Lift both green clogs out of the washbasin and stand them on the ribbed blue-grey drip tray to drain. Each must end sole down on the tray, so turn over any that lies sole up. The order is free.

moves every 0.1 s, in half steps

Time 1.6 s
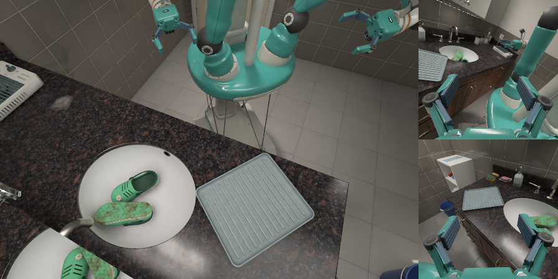C560 R476604390537529412408502462096e516554424 L600598393403507477476463590096e630561465

R500498500 L500498500
R498500496498494493500
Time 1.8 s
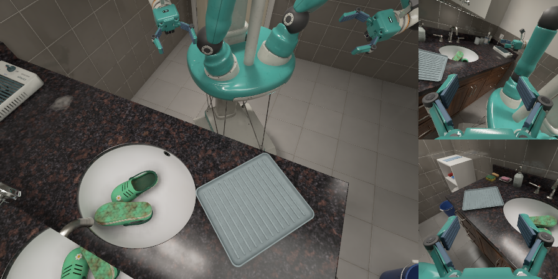C560 R476604390538529412408503461096e516554424 L600598393403507477476463590096e630561465

R498504490495486482500
R491512481496482478500
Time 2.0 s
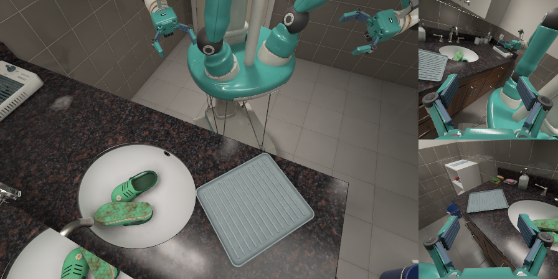C560 R475604389545524414411509455096e511552428 L600598393403507477476463590096e630561465

R486522468499486480500
R482532454506492487500
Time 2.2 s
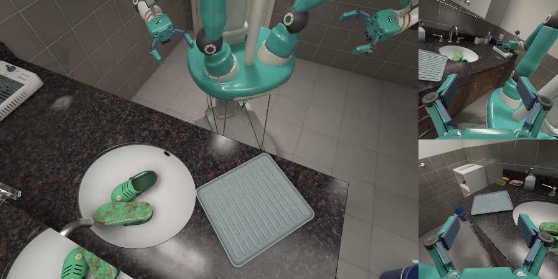C560 R474607385551521417414515451096e502550434 L599598393403507477476464590096e630561465

R479540443514500494500 L500498500
R474546433518508498500
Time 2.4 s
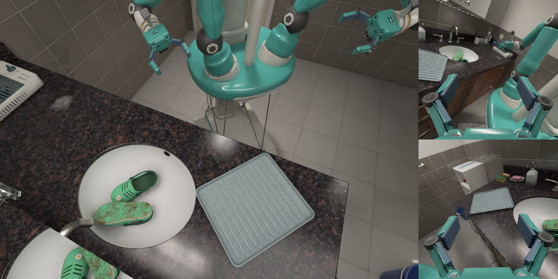C560 R471612378552525418414519452096e495550438 L600598393403507477476463590096e630561465

R470552429523514499500
R466556424527520500500
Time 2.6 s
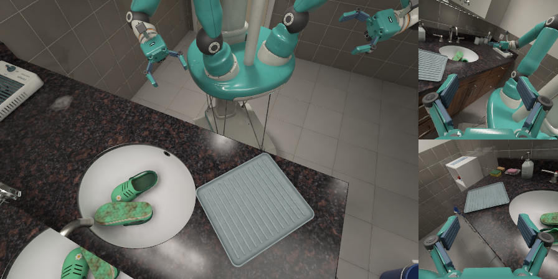C560 R468618370548531418412524458096e489550440 L599598393403507477476463590096e630561465

R463560418527524500500
R463560418527528500500
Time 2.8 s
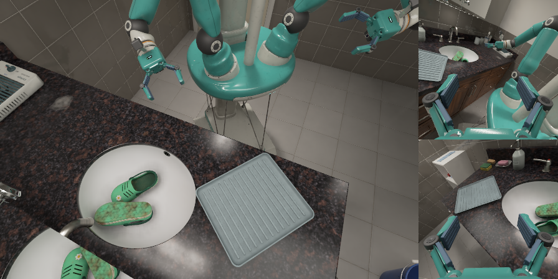C560 R465625361541539418409528468096e483551440 L600598393403507477476463590096e630561465

R464558421528530501500
R465554425528530501500
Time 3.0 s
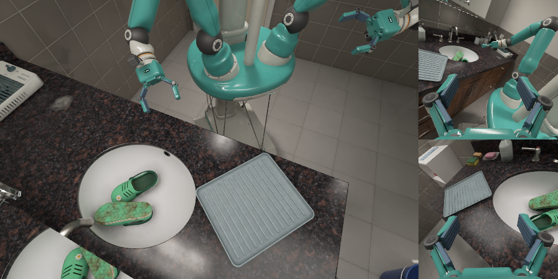C560 R461631353533548419407531480096e478552438 L599598393403507477476463590096e630561465

R465552428526532502500
R466554434524532503500
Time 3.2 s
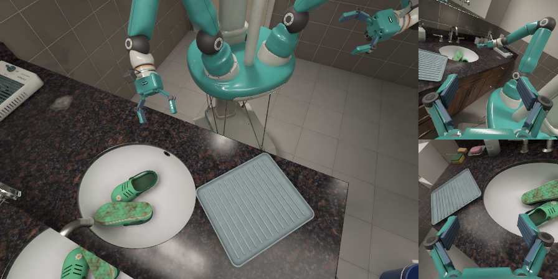C560 R458637345524555420405532494096e473554435 L600598393403507477476463590096e630561465

R469554439524532503500
R470554446524532503500
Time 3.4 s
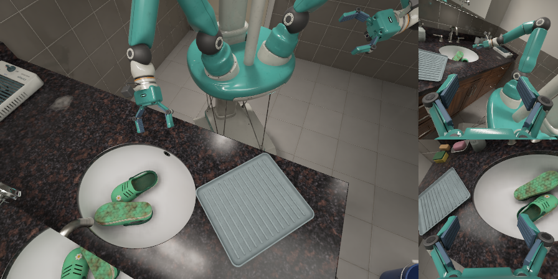C560 R455643338515563424405531507096e470556430 L599598393403507477476463590096e630561465

R472556453523532502500
R471558460524532503500
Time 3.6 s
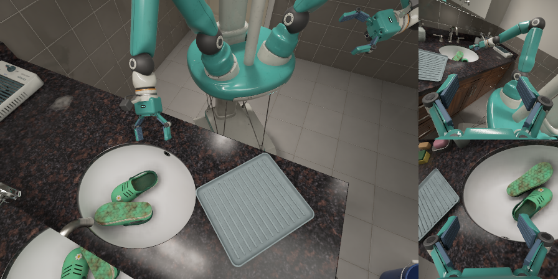C560 R453650334507569428406529520096e467558425 L600598393403507477476463590096e630561465

R473558467524532503500
R475556472523530505500
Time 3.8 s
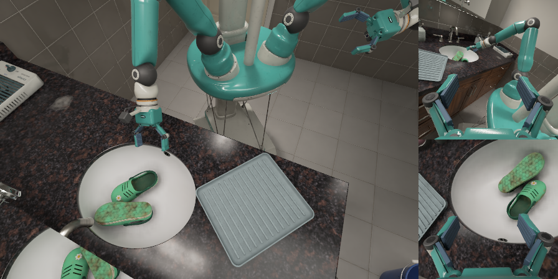C560 R450657330498575434409526533096e465561419 L600598393403507477476463590096e630561465

R476558479524530506500
R478558483523530507500
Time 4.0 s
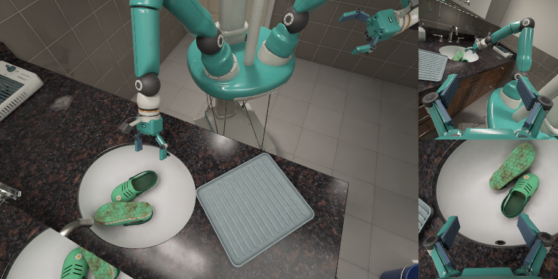C560 R448664328489581442413521544096e463564412 L600598393403507477476463590096e630561465

R480558487523530507500
R481558491522530509500
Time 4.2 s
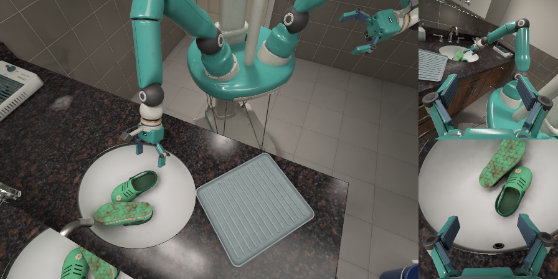C560 R446670327481585451418514555096e463567406 L600598393403507477476463590096e630561465

R484558494522530509500
R484556497523528510500
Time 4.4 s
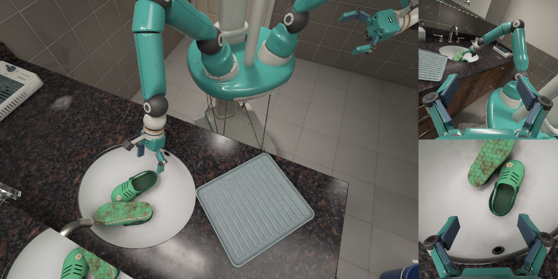C560 R444677326474588460424507565096e463571399 L600598393403507477476463590096e630561465

R486556501522528512500
R487556502520528513500
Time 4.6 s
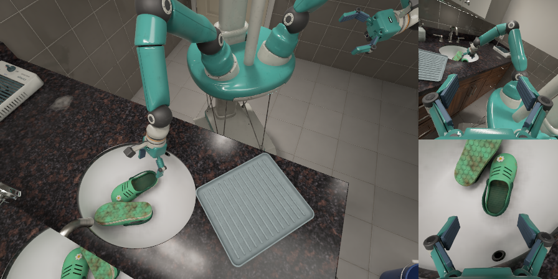C560 R443683326466589471431498572096e463576393 L600598393403507477476463590096e630561465

R487556502519530515500
R489552501518528513500
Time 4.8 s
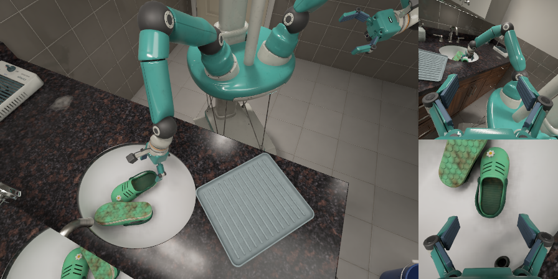C560 R441689326459589481440489579096e464582386 L600598393403507477476463590096e630561465

R489544501515524513500
R493528502510516509500
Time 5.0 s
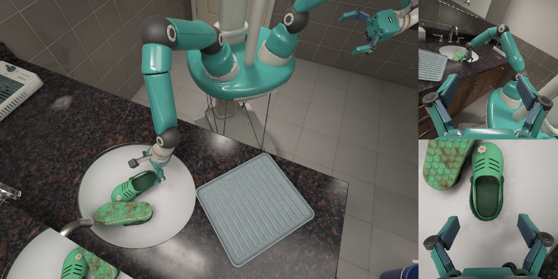C560 R440694326454588490447482583096e465587381 L600598393403507477476463590096e630561465

R497510500
hold
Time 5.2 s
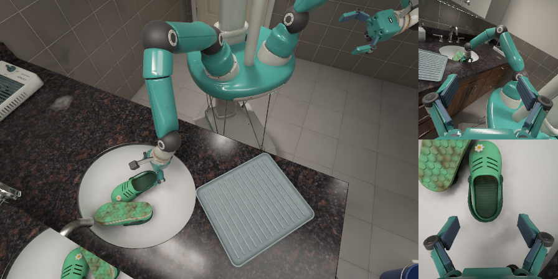C560 R440695326453588491449481584096e465589379 L600598393403507477476463590096e630561465

hold
hold
hold
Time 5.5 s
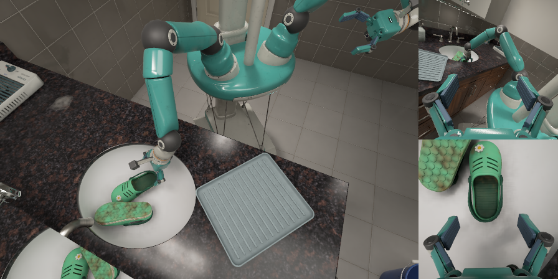C560 R440695326453588491448481584096e465589379 L600598393403507477476463590096e630561465

hold
R499496501
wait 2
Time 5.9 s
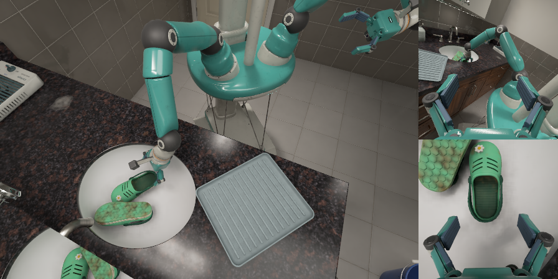C560 R440694326453588491448481583096e465589379 L600598393403507477476463590096e630561465

R497500500
R488514495501502499500
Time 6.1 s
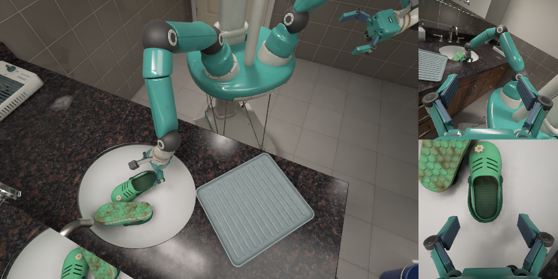C560 R440695326453588491448481584096e465589379 L600598393403507477476463590096e630561465

R480532490
R474546487503504497500
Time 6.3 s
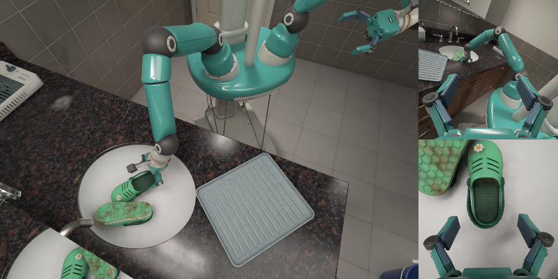C560 R437699325454588492449481584096e464593377 L600598393403507477476463590096e630561465

R471552490504504498500
R473548494
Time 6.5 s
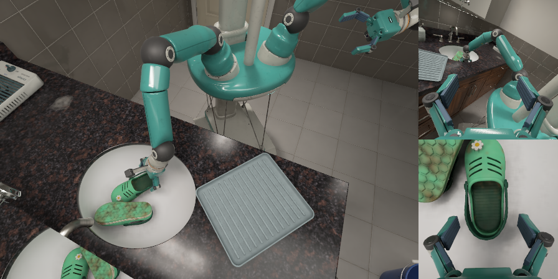C560 R434705324454589495450479584096e463598375 L600598393403507477476463590096e630561465

R479540497
R483530498
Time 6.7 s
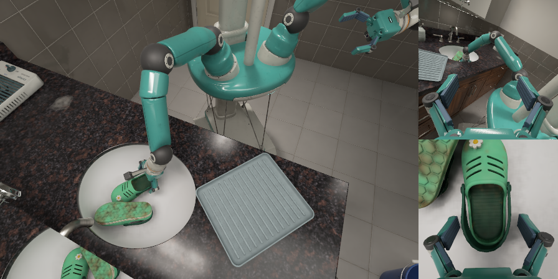C560 R432710323454589495450479584096e462602374 L600598393403507477476463590096e630561465

R489520498499500499460
R493510499499500499460
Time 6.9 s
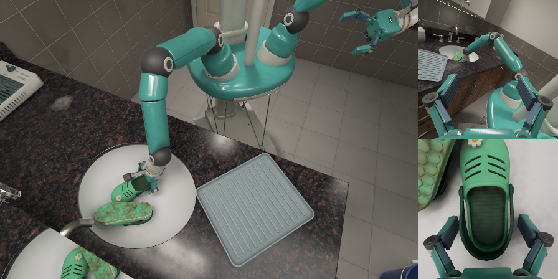C560 R431712323455589495450480585096e461605373 L600598393403507477476463590096e630561465

R497502500500500500460
hold
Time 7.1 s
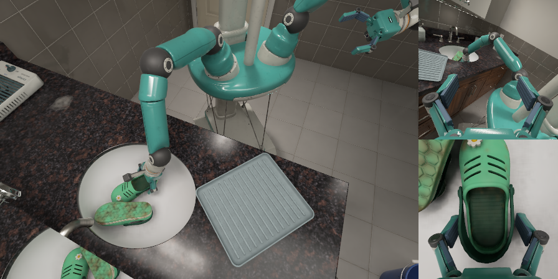C560 R431712323455589495450480584084e461605373 L600598393403507477476463590096e630561465

R500498500500500500460
R500498500500500500460
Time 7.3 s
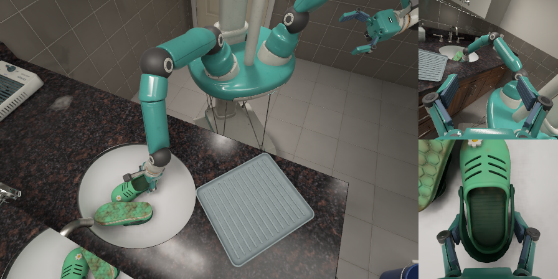C560 R431712323455589495450480584076e461605373 L600598393403507477476463590096e630561465

hold
hold
hold
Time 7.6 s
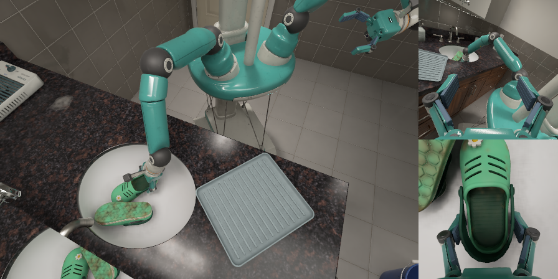C560 R431712323454589495450480584076e461605373 L600598393403507477476463590096e630561465

R502474510
R507446519499498499500
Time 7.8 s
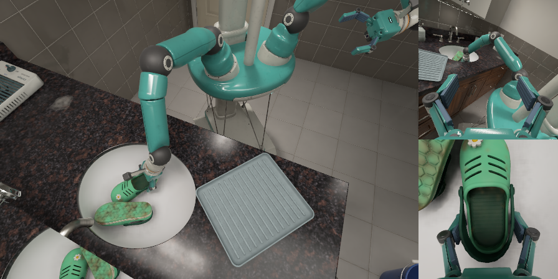C560 R431709324455589494450480584076e461604373 L599598393403507477476463590096e630561465

R518416519497498500500
R529402518497498500500
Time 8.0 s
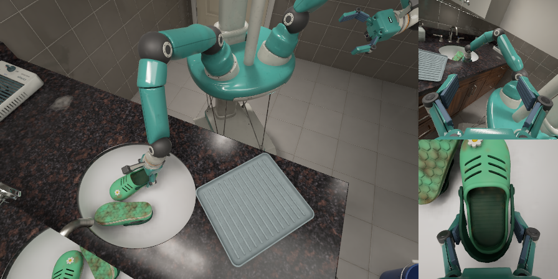C560 R433700326455589493449481584076e461596377 L599598393403507477476463590096e630561465

R539398514497496500500
R543398512497496500500
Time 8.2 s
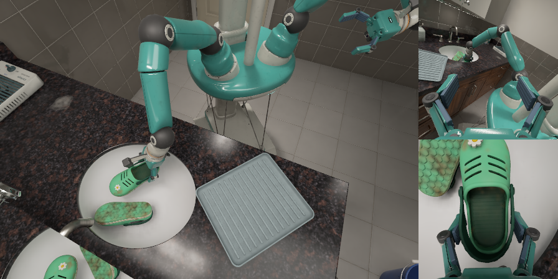C560 R438689327455589491448482583076e464587382 L599598393403507477476463590096e630561465

R544398511496496499500
R546400509496496499500
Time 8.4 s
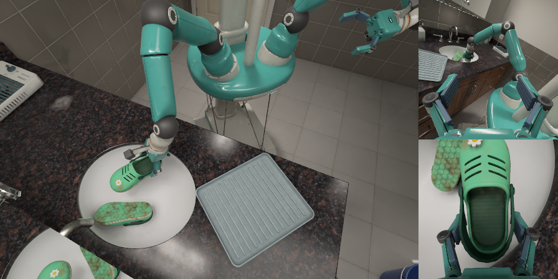C560 R442678328455589488447484583076e466580387 L600598393403507477476463590096e630561465

R550402505496496499500
R555404499
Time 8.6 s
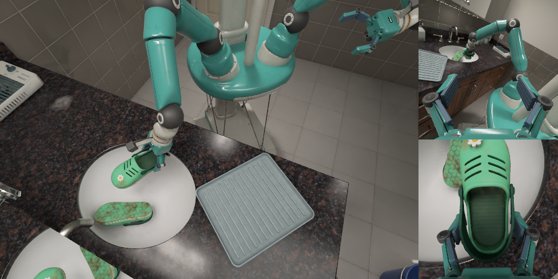C560 R448668329456589487445485582076e469573392 L599598393403507477476463590096e630561465

R563412487499496499500
R572422477496496499500
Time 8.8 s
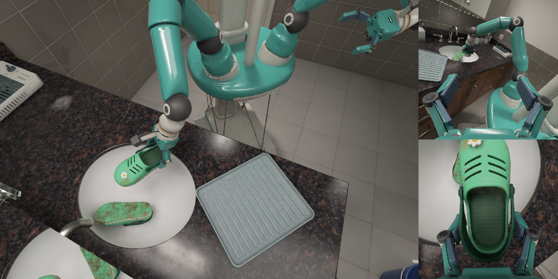C560 R455660327456589485444486582076e472569395 L600598393403507477476463590096e630561465

R580438465496496499500
R584454455496496499500
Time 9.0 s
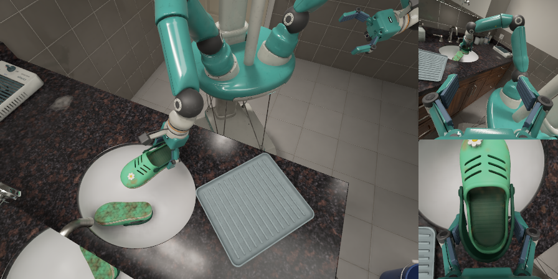C560 R464654323457589483443488581076e475568396 L599598393403507477476463590096e630561465

R585474445496496499500
R586486438496496499500
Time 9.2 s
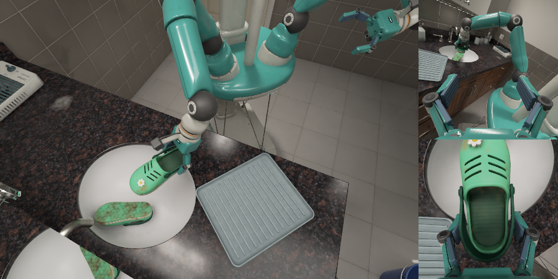C560 R473651317458589482442489581076e479569392 L600598393403507477476463590096e630561465

R586496435496496499500
R586502435494494500500
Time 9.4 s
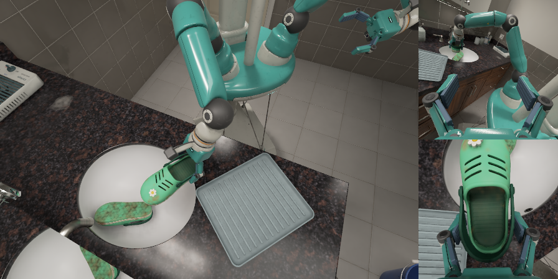C560 R482651310458589480441490580076e485572387 L600598393403507477476463590096e630561465

R588506439494494500500
R589506443494496500500
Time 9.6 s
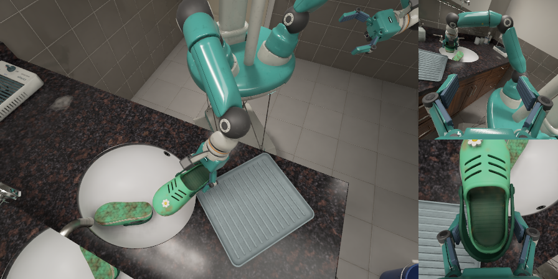C560 R492652303458588478439491579076e491577381 L599598393403507477476463590096e630561465

R594506450494496497500
R597506456494496497500
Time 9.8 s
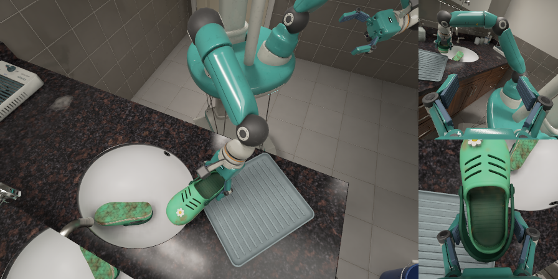C560 R502653298460588476438493578076e497581377 L600598393403507477476463590096e630561465

R599506463494496500500
R602506471494496500500
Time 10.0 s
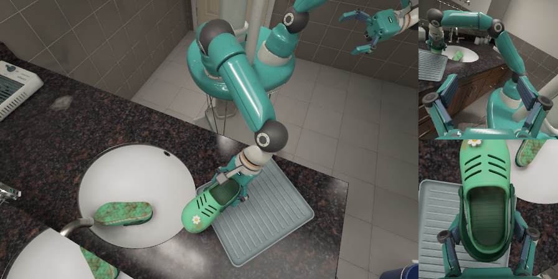C560 R513654294460588474437494578076e504586373 L599598393403507477476463590096e630561465

R605506479496494499500
R606508488496494499500
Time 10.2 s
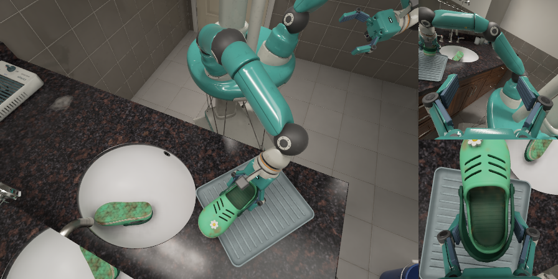C560 R524655292461588472436495576076e512591371 L600598393403507477476463590096e630561465

R604510492494496500500
R602514495493496499500
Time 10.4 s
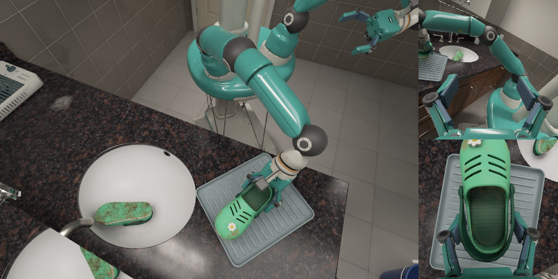C560 R535657291461587470435497576076e520596370 L600598393403507477476463590096e630561465

R588522496496496499500
R568530497
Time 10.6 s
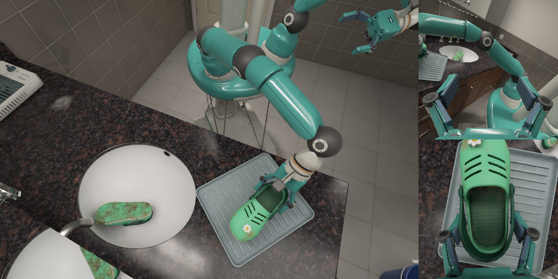C560 R544660291462587468434498575076e527602370 L600598393403507477476463590096e630561465

R540536498499498499500
R516536501
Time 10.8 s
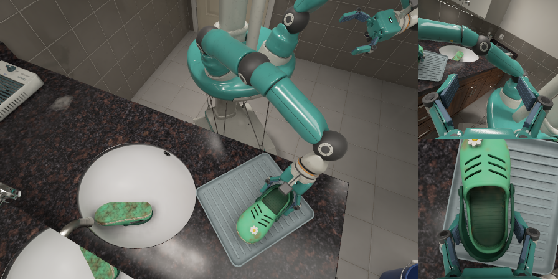C560 R548664290462587468433498574076e531608370 L600598393403507477476463590096e630561465

R501522501
hold
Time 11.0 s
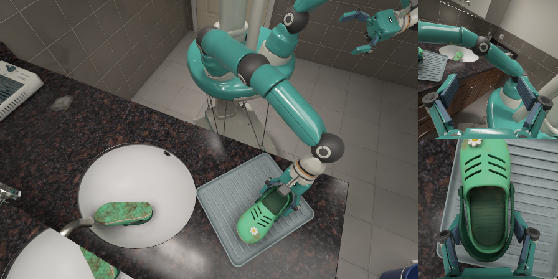C560 R548667290462587468433499574076e531609369 L599598393403507477476463590096e630561465

hold
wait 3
R500494503
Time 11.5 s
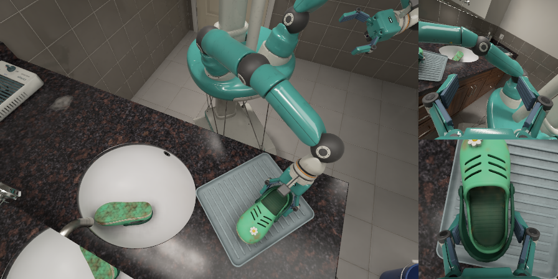C560 R548667290462587468433499574076e531608369 L600598393403507477476463590096e630561465

R500494503497500500500
hold
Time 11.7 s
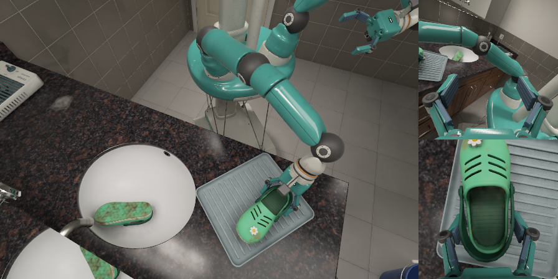C560 R548666291462587467433499574076e531608370 L600598393403507477476463590096e630561465

R500496500
hold
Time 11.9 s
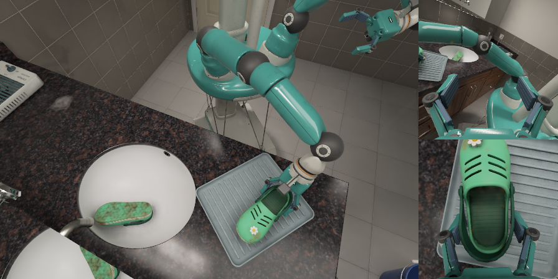C560 R548666290462587467433500574076e531607370 L600598393403507477476463590096e630561465

hold
R499502501
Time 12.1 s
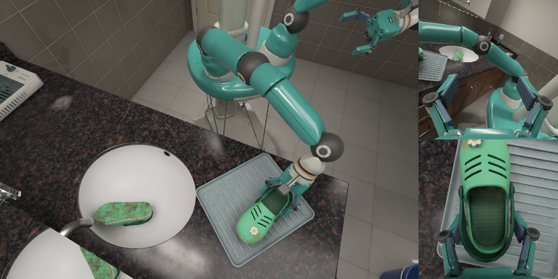C560 R548666290462587467433499574076e531607370 L600598393403507477476463590096e630561465

R499506501
R499508501501500501500
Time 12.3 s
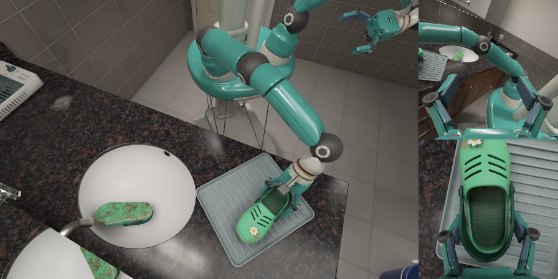C560 R548667290462587467433500574076e531608369 L600598393403507477476463590096e630561465

R500508503
R501508501
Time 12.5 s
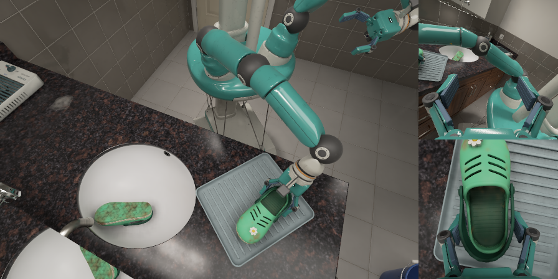C560 R548669291462587468433498574076e531609369 L600598393403507477476463590096e630561465

R500508500
R499508501
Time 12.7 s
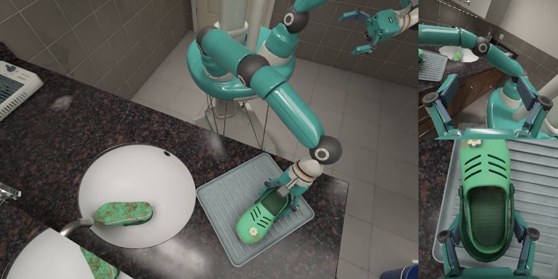C560 R548670290462587468433499574076e531610369 L600598393403507477476463590096e630561465

R499508501
R499508501
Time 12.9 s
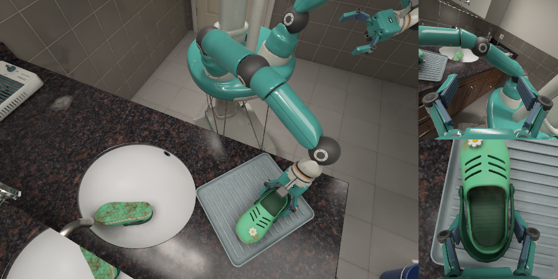C560 R548671290462587467433499574076e531609369 L600598393403507477476463590096e630561465

R500512503
R500496500
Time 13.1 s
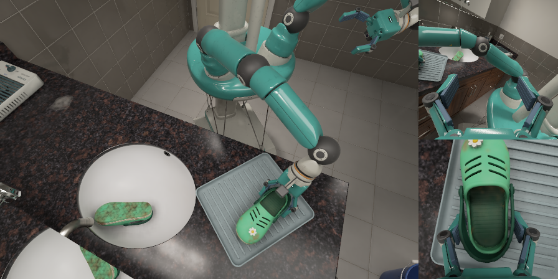C560 R548671290462586467433499574076e531609369 L600598393403507477476464590096e630561465

hold
hold
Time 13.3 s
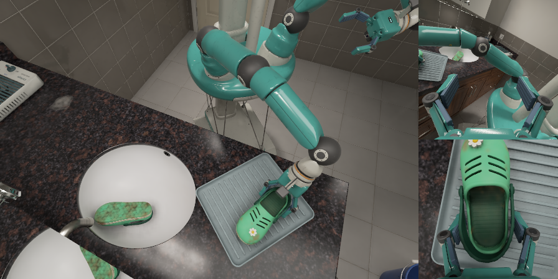C560 R548671290462587467433499574076e531610369 L600598393403507477476463590096e630561465

hold
hold
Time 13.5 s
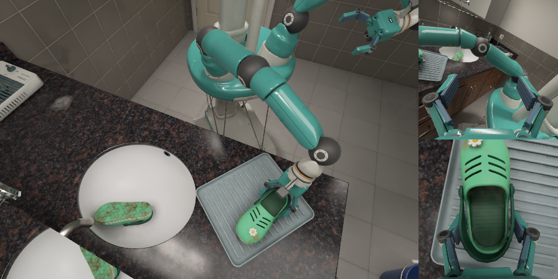C560 R548671290462587468433499574076e531610369 L600598393403507477476463590096e630561465

hold
R500498503500500500520
hold
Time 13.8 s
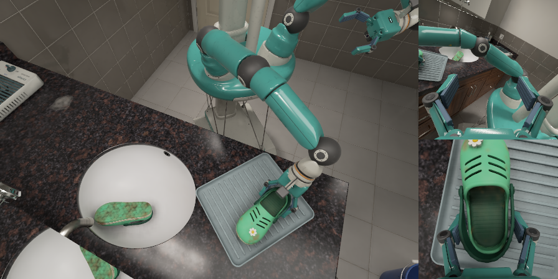C560 R548671290462587467433499574076e531610369 L600598393403507477476463590096e630561465

hold
hold
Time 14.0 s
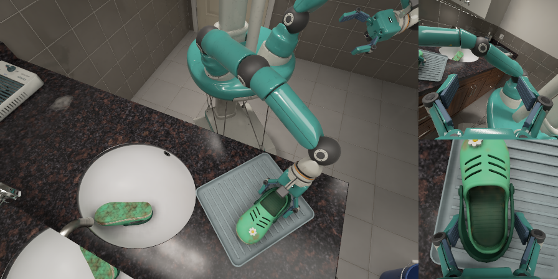C560 R548671291462587468433499574090e531610369 L600598393403507477476463590096e630561465

hold
hold
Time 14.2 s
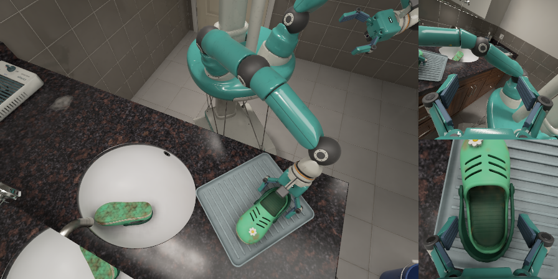C560 R548671291462587468433499574096e531610369 L600598393403507477476463590096e630561465

hold
hold
R504470504
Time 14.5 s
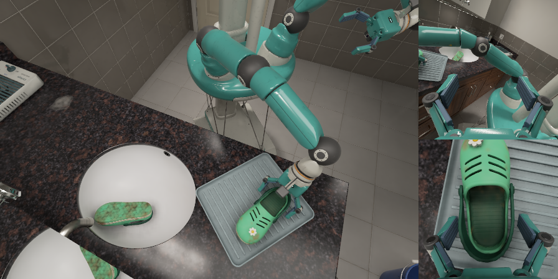C560 R548671291462587468433498574096e531610369 L600598393403507477476463590096e630561465

R506440508
R505416513499502499500
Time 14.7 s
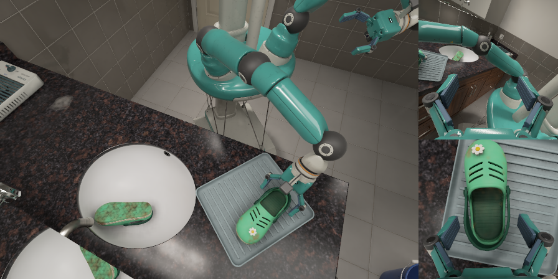C560 R549663291462587468433499574096e531607370 L600598393403507477476463590096e630561465

R498414514497504500500
R478438512496506502500
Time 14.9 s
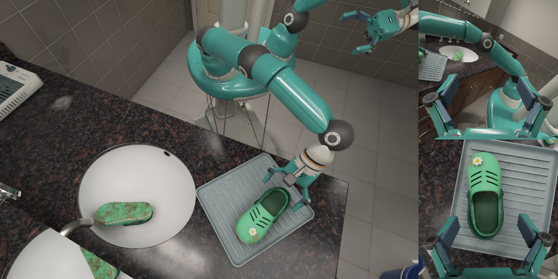C560 R548654293461586467434500575096e531603372 L600598393403507477476463590096e630561465

R457468509494506503500
R439490507494506503500
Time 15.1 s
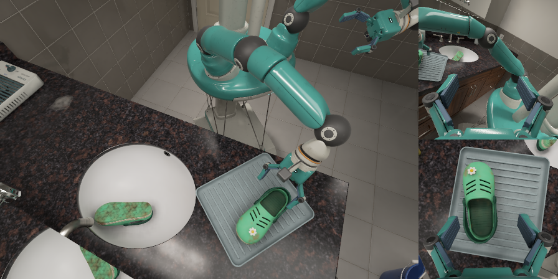C560 R543652294460585466436501577096e528598373 L600598393403507477476463590096e630561465

R431498508493508502500
R421506507492508503500
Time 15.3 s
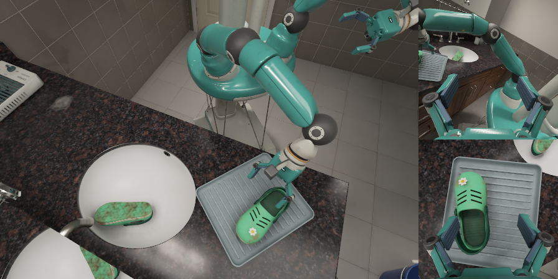C560 R535653294458584465438502579096e522592373 L600598393403507477476463590096e630561465

R413512507490510505500
R404518508490512505500
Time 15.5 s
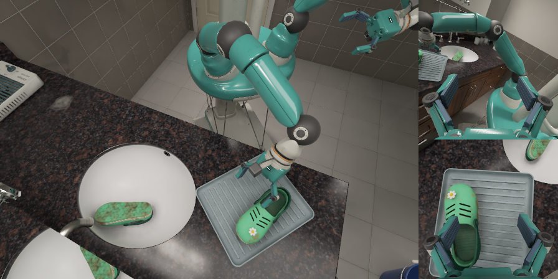C560 R526655295455581463441504581096e516588374 L600598393403507477476463590096e630561465

R397520509489512503500
R393522508489512503500
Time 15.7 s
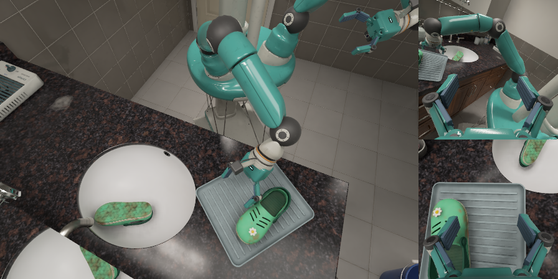C560 R514657296453579462445507583096e509585375 L600598393403507477476463590096e630561465

R393522508490512505500
R393522508490512505500
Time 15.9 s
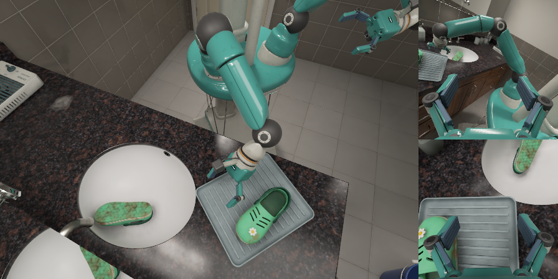C560 R503660296450577461448509585096e503583375 L600598393403507477476463590096e630561465

R393522508489512503500
R393520508487512505500
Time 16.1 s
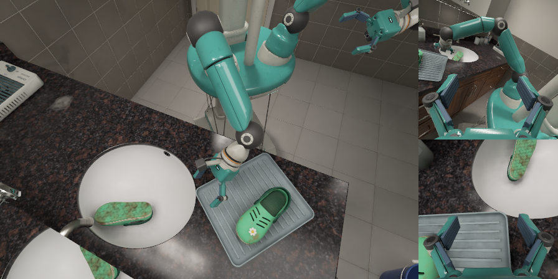C560 R491663297447575460452512587096e496582376 L600598393403507477476463590096e630561465

R393522508489512506500
R394522509489512506500
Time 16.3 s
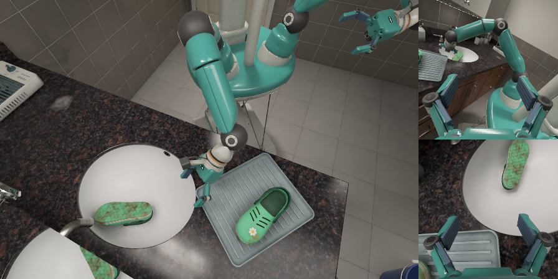C560 R480665298443572460456515588096e491583376 L600598393403507477476463590096e630561465

R394522509489512503500
R393522508489512503500
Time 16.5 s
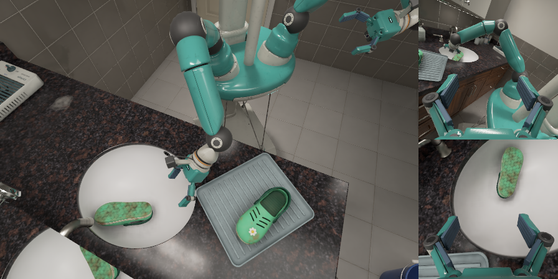C560 R469668299441570459460518590096e486583377 L600598393403507477476463590096e630561465

R393522508489512506500
R394524507489512506500
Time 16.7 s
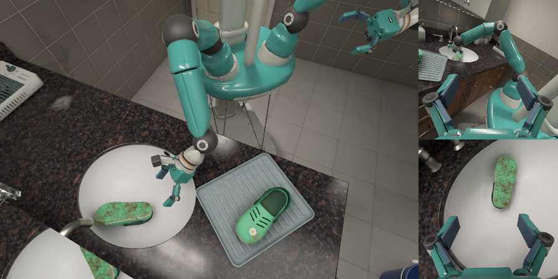C560 R457671300438567459463521591096e481585377 L600598393403507477476463590096e630561465

R394526507489512503500
R395530505489512503500
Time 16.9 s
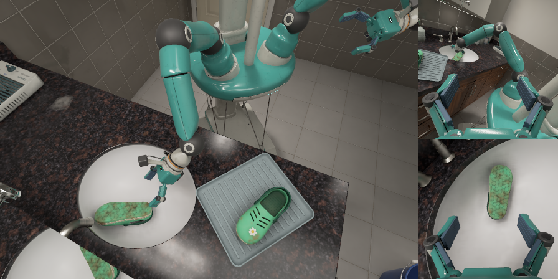C560 R446674300435564460467524591096e476587376 L600598393403507477476463590096e630561465

R400536504487512505500
R406548499489512506500
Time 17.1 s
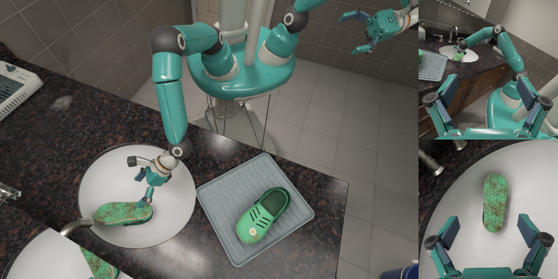C560 R435679300432561460471528592096e471591375 L600598393403507477476463590096e630561465

R413558494489512506500
R432564489490510505500
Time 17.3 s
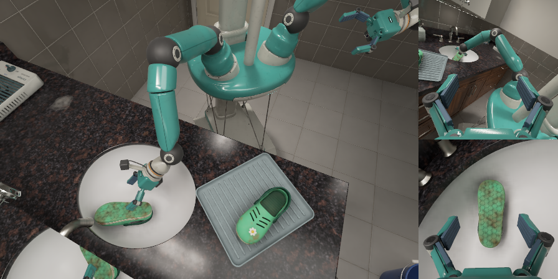C560 R426685300429559461474530592096e467597373 L600598393403507477476463590096e630561465

R453564487492508503500
R471554487493506502500
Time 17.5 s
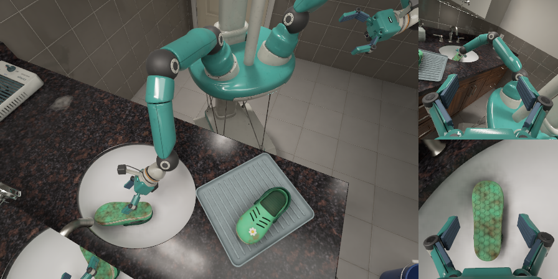C560 R422692298428557461476532592096e465605371 L599598393403507477476463590096e630561465

R482540490494504503500
R491520495
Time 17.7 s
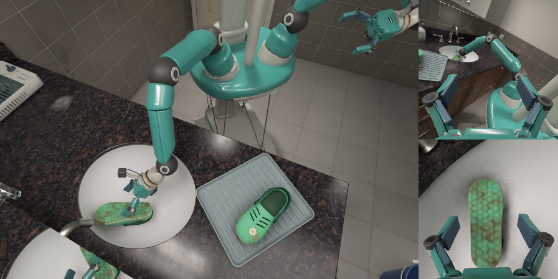C560 R420696297426556461477534591096e465610369 L600598393403507477476463590096e630561465

hold
R500496500
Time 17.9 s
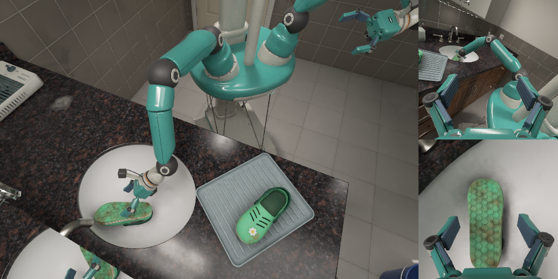C560 R420697297426555461477534591096e465611369 L600598393403507477476463590096e630561465

hold
R499498499499500499500
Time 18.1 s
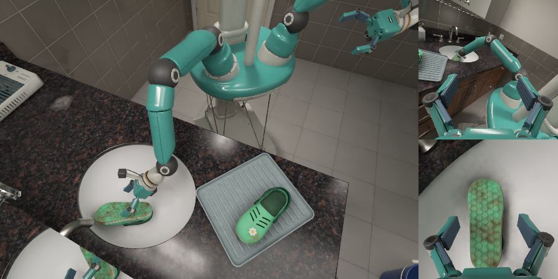C560 R420697297426555461477534591096e465611369 L600598393403507477476463590096e630561465

R485506489497500497500
R471514479496500496500
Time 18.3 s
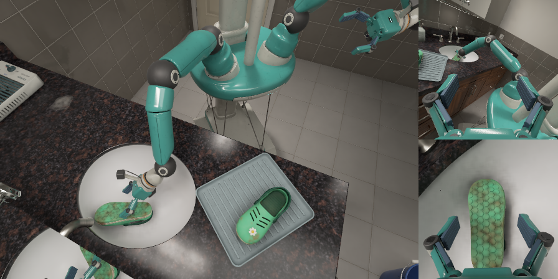C560 R418698295427556460478535591096e464612368 L600598393403507477476463590096e630561465

R461524475494500495500
R459528474494500495500
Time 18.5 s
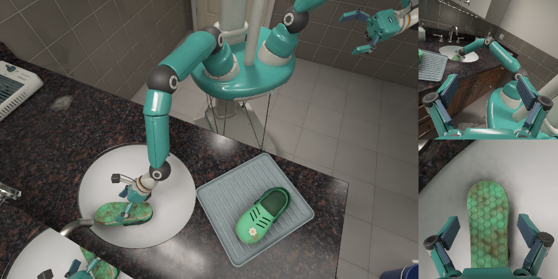C560 R414701292428556459479538590096e463617368 L600598393403507477476463590096e630561465

R461526478
R466522480
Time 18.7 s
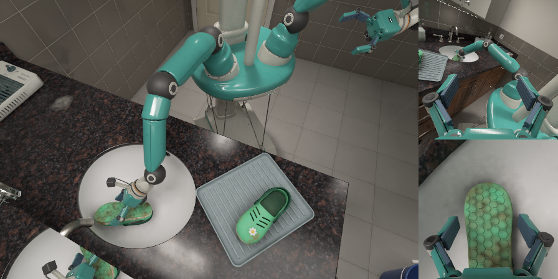C560 R409704290429557459479539590096e462622368 L600598393403507477476463590096e630561465

R475516486
R484510491500500500460
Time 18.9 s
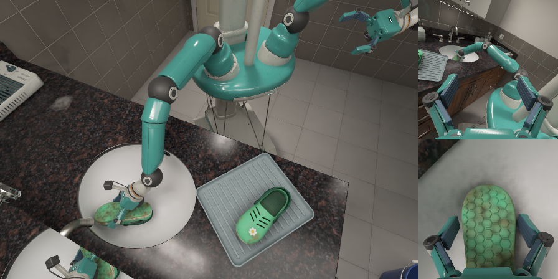C560 R407706289429557459479538590096e461627367 L600598393403507477476463590096e630561465

R491504495500500500460
R496500499500500500460
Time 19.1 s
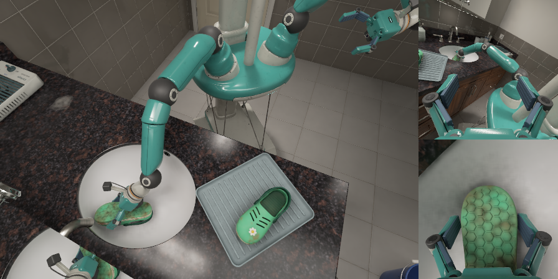C560 R406706288429557459479538590089e461629367 L600598393403507477476463590096e630561465

R497498500500500500460
R500498500499498501460
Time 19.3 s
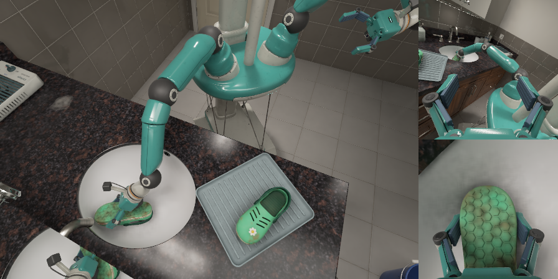C560 R406706288429557459479538590083e461629367 L600598393403507477476463590096e630561465

R500498500499498501490
R499498501500500500490
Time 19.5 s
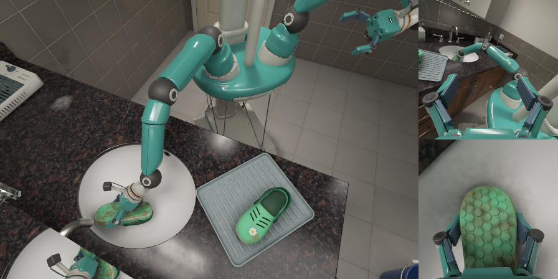C560 R406706288429556458478539590083e461629367 L600598393403507477476463590096e630561465

R499498501500500500490
hold
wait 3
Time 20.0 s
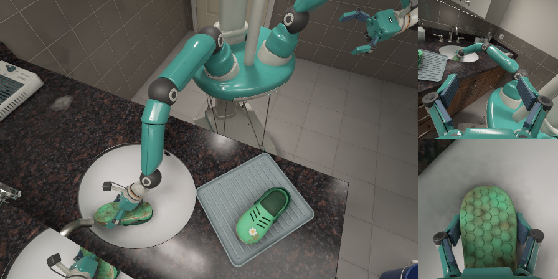C560 R406706288429556458479539590083e461629367 L600598393403507477476463590096e630561465

R513472509501498496500 L486506482510498504500
R529446518504496490500 L471516463520496507500
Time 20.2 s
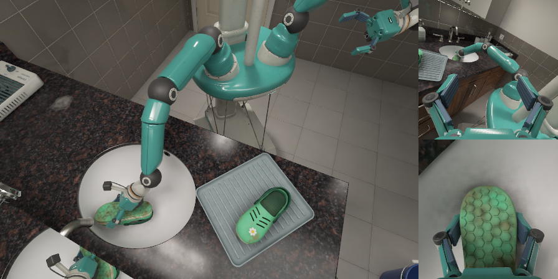C560 R407705289429557458478539590083e461626367 L599598391403507476476461589096e630561464

R542424522505490480500 L461522451527496511500
R551418524504486471500 L456526444530494514500
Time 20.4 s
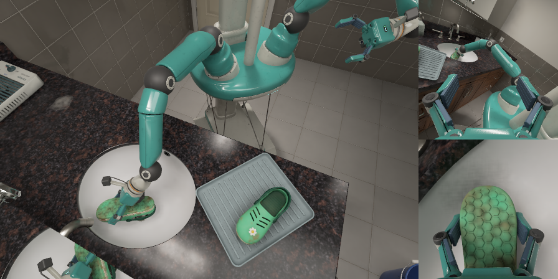C560 R412698291434562457478539590083e460615370 L594601386403505476477451584096e631562460

R557410527501484466500 L453528439532492513500
R562408527498482466500 L453528439532492513500
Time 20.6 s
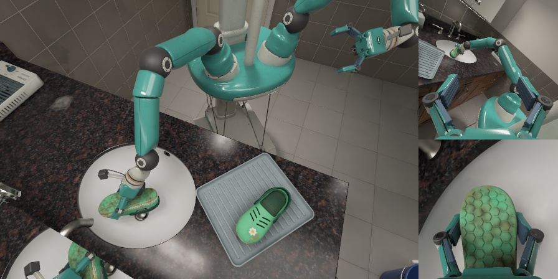C560 R417689294445569454477541588083e460602375 L589604380403503474477441577096e631564454

R572408522493480466500 L455526440533492514500
R579414517490480467500 L456528438533492514500
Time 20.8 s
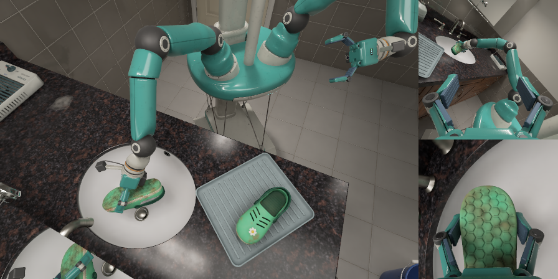C560 R425679296457574449476546586083e460591381 L584607373404502472479431569096e630566448

R585420510487478469500 L454528437532492513500
R591426504486478471500 L454528437532492513500
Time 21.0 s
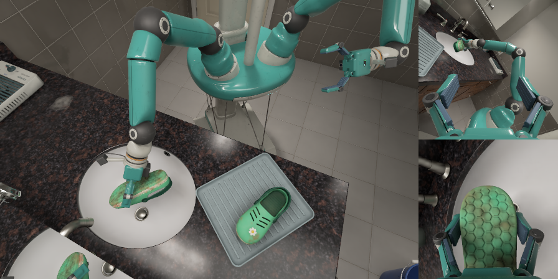C560 R433671297469576442475552582083e461583387 L580611366404501470481422560096e629568442

R596434501483478471500 L453528439533492514500
R600442496480476471500 L453528439533492514500
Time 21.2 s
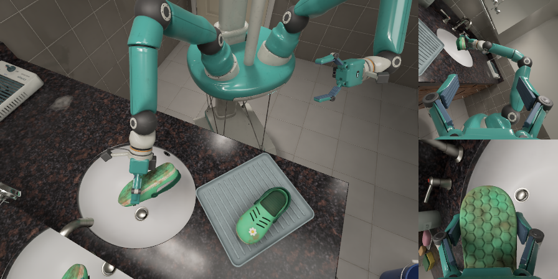C560 R443664297481575436475559577083e462577391 L575614360405500468484414549096e628571436

R604448492479476473500 L454526437533494514500
R607452489477476474500 L454526437532494513500
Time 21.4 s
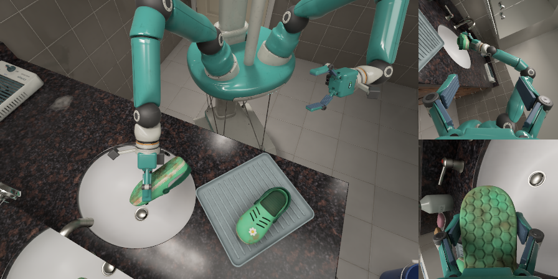C560 R454659296494571429475567570083e464574394 L570617353406499466488408538096e626574430

R611454487477478474500 L454528437532492513500
R610454486476480476500 L455528440533492514500
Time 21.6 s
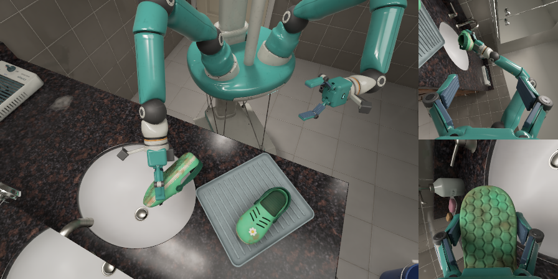C560 R465654295506565424476575562083e465572396 L565620346407499464491404527096e623577424

R610454486475480477500 L455528440533492514500
R608452488473480479500 L454528437533492514500
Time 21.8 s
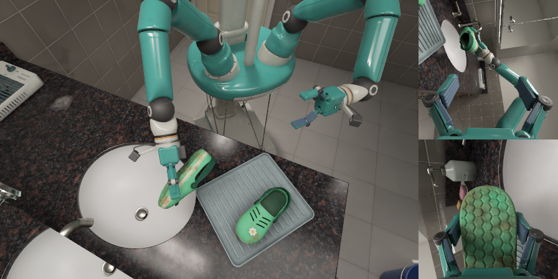C560 R477650293516557419478582553083e467571396 L560623340407498462496401514096e620580419

R608452488473482479500 L454528437533492514500
R606454488475486480500 L456526438532492513500
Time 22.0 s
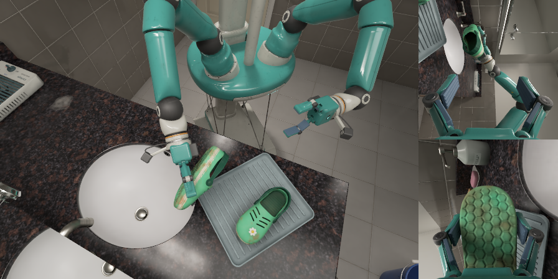C560 R488645292525547416482588544083e469570396 L555627333408499460501400502096e616584414

R594458488477488484500 L456524441530492511500
R582462490478490486500 L460524445527492511500
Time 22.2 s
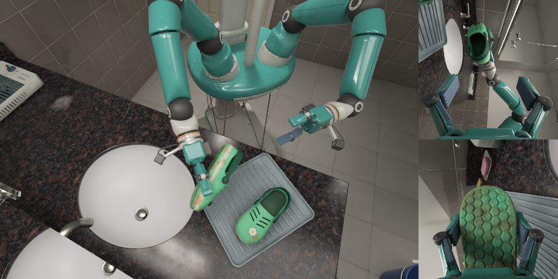C560 R499641290531538413485592535083e471570394 L550630327409500458505401491096e612588410

R563470493482494490500 L467518456523494510500
R547478496487496494500 L477512469517496508500
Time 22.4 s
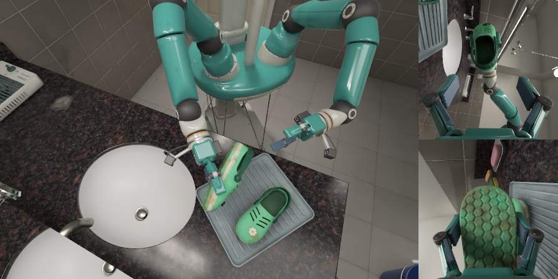C560 R506638289535531412488595529083e473571393 L546632322410500456509402482096e609592406

R525486499 L488504484510498504500
L497500494
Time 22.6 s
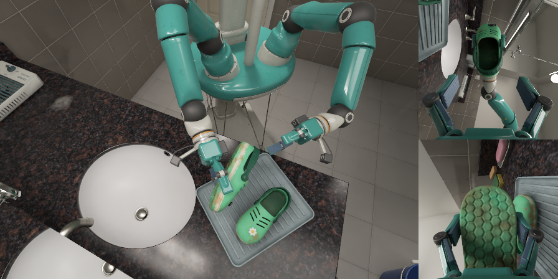C560 R509636289536528411489596526083e474571392 L545633319410500455511403478096e608594405

R500496503 L500496500500498500500
hold
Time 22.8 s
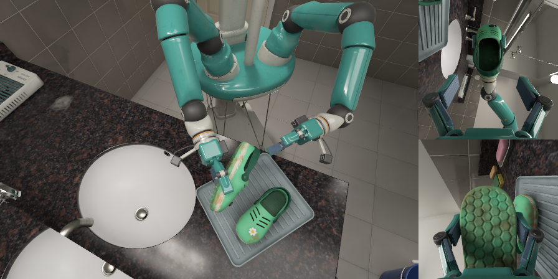C560 R509636289536528411489596526083e474571392 L545633319411501455511403477096e608594405

hold
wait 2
L500496503
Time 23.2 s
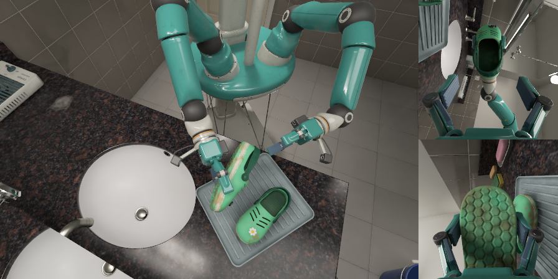C560 R509636289536528411489596526083e474571392 L545633319411500455511403478096e608594405

L500494503
hold
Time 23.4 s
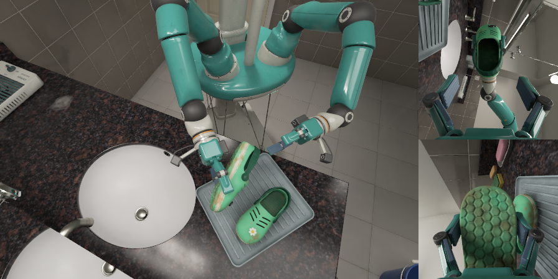C560 R509636289536528411489596526083e474571392 L545633319411500455511403478096e608593405

hold
hold
L481498494
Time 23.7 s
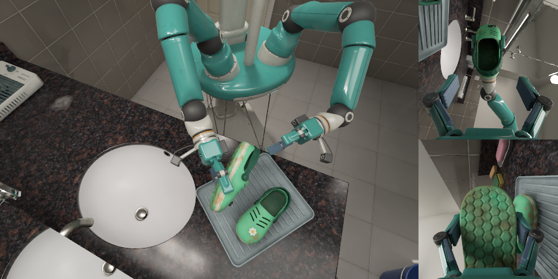C560 R509636289536528411489596526083e474571392 L545633319411500455511403478096e608593405

L461498484501500501500
L445498477503502503500
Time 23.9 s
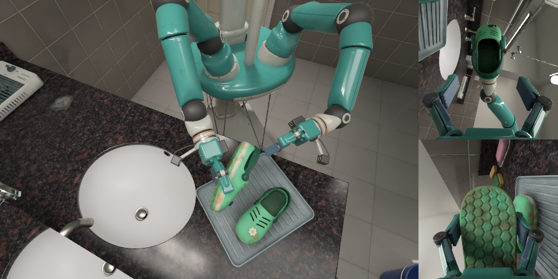C560 R509636289536528411489596526083e474571392 L541633318411500455511403477096e605595404

L442498475503500506500
L442498475502500504500
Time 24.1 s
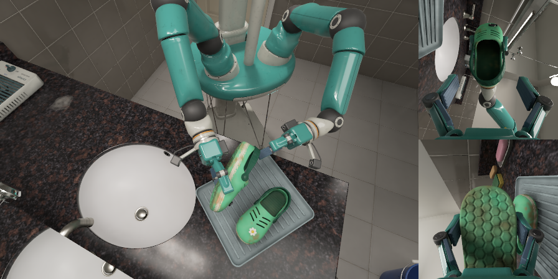C560 R509636289536528411489596526083e474571392 L535633315411499455513404476096e601597402

L445498474
L451496477
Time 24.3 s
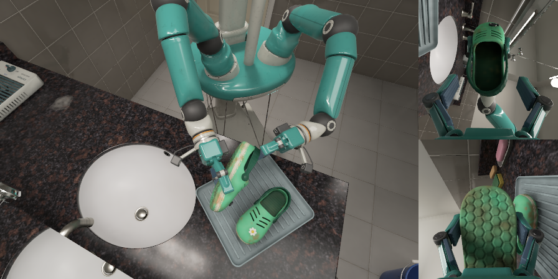C560 R509636289536528411489596526083e474571392 L529633312410499456513404476096e596601400

L458496481
L470496486
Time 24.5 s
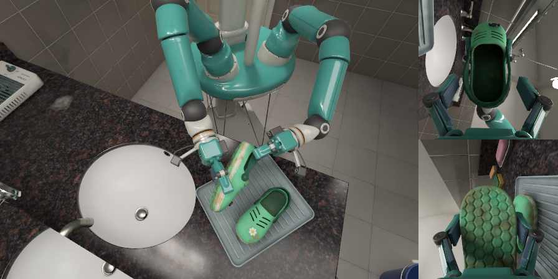C560 R509636289536528411489596526083e474571392 L524633309410499456513404476096e593603399

L477496490500500500460
L487496494500500500460
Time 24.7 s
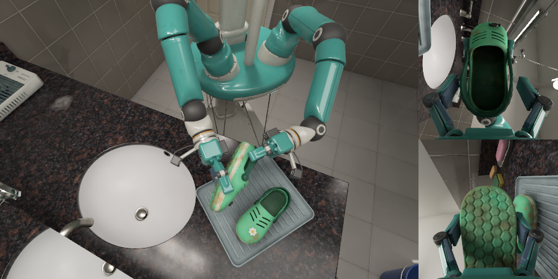C560 R509636289536528411489596526083e474571392 L521633308410499456513404475096e591605398

L496498499500498500460
L499496501
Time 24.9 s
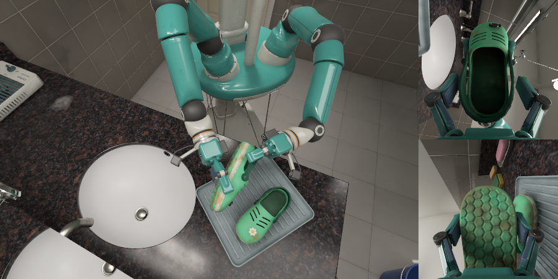C560 R509636289536528411489596526083e474571392 L521633308411499455513404475090e590605398

L499496501500500500460
L499498501500500500460
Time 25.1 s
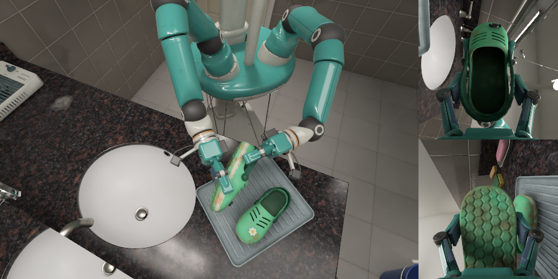C560 R509636289536528411489596526083e474571392 L521633308411499455513404475077e590605398

hold
hold
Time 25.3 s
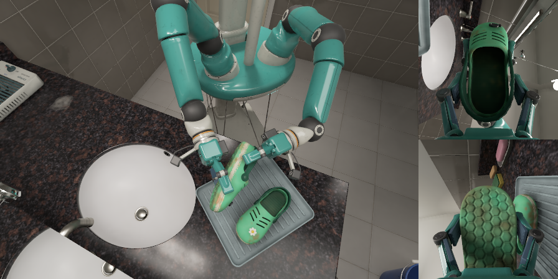C560 R509636289536528411489596526083e474571392 L521633308411499455514404475077e590605398

L499496501
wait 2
R500496503499500499513
hold
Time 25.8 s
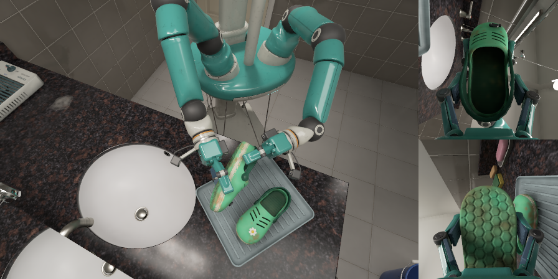C560 R509636289536528411489596526083e474571392 L521633308411499455513404476077e590605398

hold
hold
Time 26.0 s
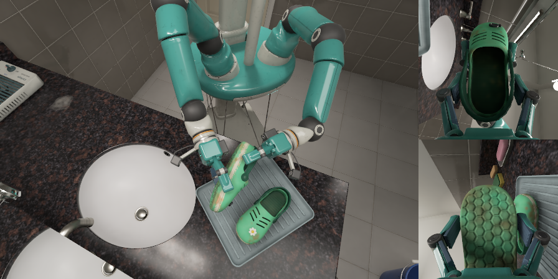C560 R509636289536527411490596525095e474571392 L521633308411499455513404475077e590605398

hold
hold
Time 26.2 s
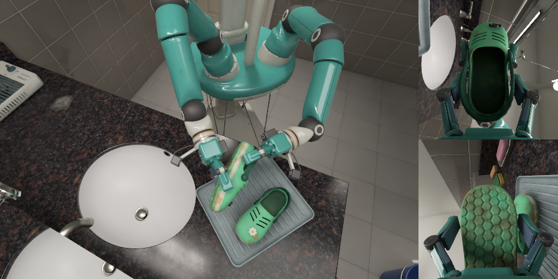C560 R509636289536527411490596525096e474571392 L521633308411499455514404475077e590605398

R494494513
R483486536
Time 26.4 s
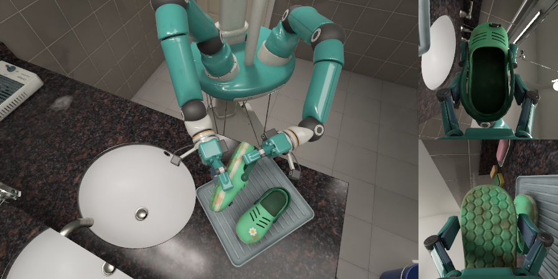C560 R509636290536527411490596525096e474571393 L521633308411499455514404475077e590605398

R473476562 L504500504494502495500
R467470581 L510508507484506485500
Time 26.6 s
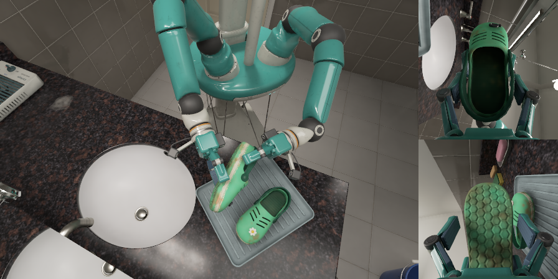C560 R506634296536527411490596525096e472567398 L521633308410500456512404476077e590605398

R466470585 L516514509476508479500
R466474582 L516518509473510476500
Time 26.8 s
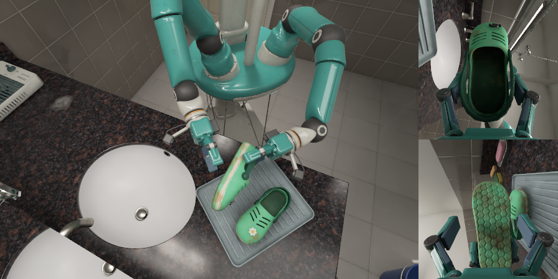C560 R502631305536527411490596525096e471563406 L523635309409503458504401485077e591606398

R472476572 L515516508473510476500
R477480558 L515514508473510476500
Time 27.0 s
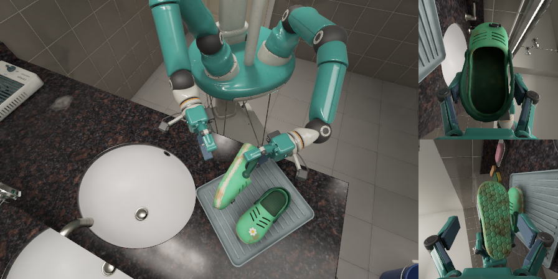C560 R499629313536527411490596525096e470560413 L524637309408507461494400495077e592606397

R484486539 L515514508473508476500
L516514506473508476500
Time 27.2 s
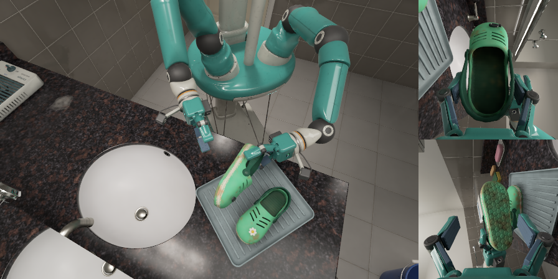C560 R497627317536527411490596525096e469559418 L526639310408512463485401505077e593606397

R499496504 L515516508473508476500
L515516508475510477500
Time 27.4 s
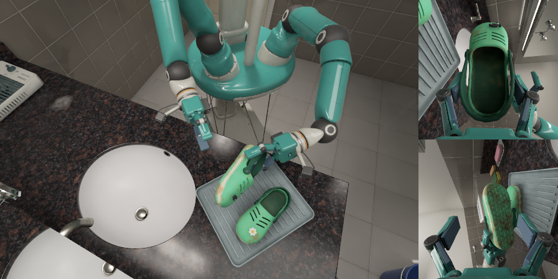C560 R497627318536527411490596525096e469559418 L528641311408517464477404515077e594606398

L515516508475510477500
L515516508473510476500
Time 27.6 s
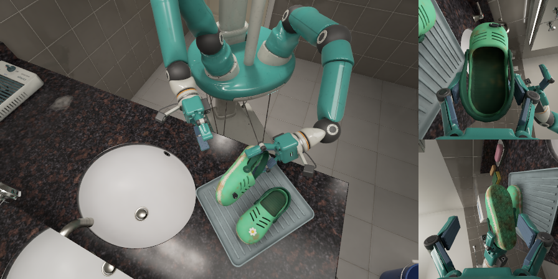C560 R497627318536527411490596525096e469559419 L529643312408521466470408525077e595606398

R499498501 L513516506473508476500
L513514506473508476500
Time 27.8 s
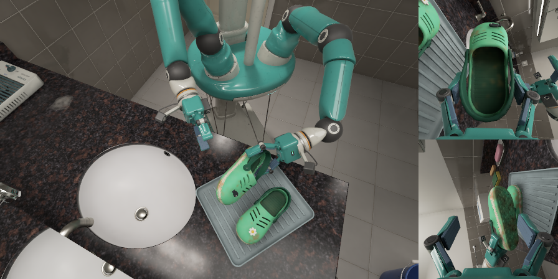C560 R497627318536527411490596525096e469559419 L531645312409526467462414535077e596605398

L515514508475508474500
L516514506475510474500
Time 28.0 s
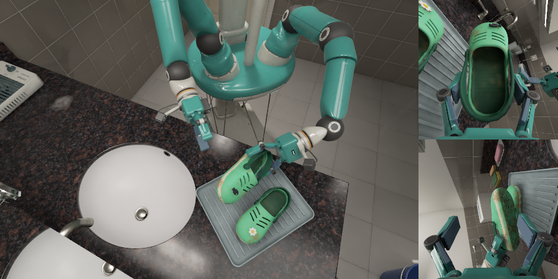C560 R497627318536527411490596525096e469559419 L532647313411531467456422544077e596604399

L515516508475510477500
L513516506475508477500
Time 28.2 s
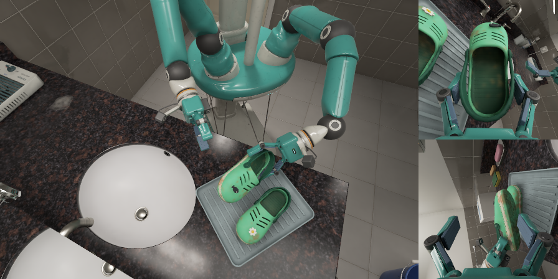C560 R497627318536527411490596525096e469559418 L534649313413536467451431553077e597603399

L513516506473508476500
L515516508473510476500
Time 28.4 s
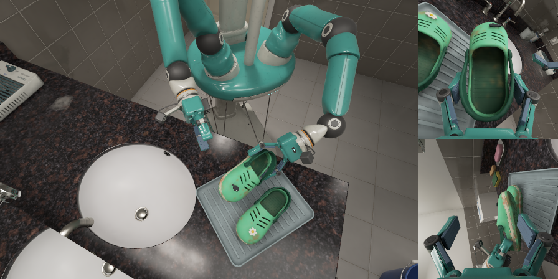C560 R497627318536527411490596525096e469559418 L535651314415540466447441561077e597601400

L515518508473510476500
L514516505473508476500
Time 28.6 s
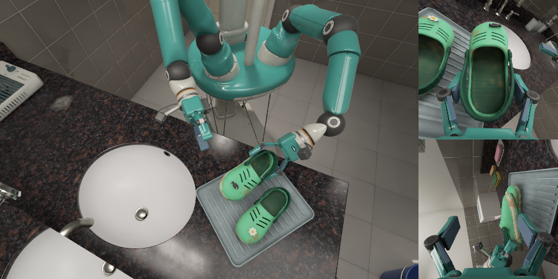C560 R497627318536527411490596525096e469559418 L537654315418544465445452568077e598600400

L512516505473508476500
L510518507475510474500
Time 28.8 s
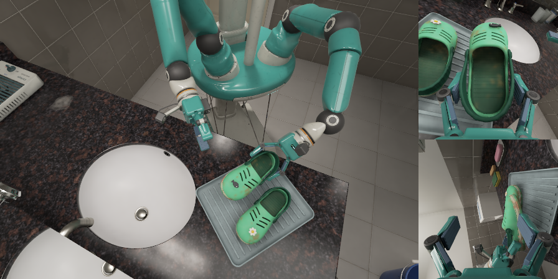C560 R497627318536527411490596525096e469559418 L538656315421548462443464574077e598598401

L512518505476510476500
L512516505475508477500
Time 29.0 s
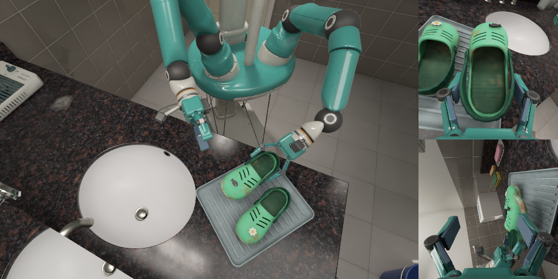C560 R497627318536527411490596525096e469559418 L540658315424552461443476579077e598597402

L510518504473508476500
L507520504473508476500
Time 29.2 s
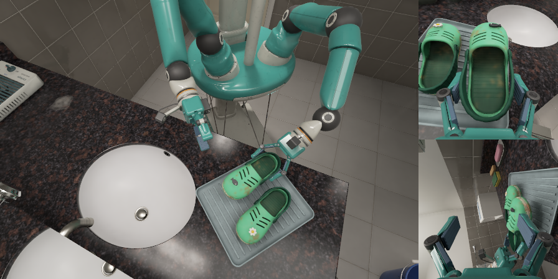C560 R497627318536527411490596525096e469559418 L541660316428554458444489582077e598595402

L504524504478508480500
L501528501484506485500
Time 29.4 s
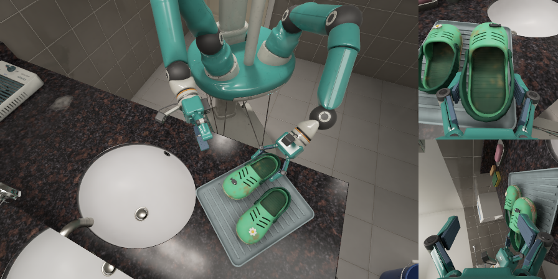C560 R497627318536527411490596525096e469559418 L541663316431556455446501584077e598595403

L500524500491504492500
hold
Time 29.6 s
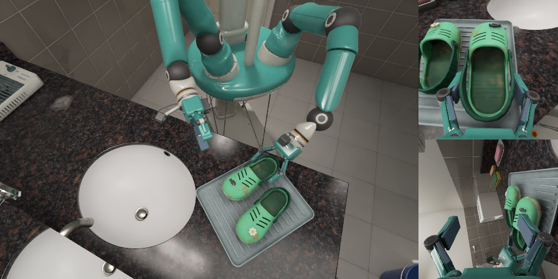C560 R497627318536527411490596525096e469559418 L541666316432557454448506585077e598596402

L501500501
hold
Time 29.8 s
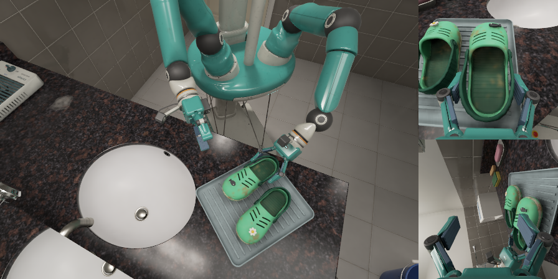C560 R497627318536527411490596525096e469559418 L541667316432557454448506585077e598596402

hold
L500498500
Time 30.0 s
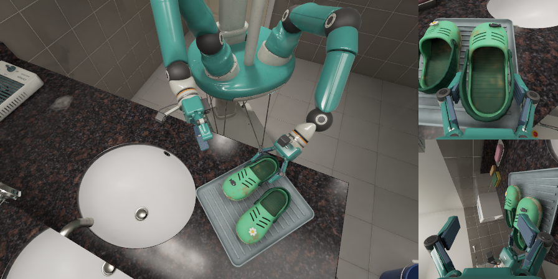C560 R497627318536527411490596525096e469559418 L542667316432557454448506585077e598596402

L499502501
L499504501
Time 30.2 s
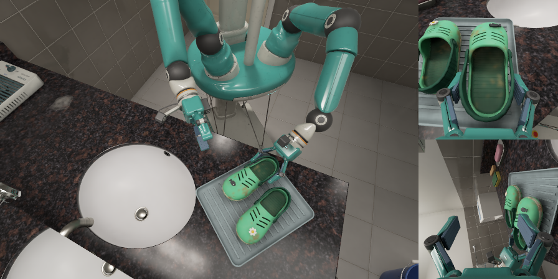C560 R497627318536527411490596525096e469559418 L541667316432557454448506585077e598596402

L499506501
L500506500
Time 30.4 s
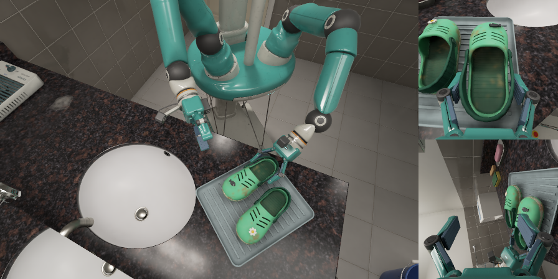C560 R497627318536527411490596525096e469559418 L541668316432557454448506585077e598597402

L501508501
L501508501
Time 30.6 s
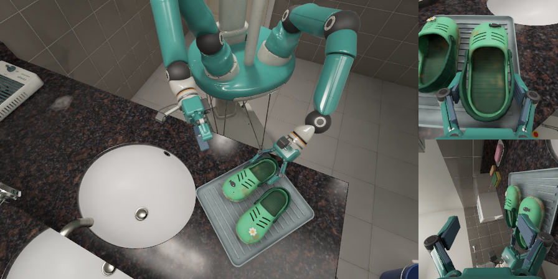C560 R497627318536527411490596525096e469559418 L542669316432557454448506585077e598597401

L500508500
L500508500
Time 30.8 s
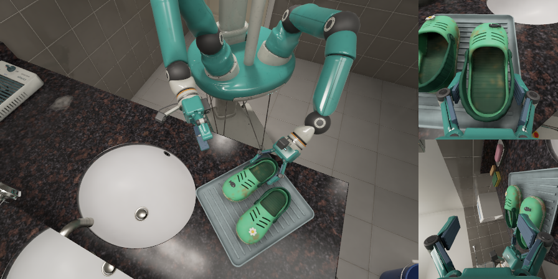C560 R497627318536527411490596525096e469559418 L542670316432557454448506585077e598598401

L499510501
L500498500
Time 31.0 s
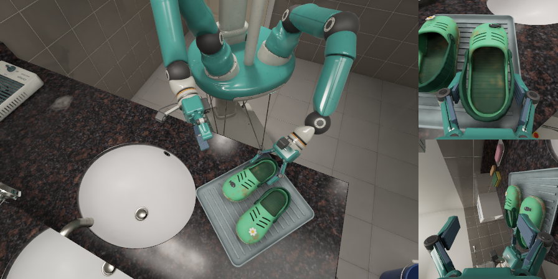C560 R497627318536527411490596525096e469559418 L542670316431556454448506585077e598598401

hold
hold
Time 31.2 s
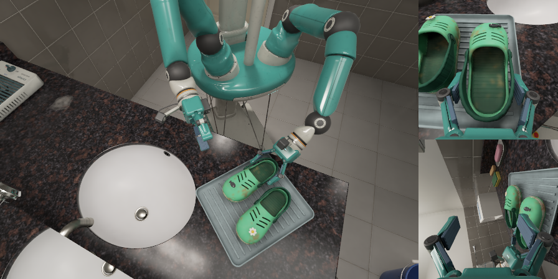C560 R497627318536527411490596525096e469559418 L542670316432557454448506585077e598598401

hold
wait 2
L499498501501500499519
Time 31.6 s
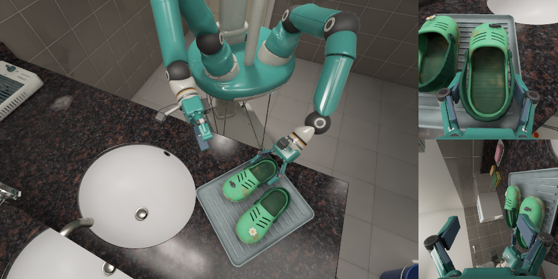C560 R497627318536527411490596525096e469559418 L542670316432557454448506585077e598598401

hold
hold
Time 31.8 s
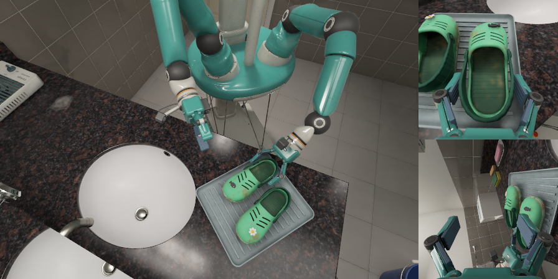C560 R497627318536527411490596525096e469559418 L541670316432557454448506585088e598598401

hold
hold
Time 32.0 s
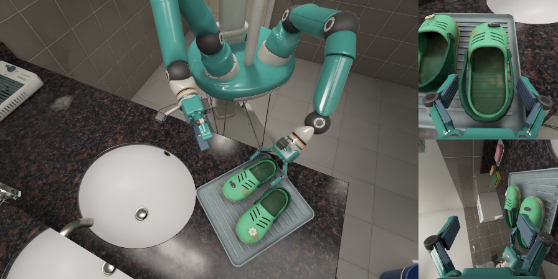C560 R497627318536527411490596525096e469559418 L541670316432557454448506585096e598598401

hold
L504492504
L515480511
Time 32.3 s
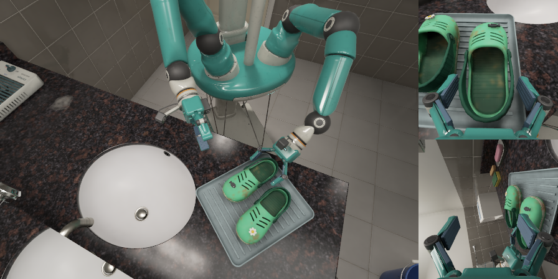C560 R497627318536527411490596525096e469559418 L542670316432557454448506585096e598598401

L528464520
L538446526
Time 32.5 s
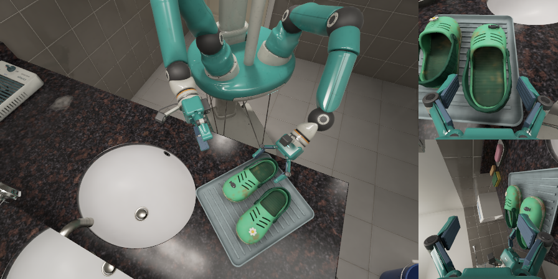C560 R497627318536527411490596525096e469559418 L544667318432557454448506585096e600594403

L544434532
L546426533
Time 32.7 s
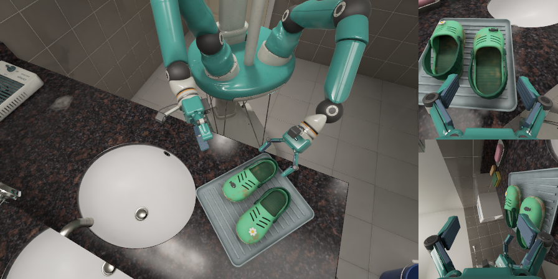C560 R497627318536527411490596525096e469559418 L549660321432557454447506585096e604588407

L541424532500500500500
L537426528
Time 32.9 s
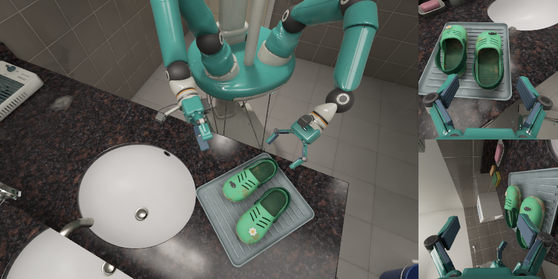C560 R497627318536527411490596525096e469559418 L554652324432557454447506585096e607583412

L532432524
L526444519
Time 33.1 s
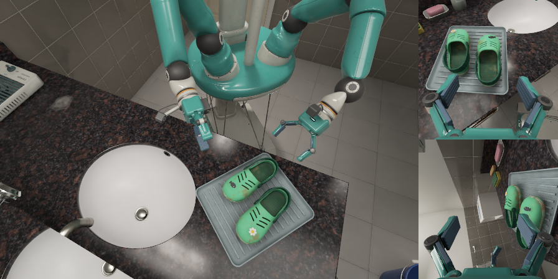C560 R497627318536527411490596525096e469559418 L558645327432557454447506585096e609578417

L519458515
L509476508
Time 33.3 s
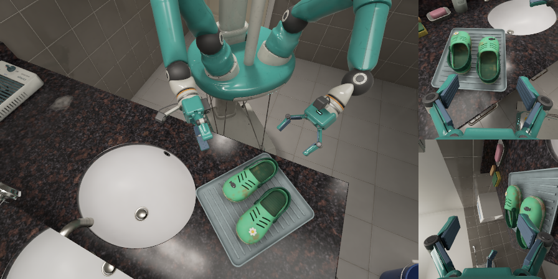C560 R497627318536527411490596525096e469559418 L560640328432557454447506585096e610576419

hold
hold
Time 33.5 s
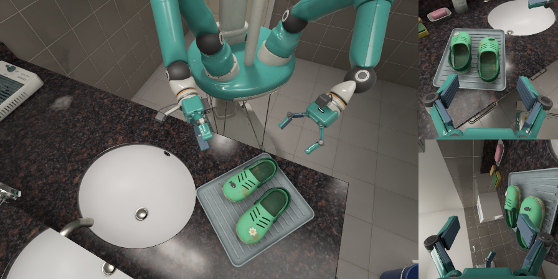C560 R497627318536527411490596525096e469559418 L560639329432557454447506585096e610575420

hold
hold
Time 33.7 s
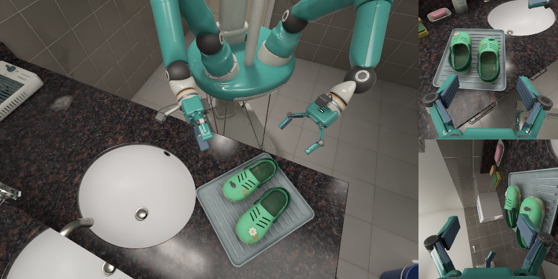C560 R497627318536527411490596525096e469559418 L560639329432557454447506585096e610575420

hold
hold
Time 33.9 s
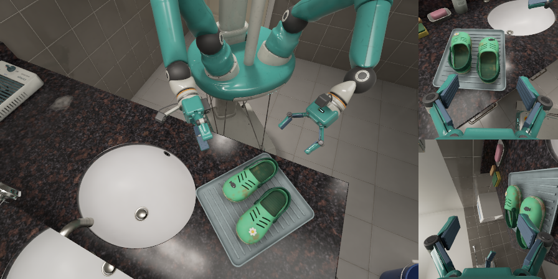C560 R497627318536527411490596525096e469559418 L560639329432557454447506585096e610575420

hold
hold
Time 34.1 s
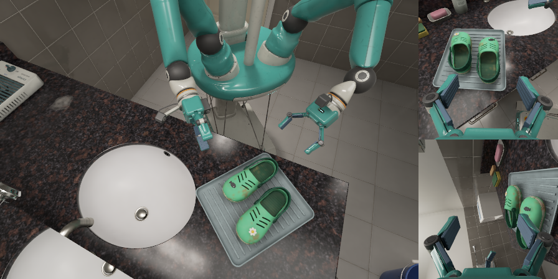C560 R497627318536527411490596525096e469559419 L560639329432557454447506585096e610575420

hold
hold
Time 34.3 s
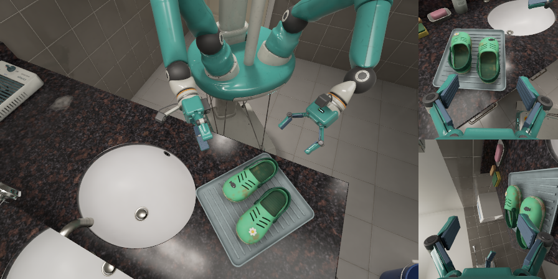C560 R497627318536527411490596525096e469559418 L560639329432557454447506585096e610575420

done
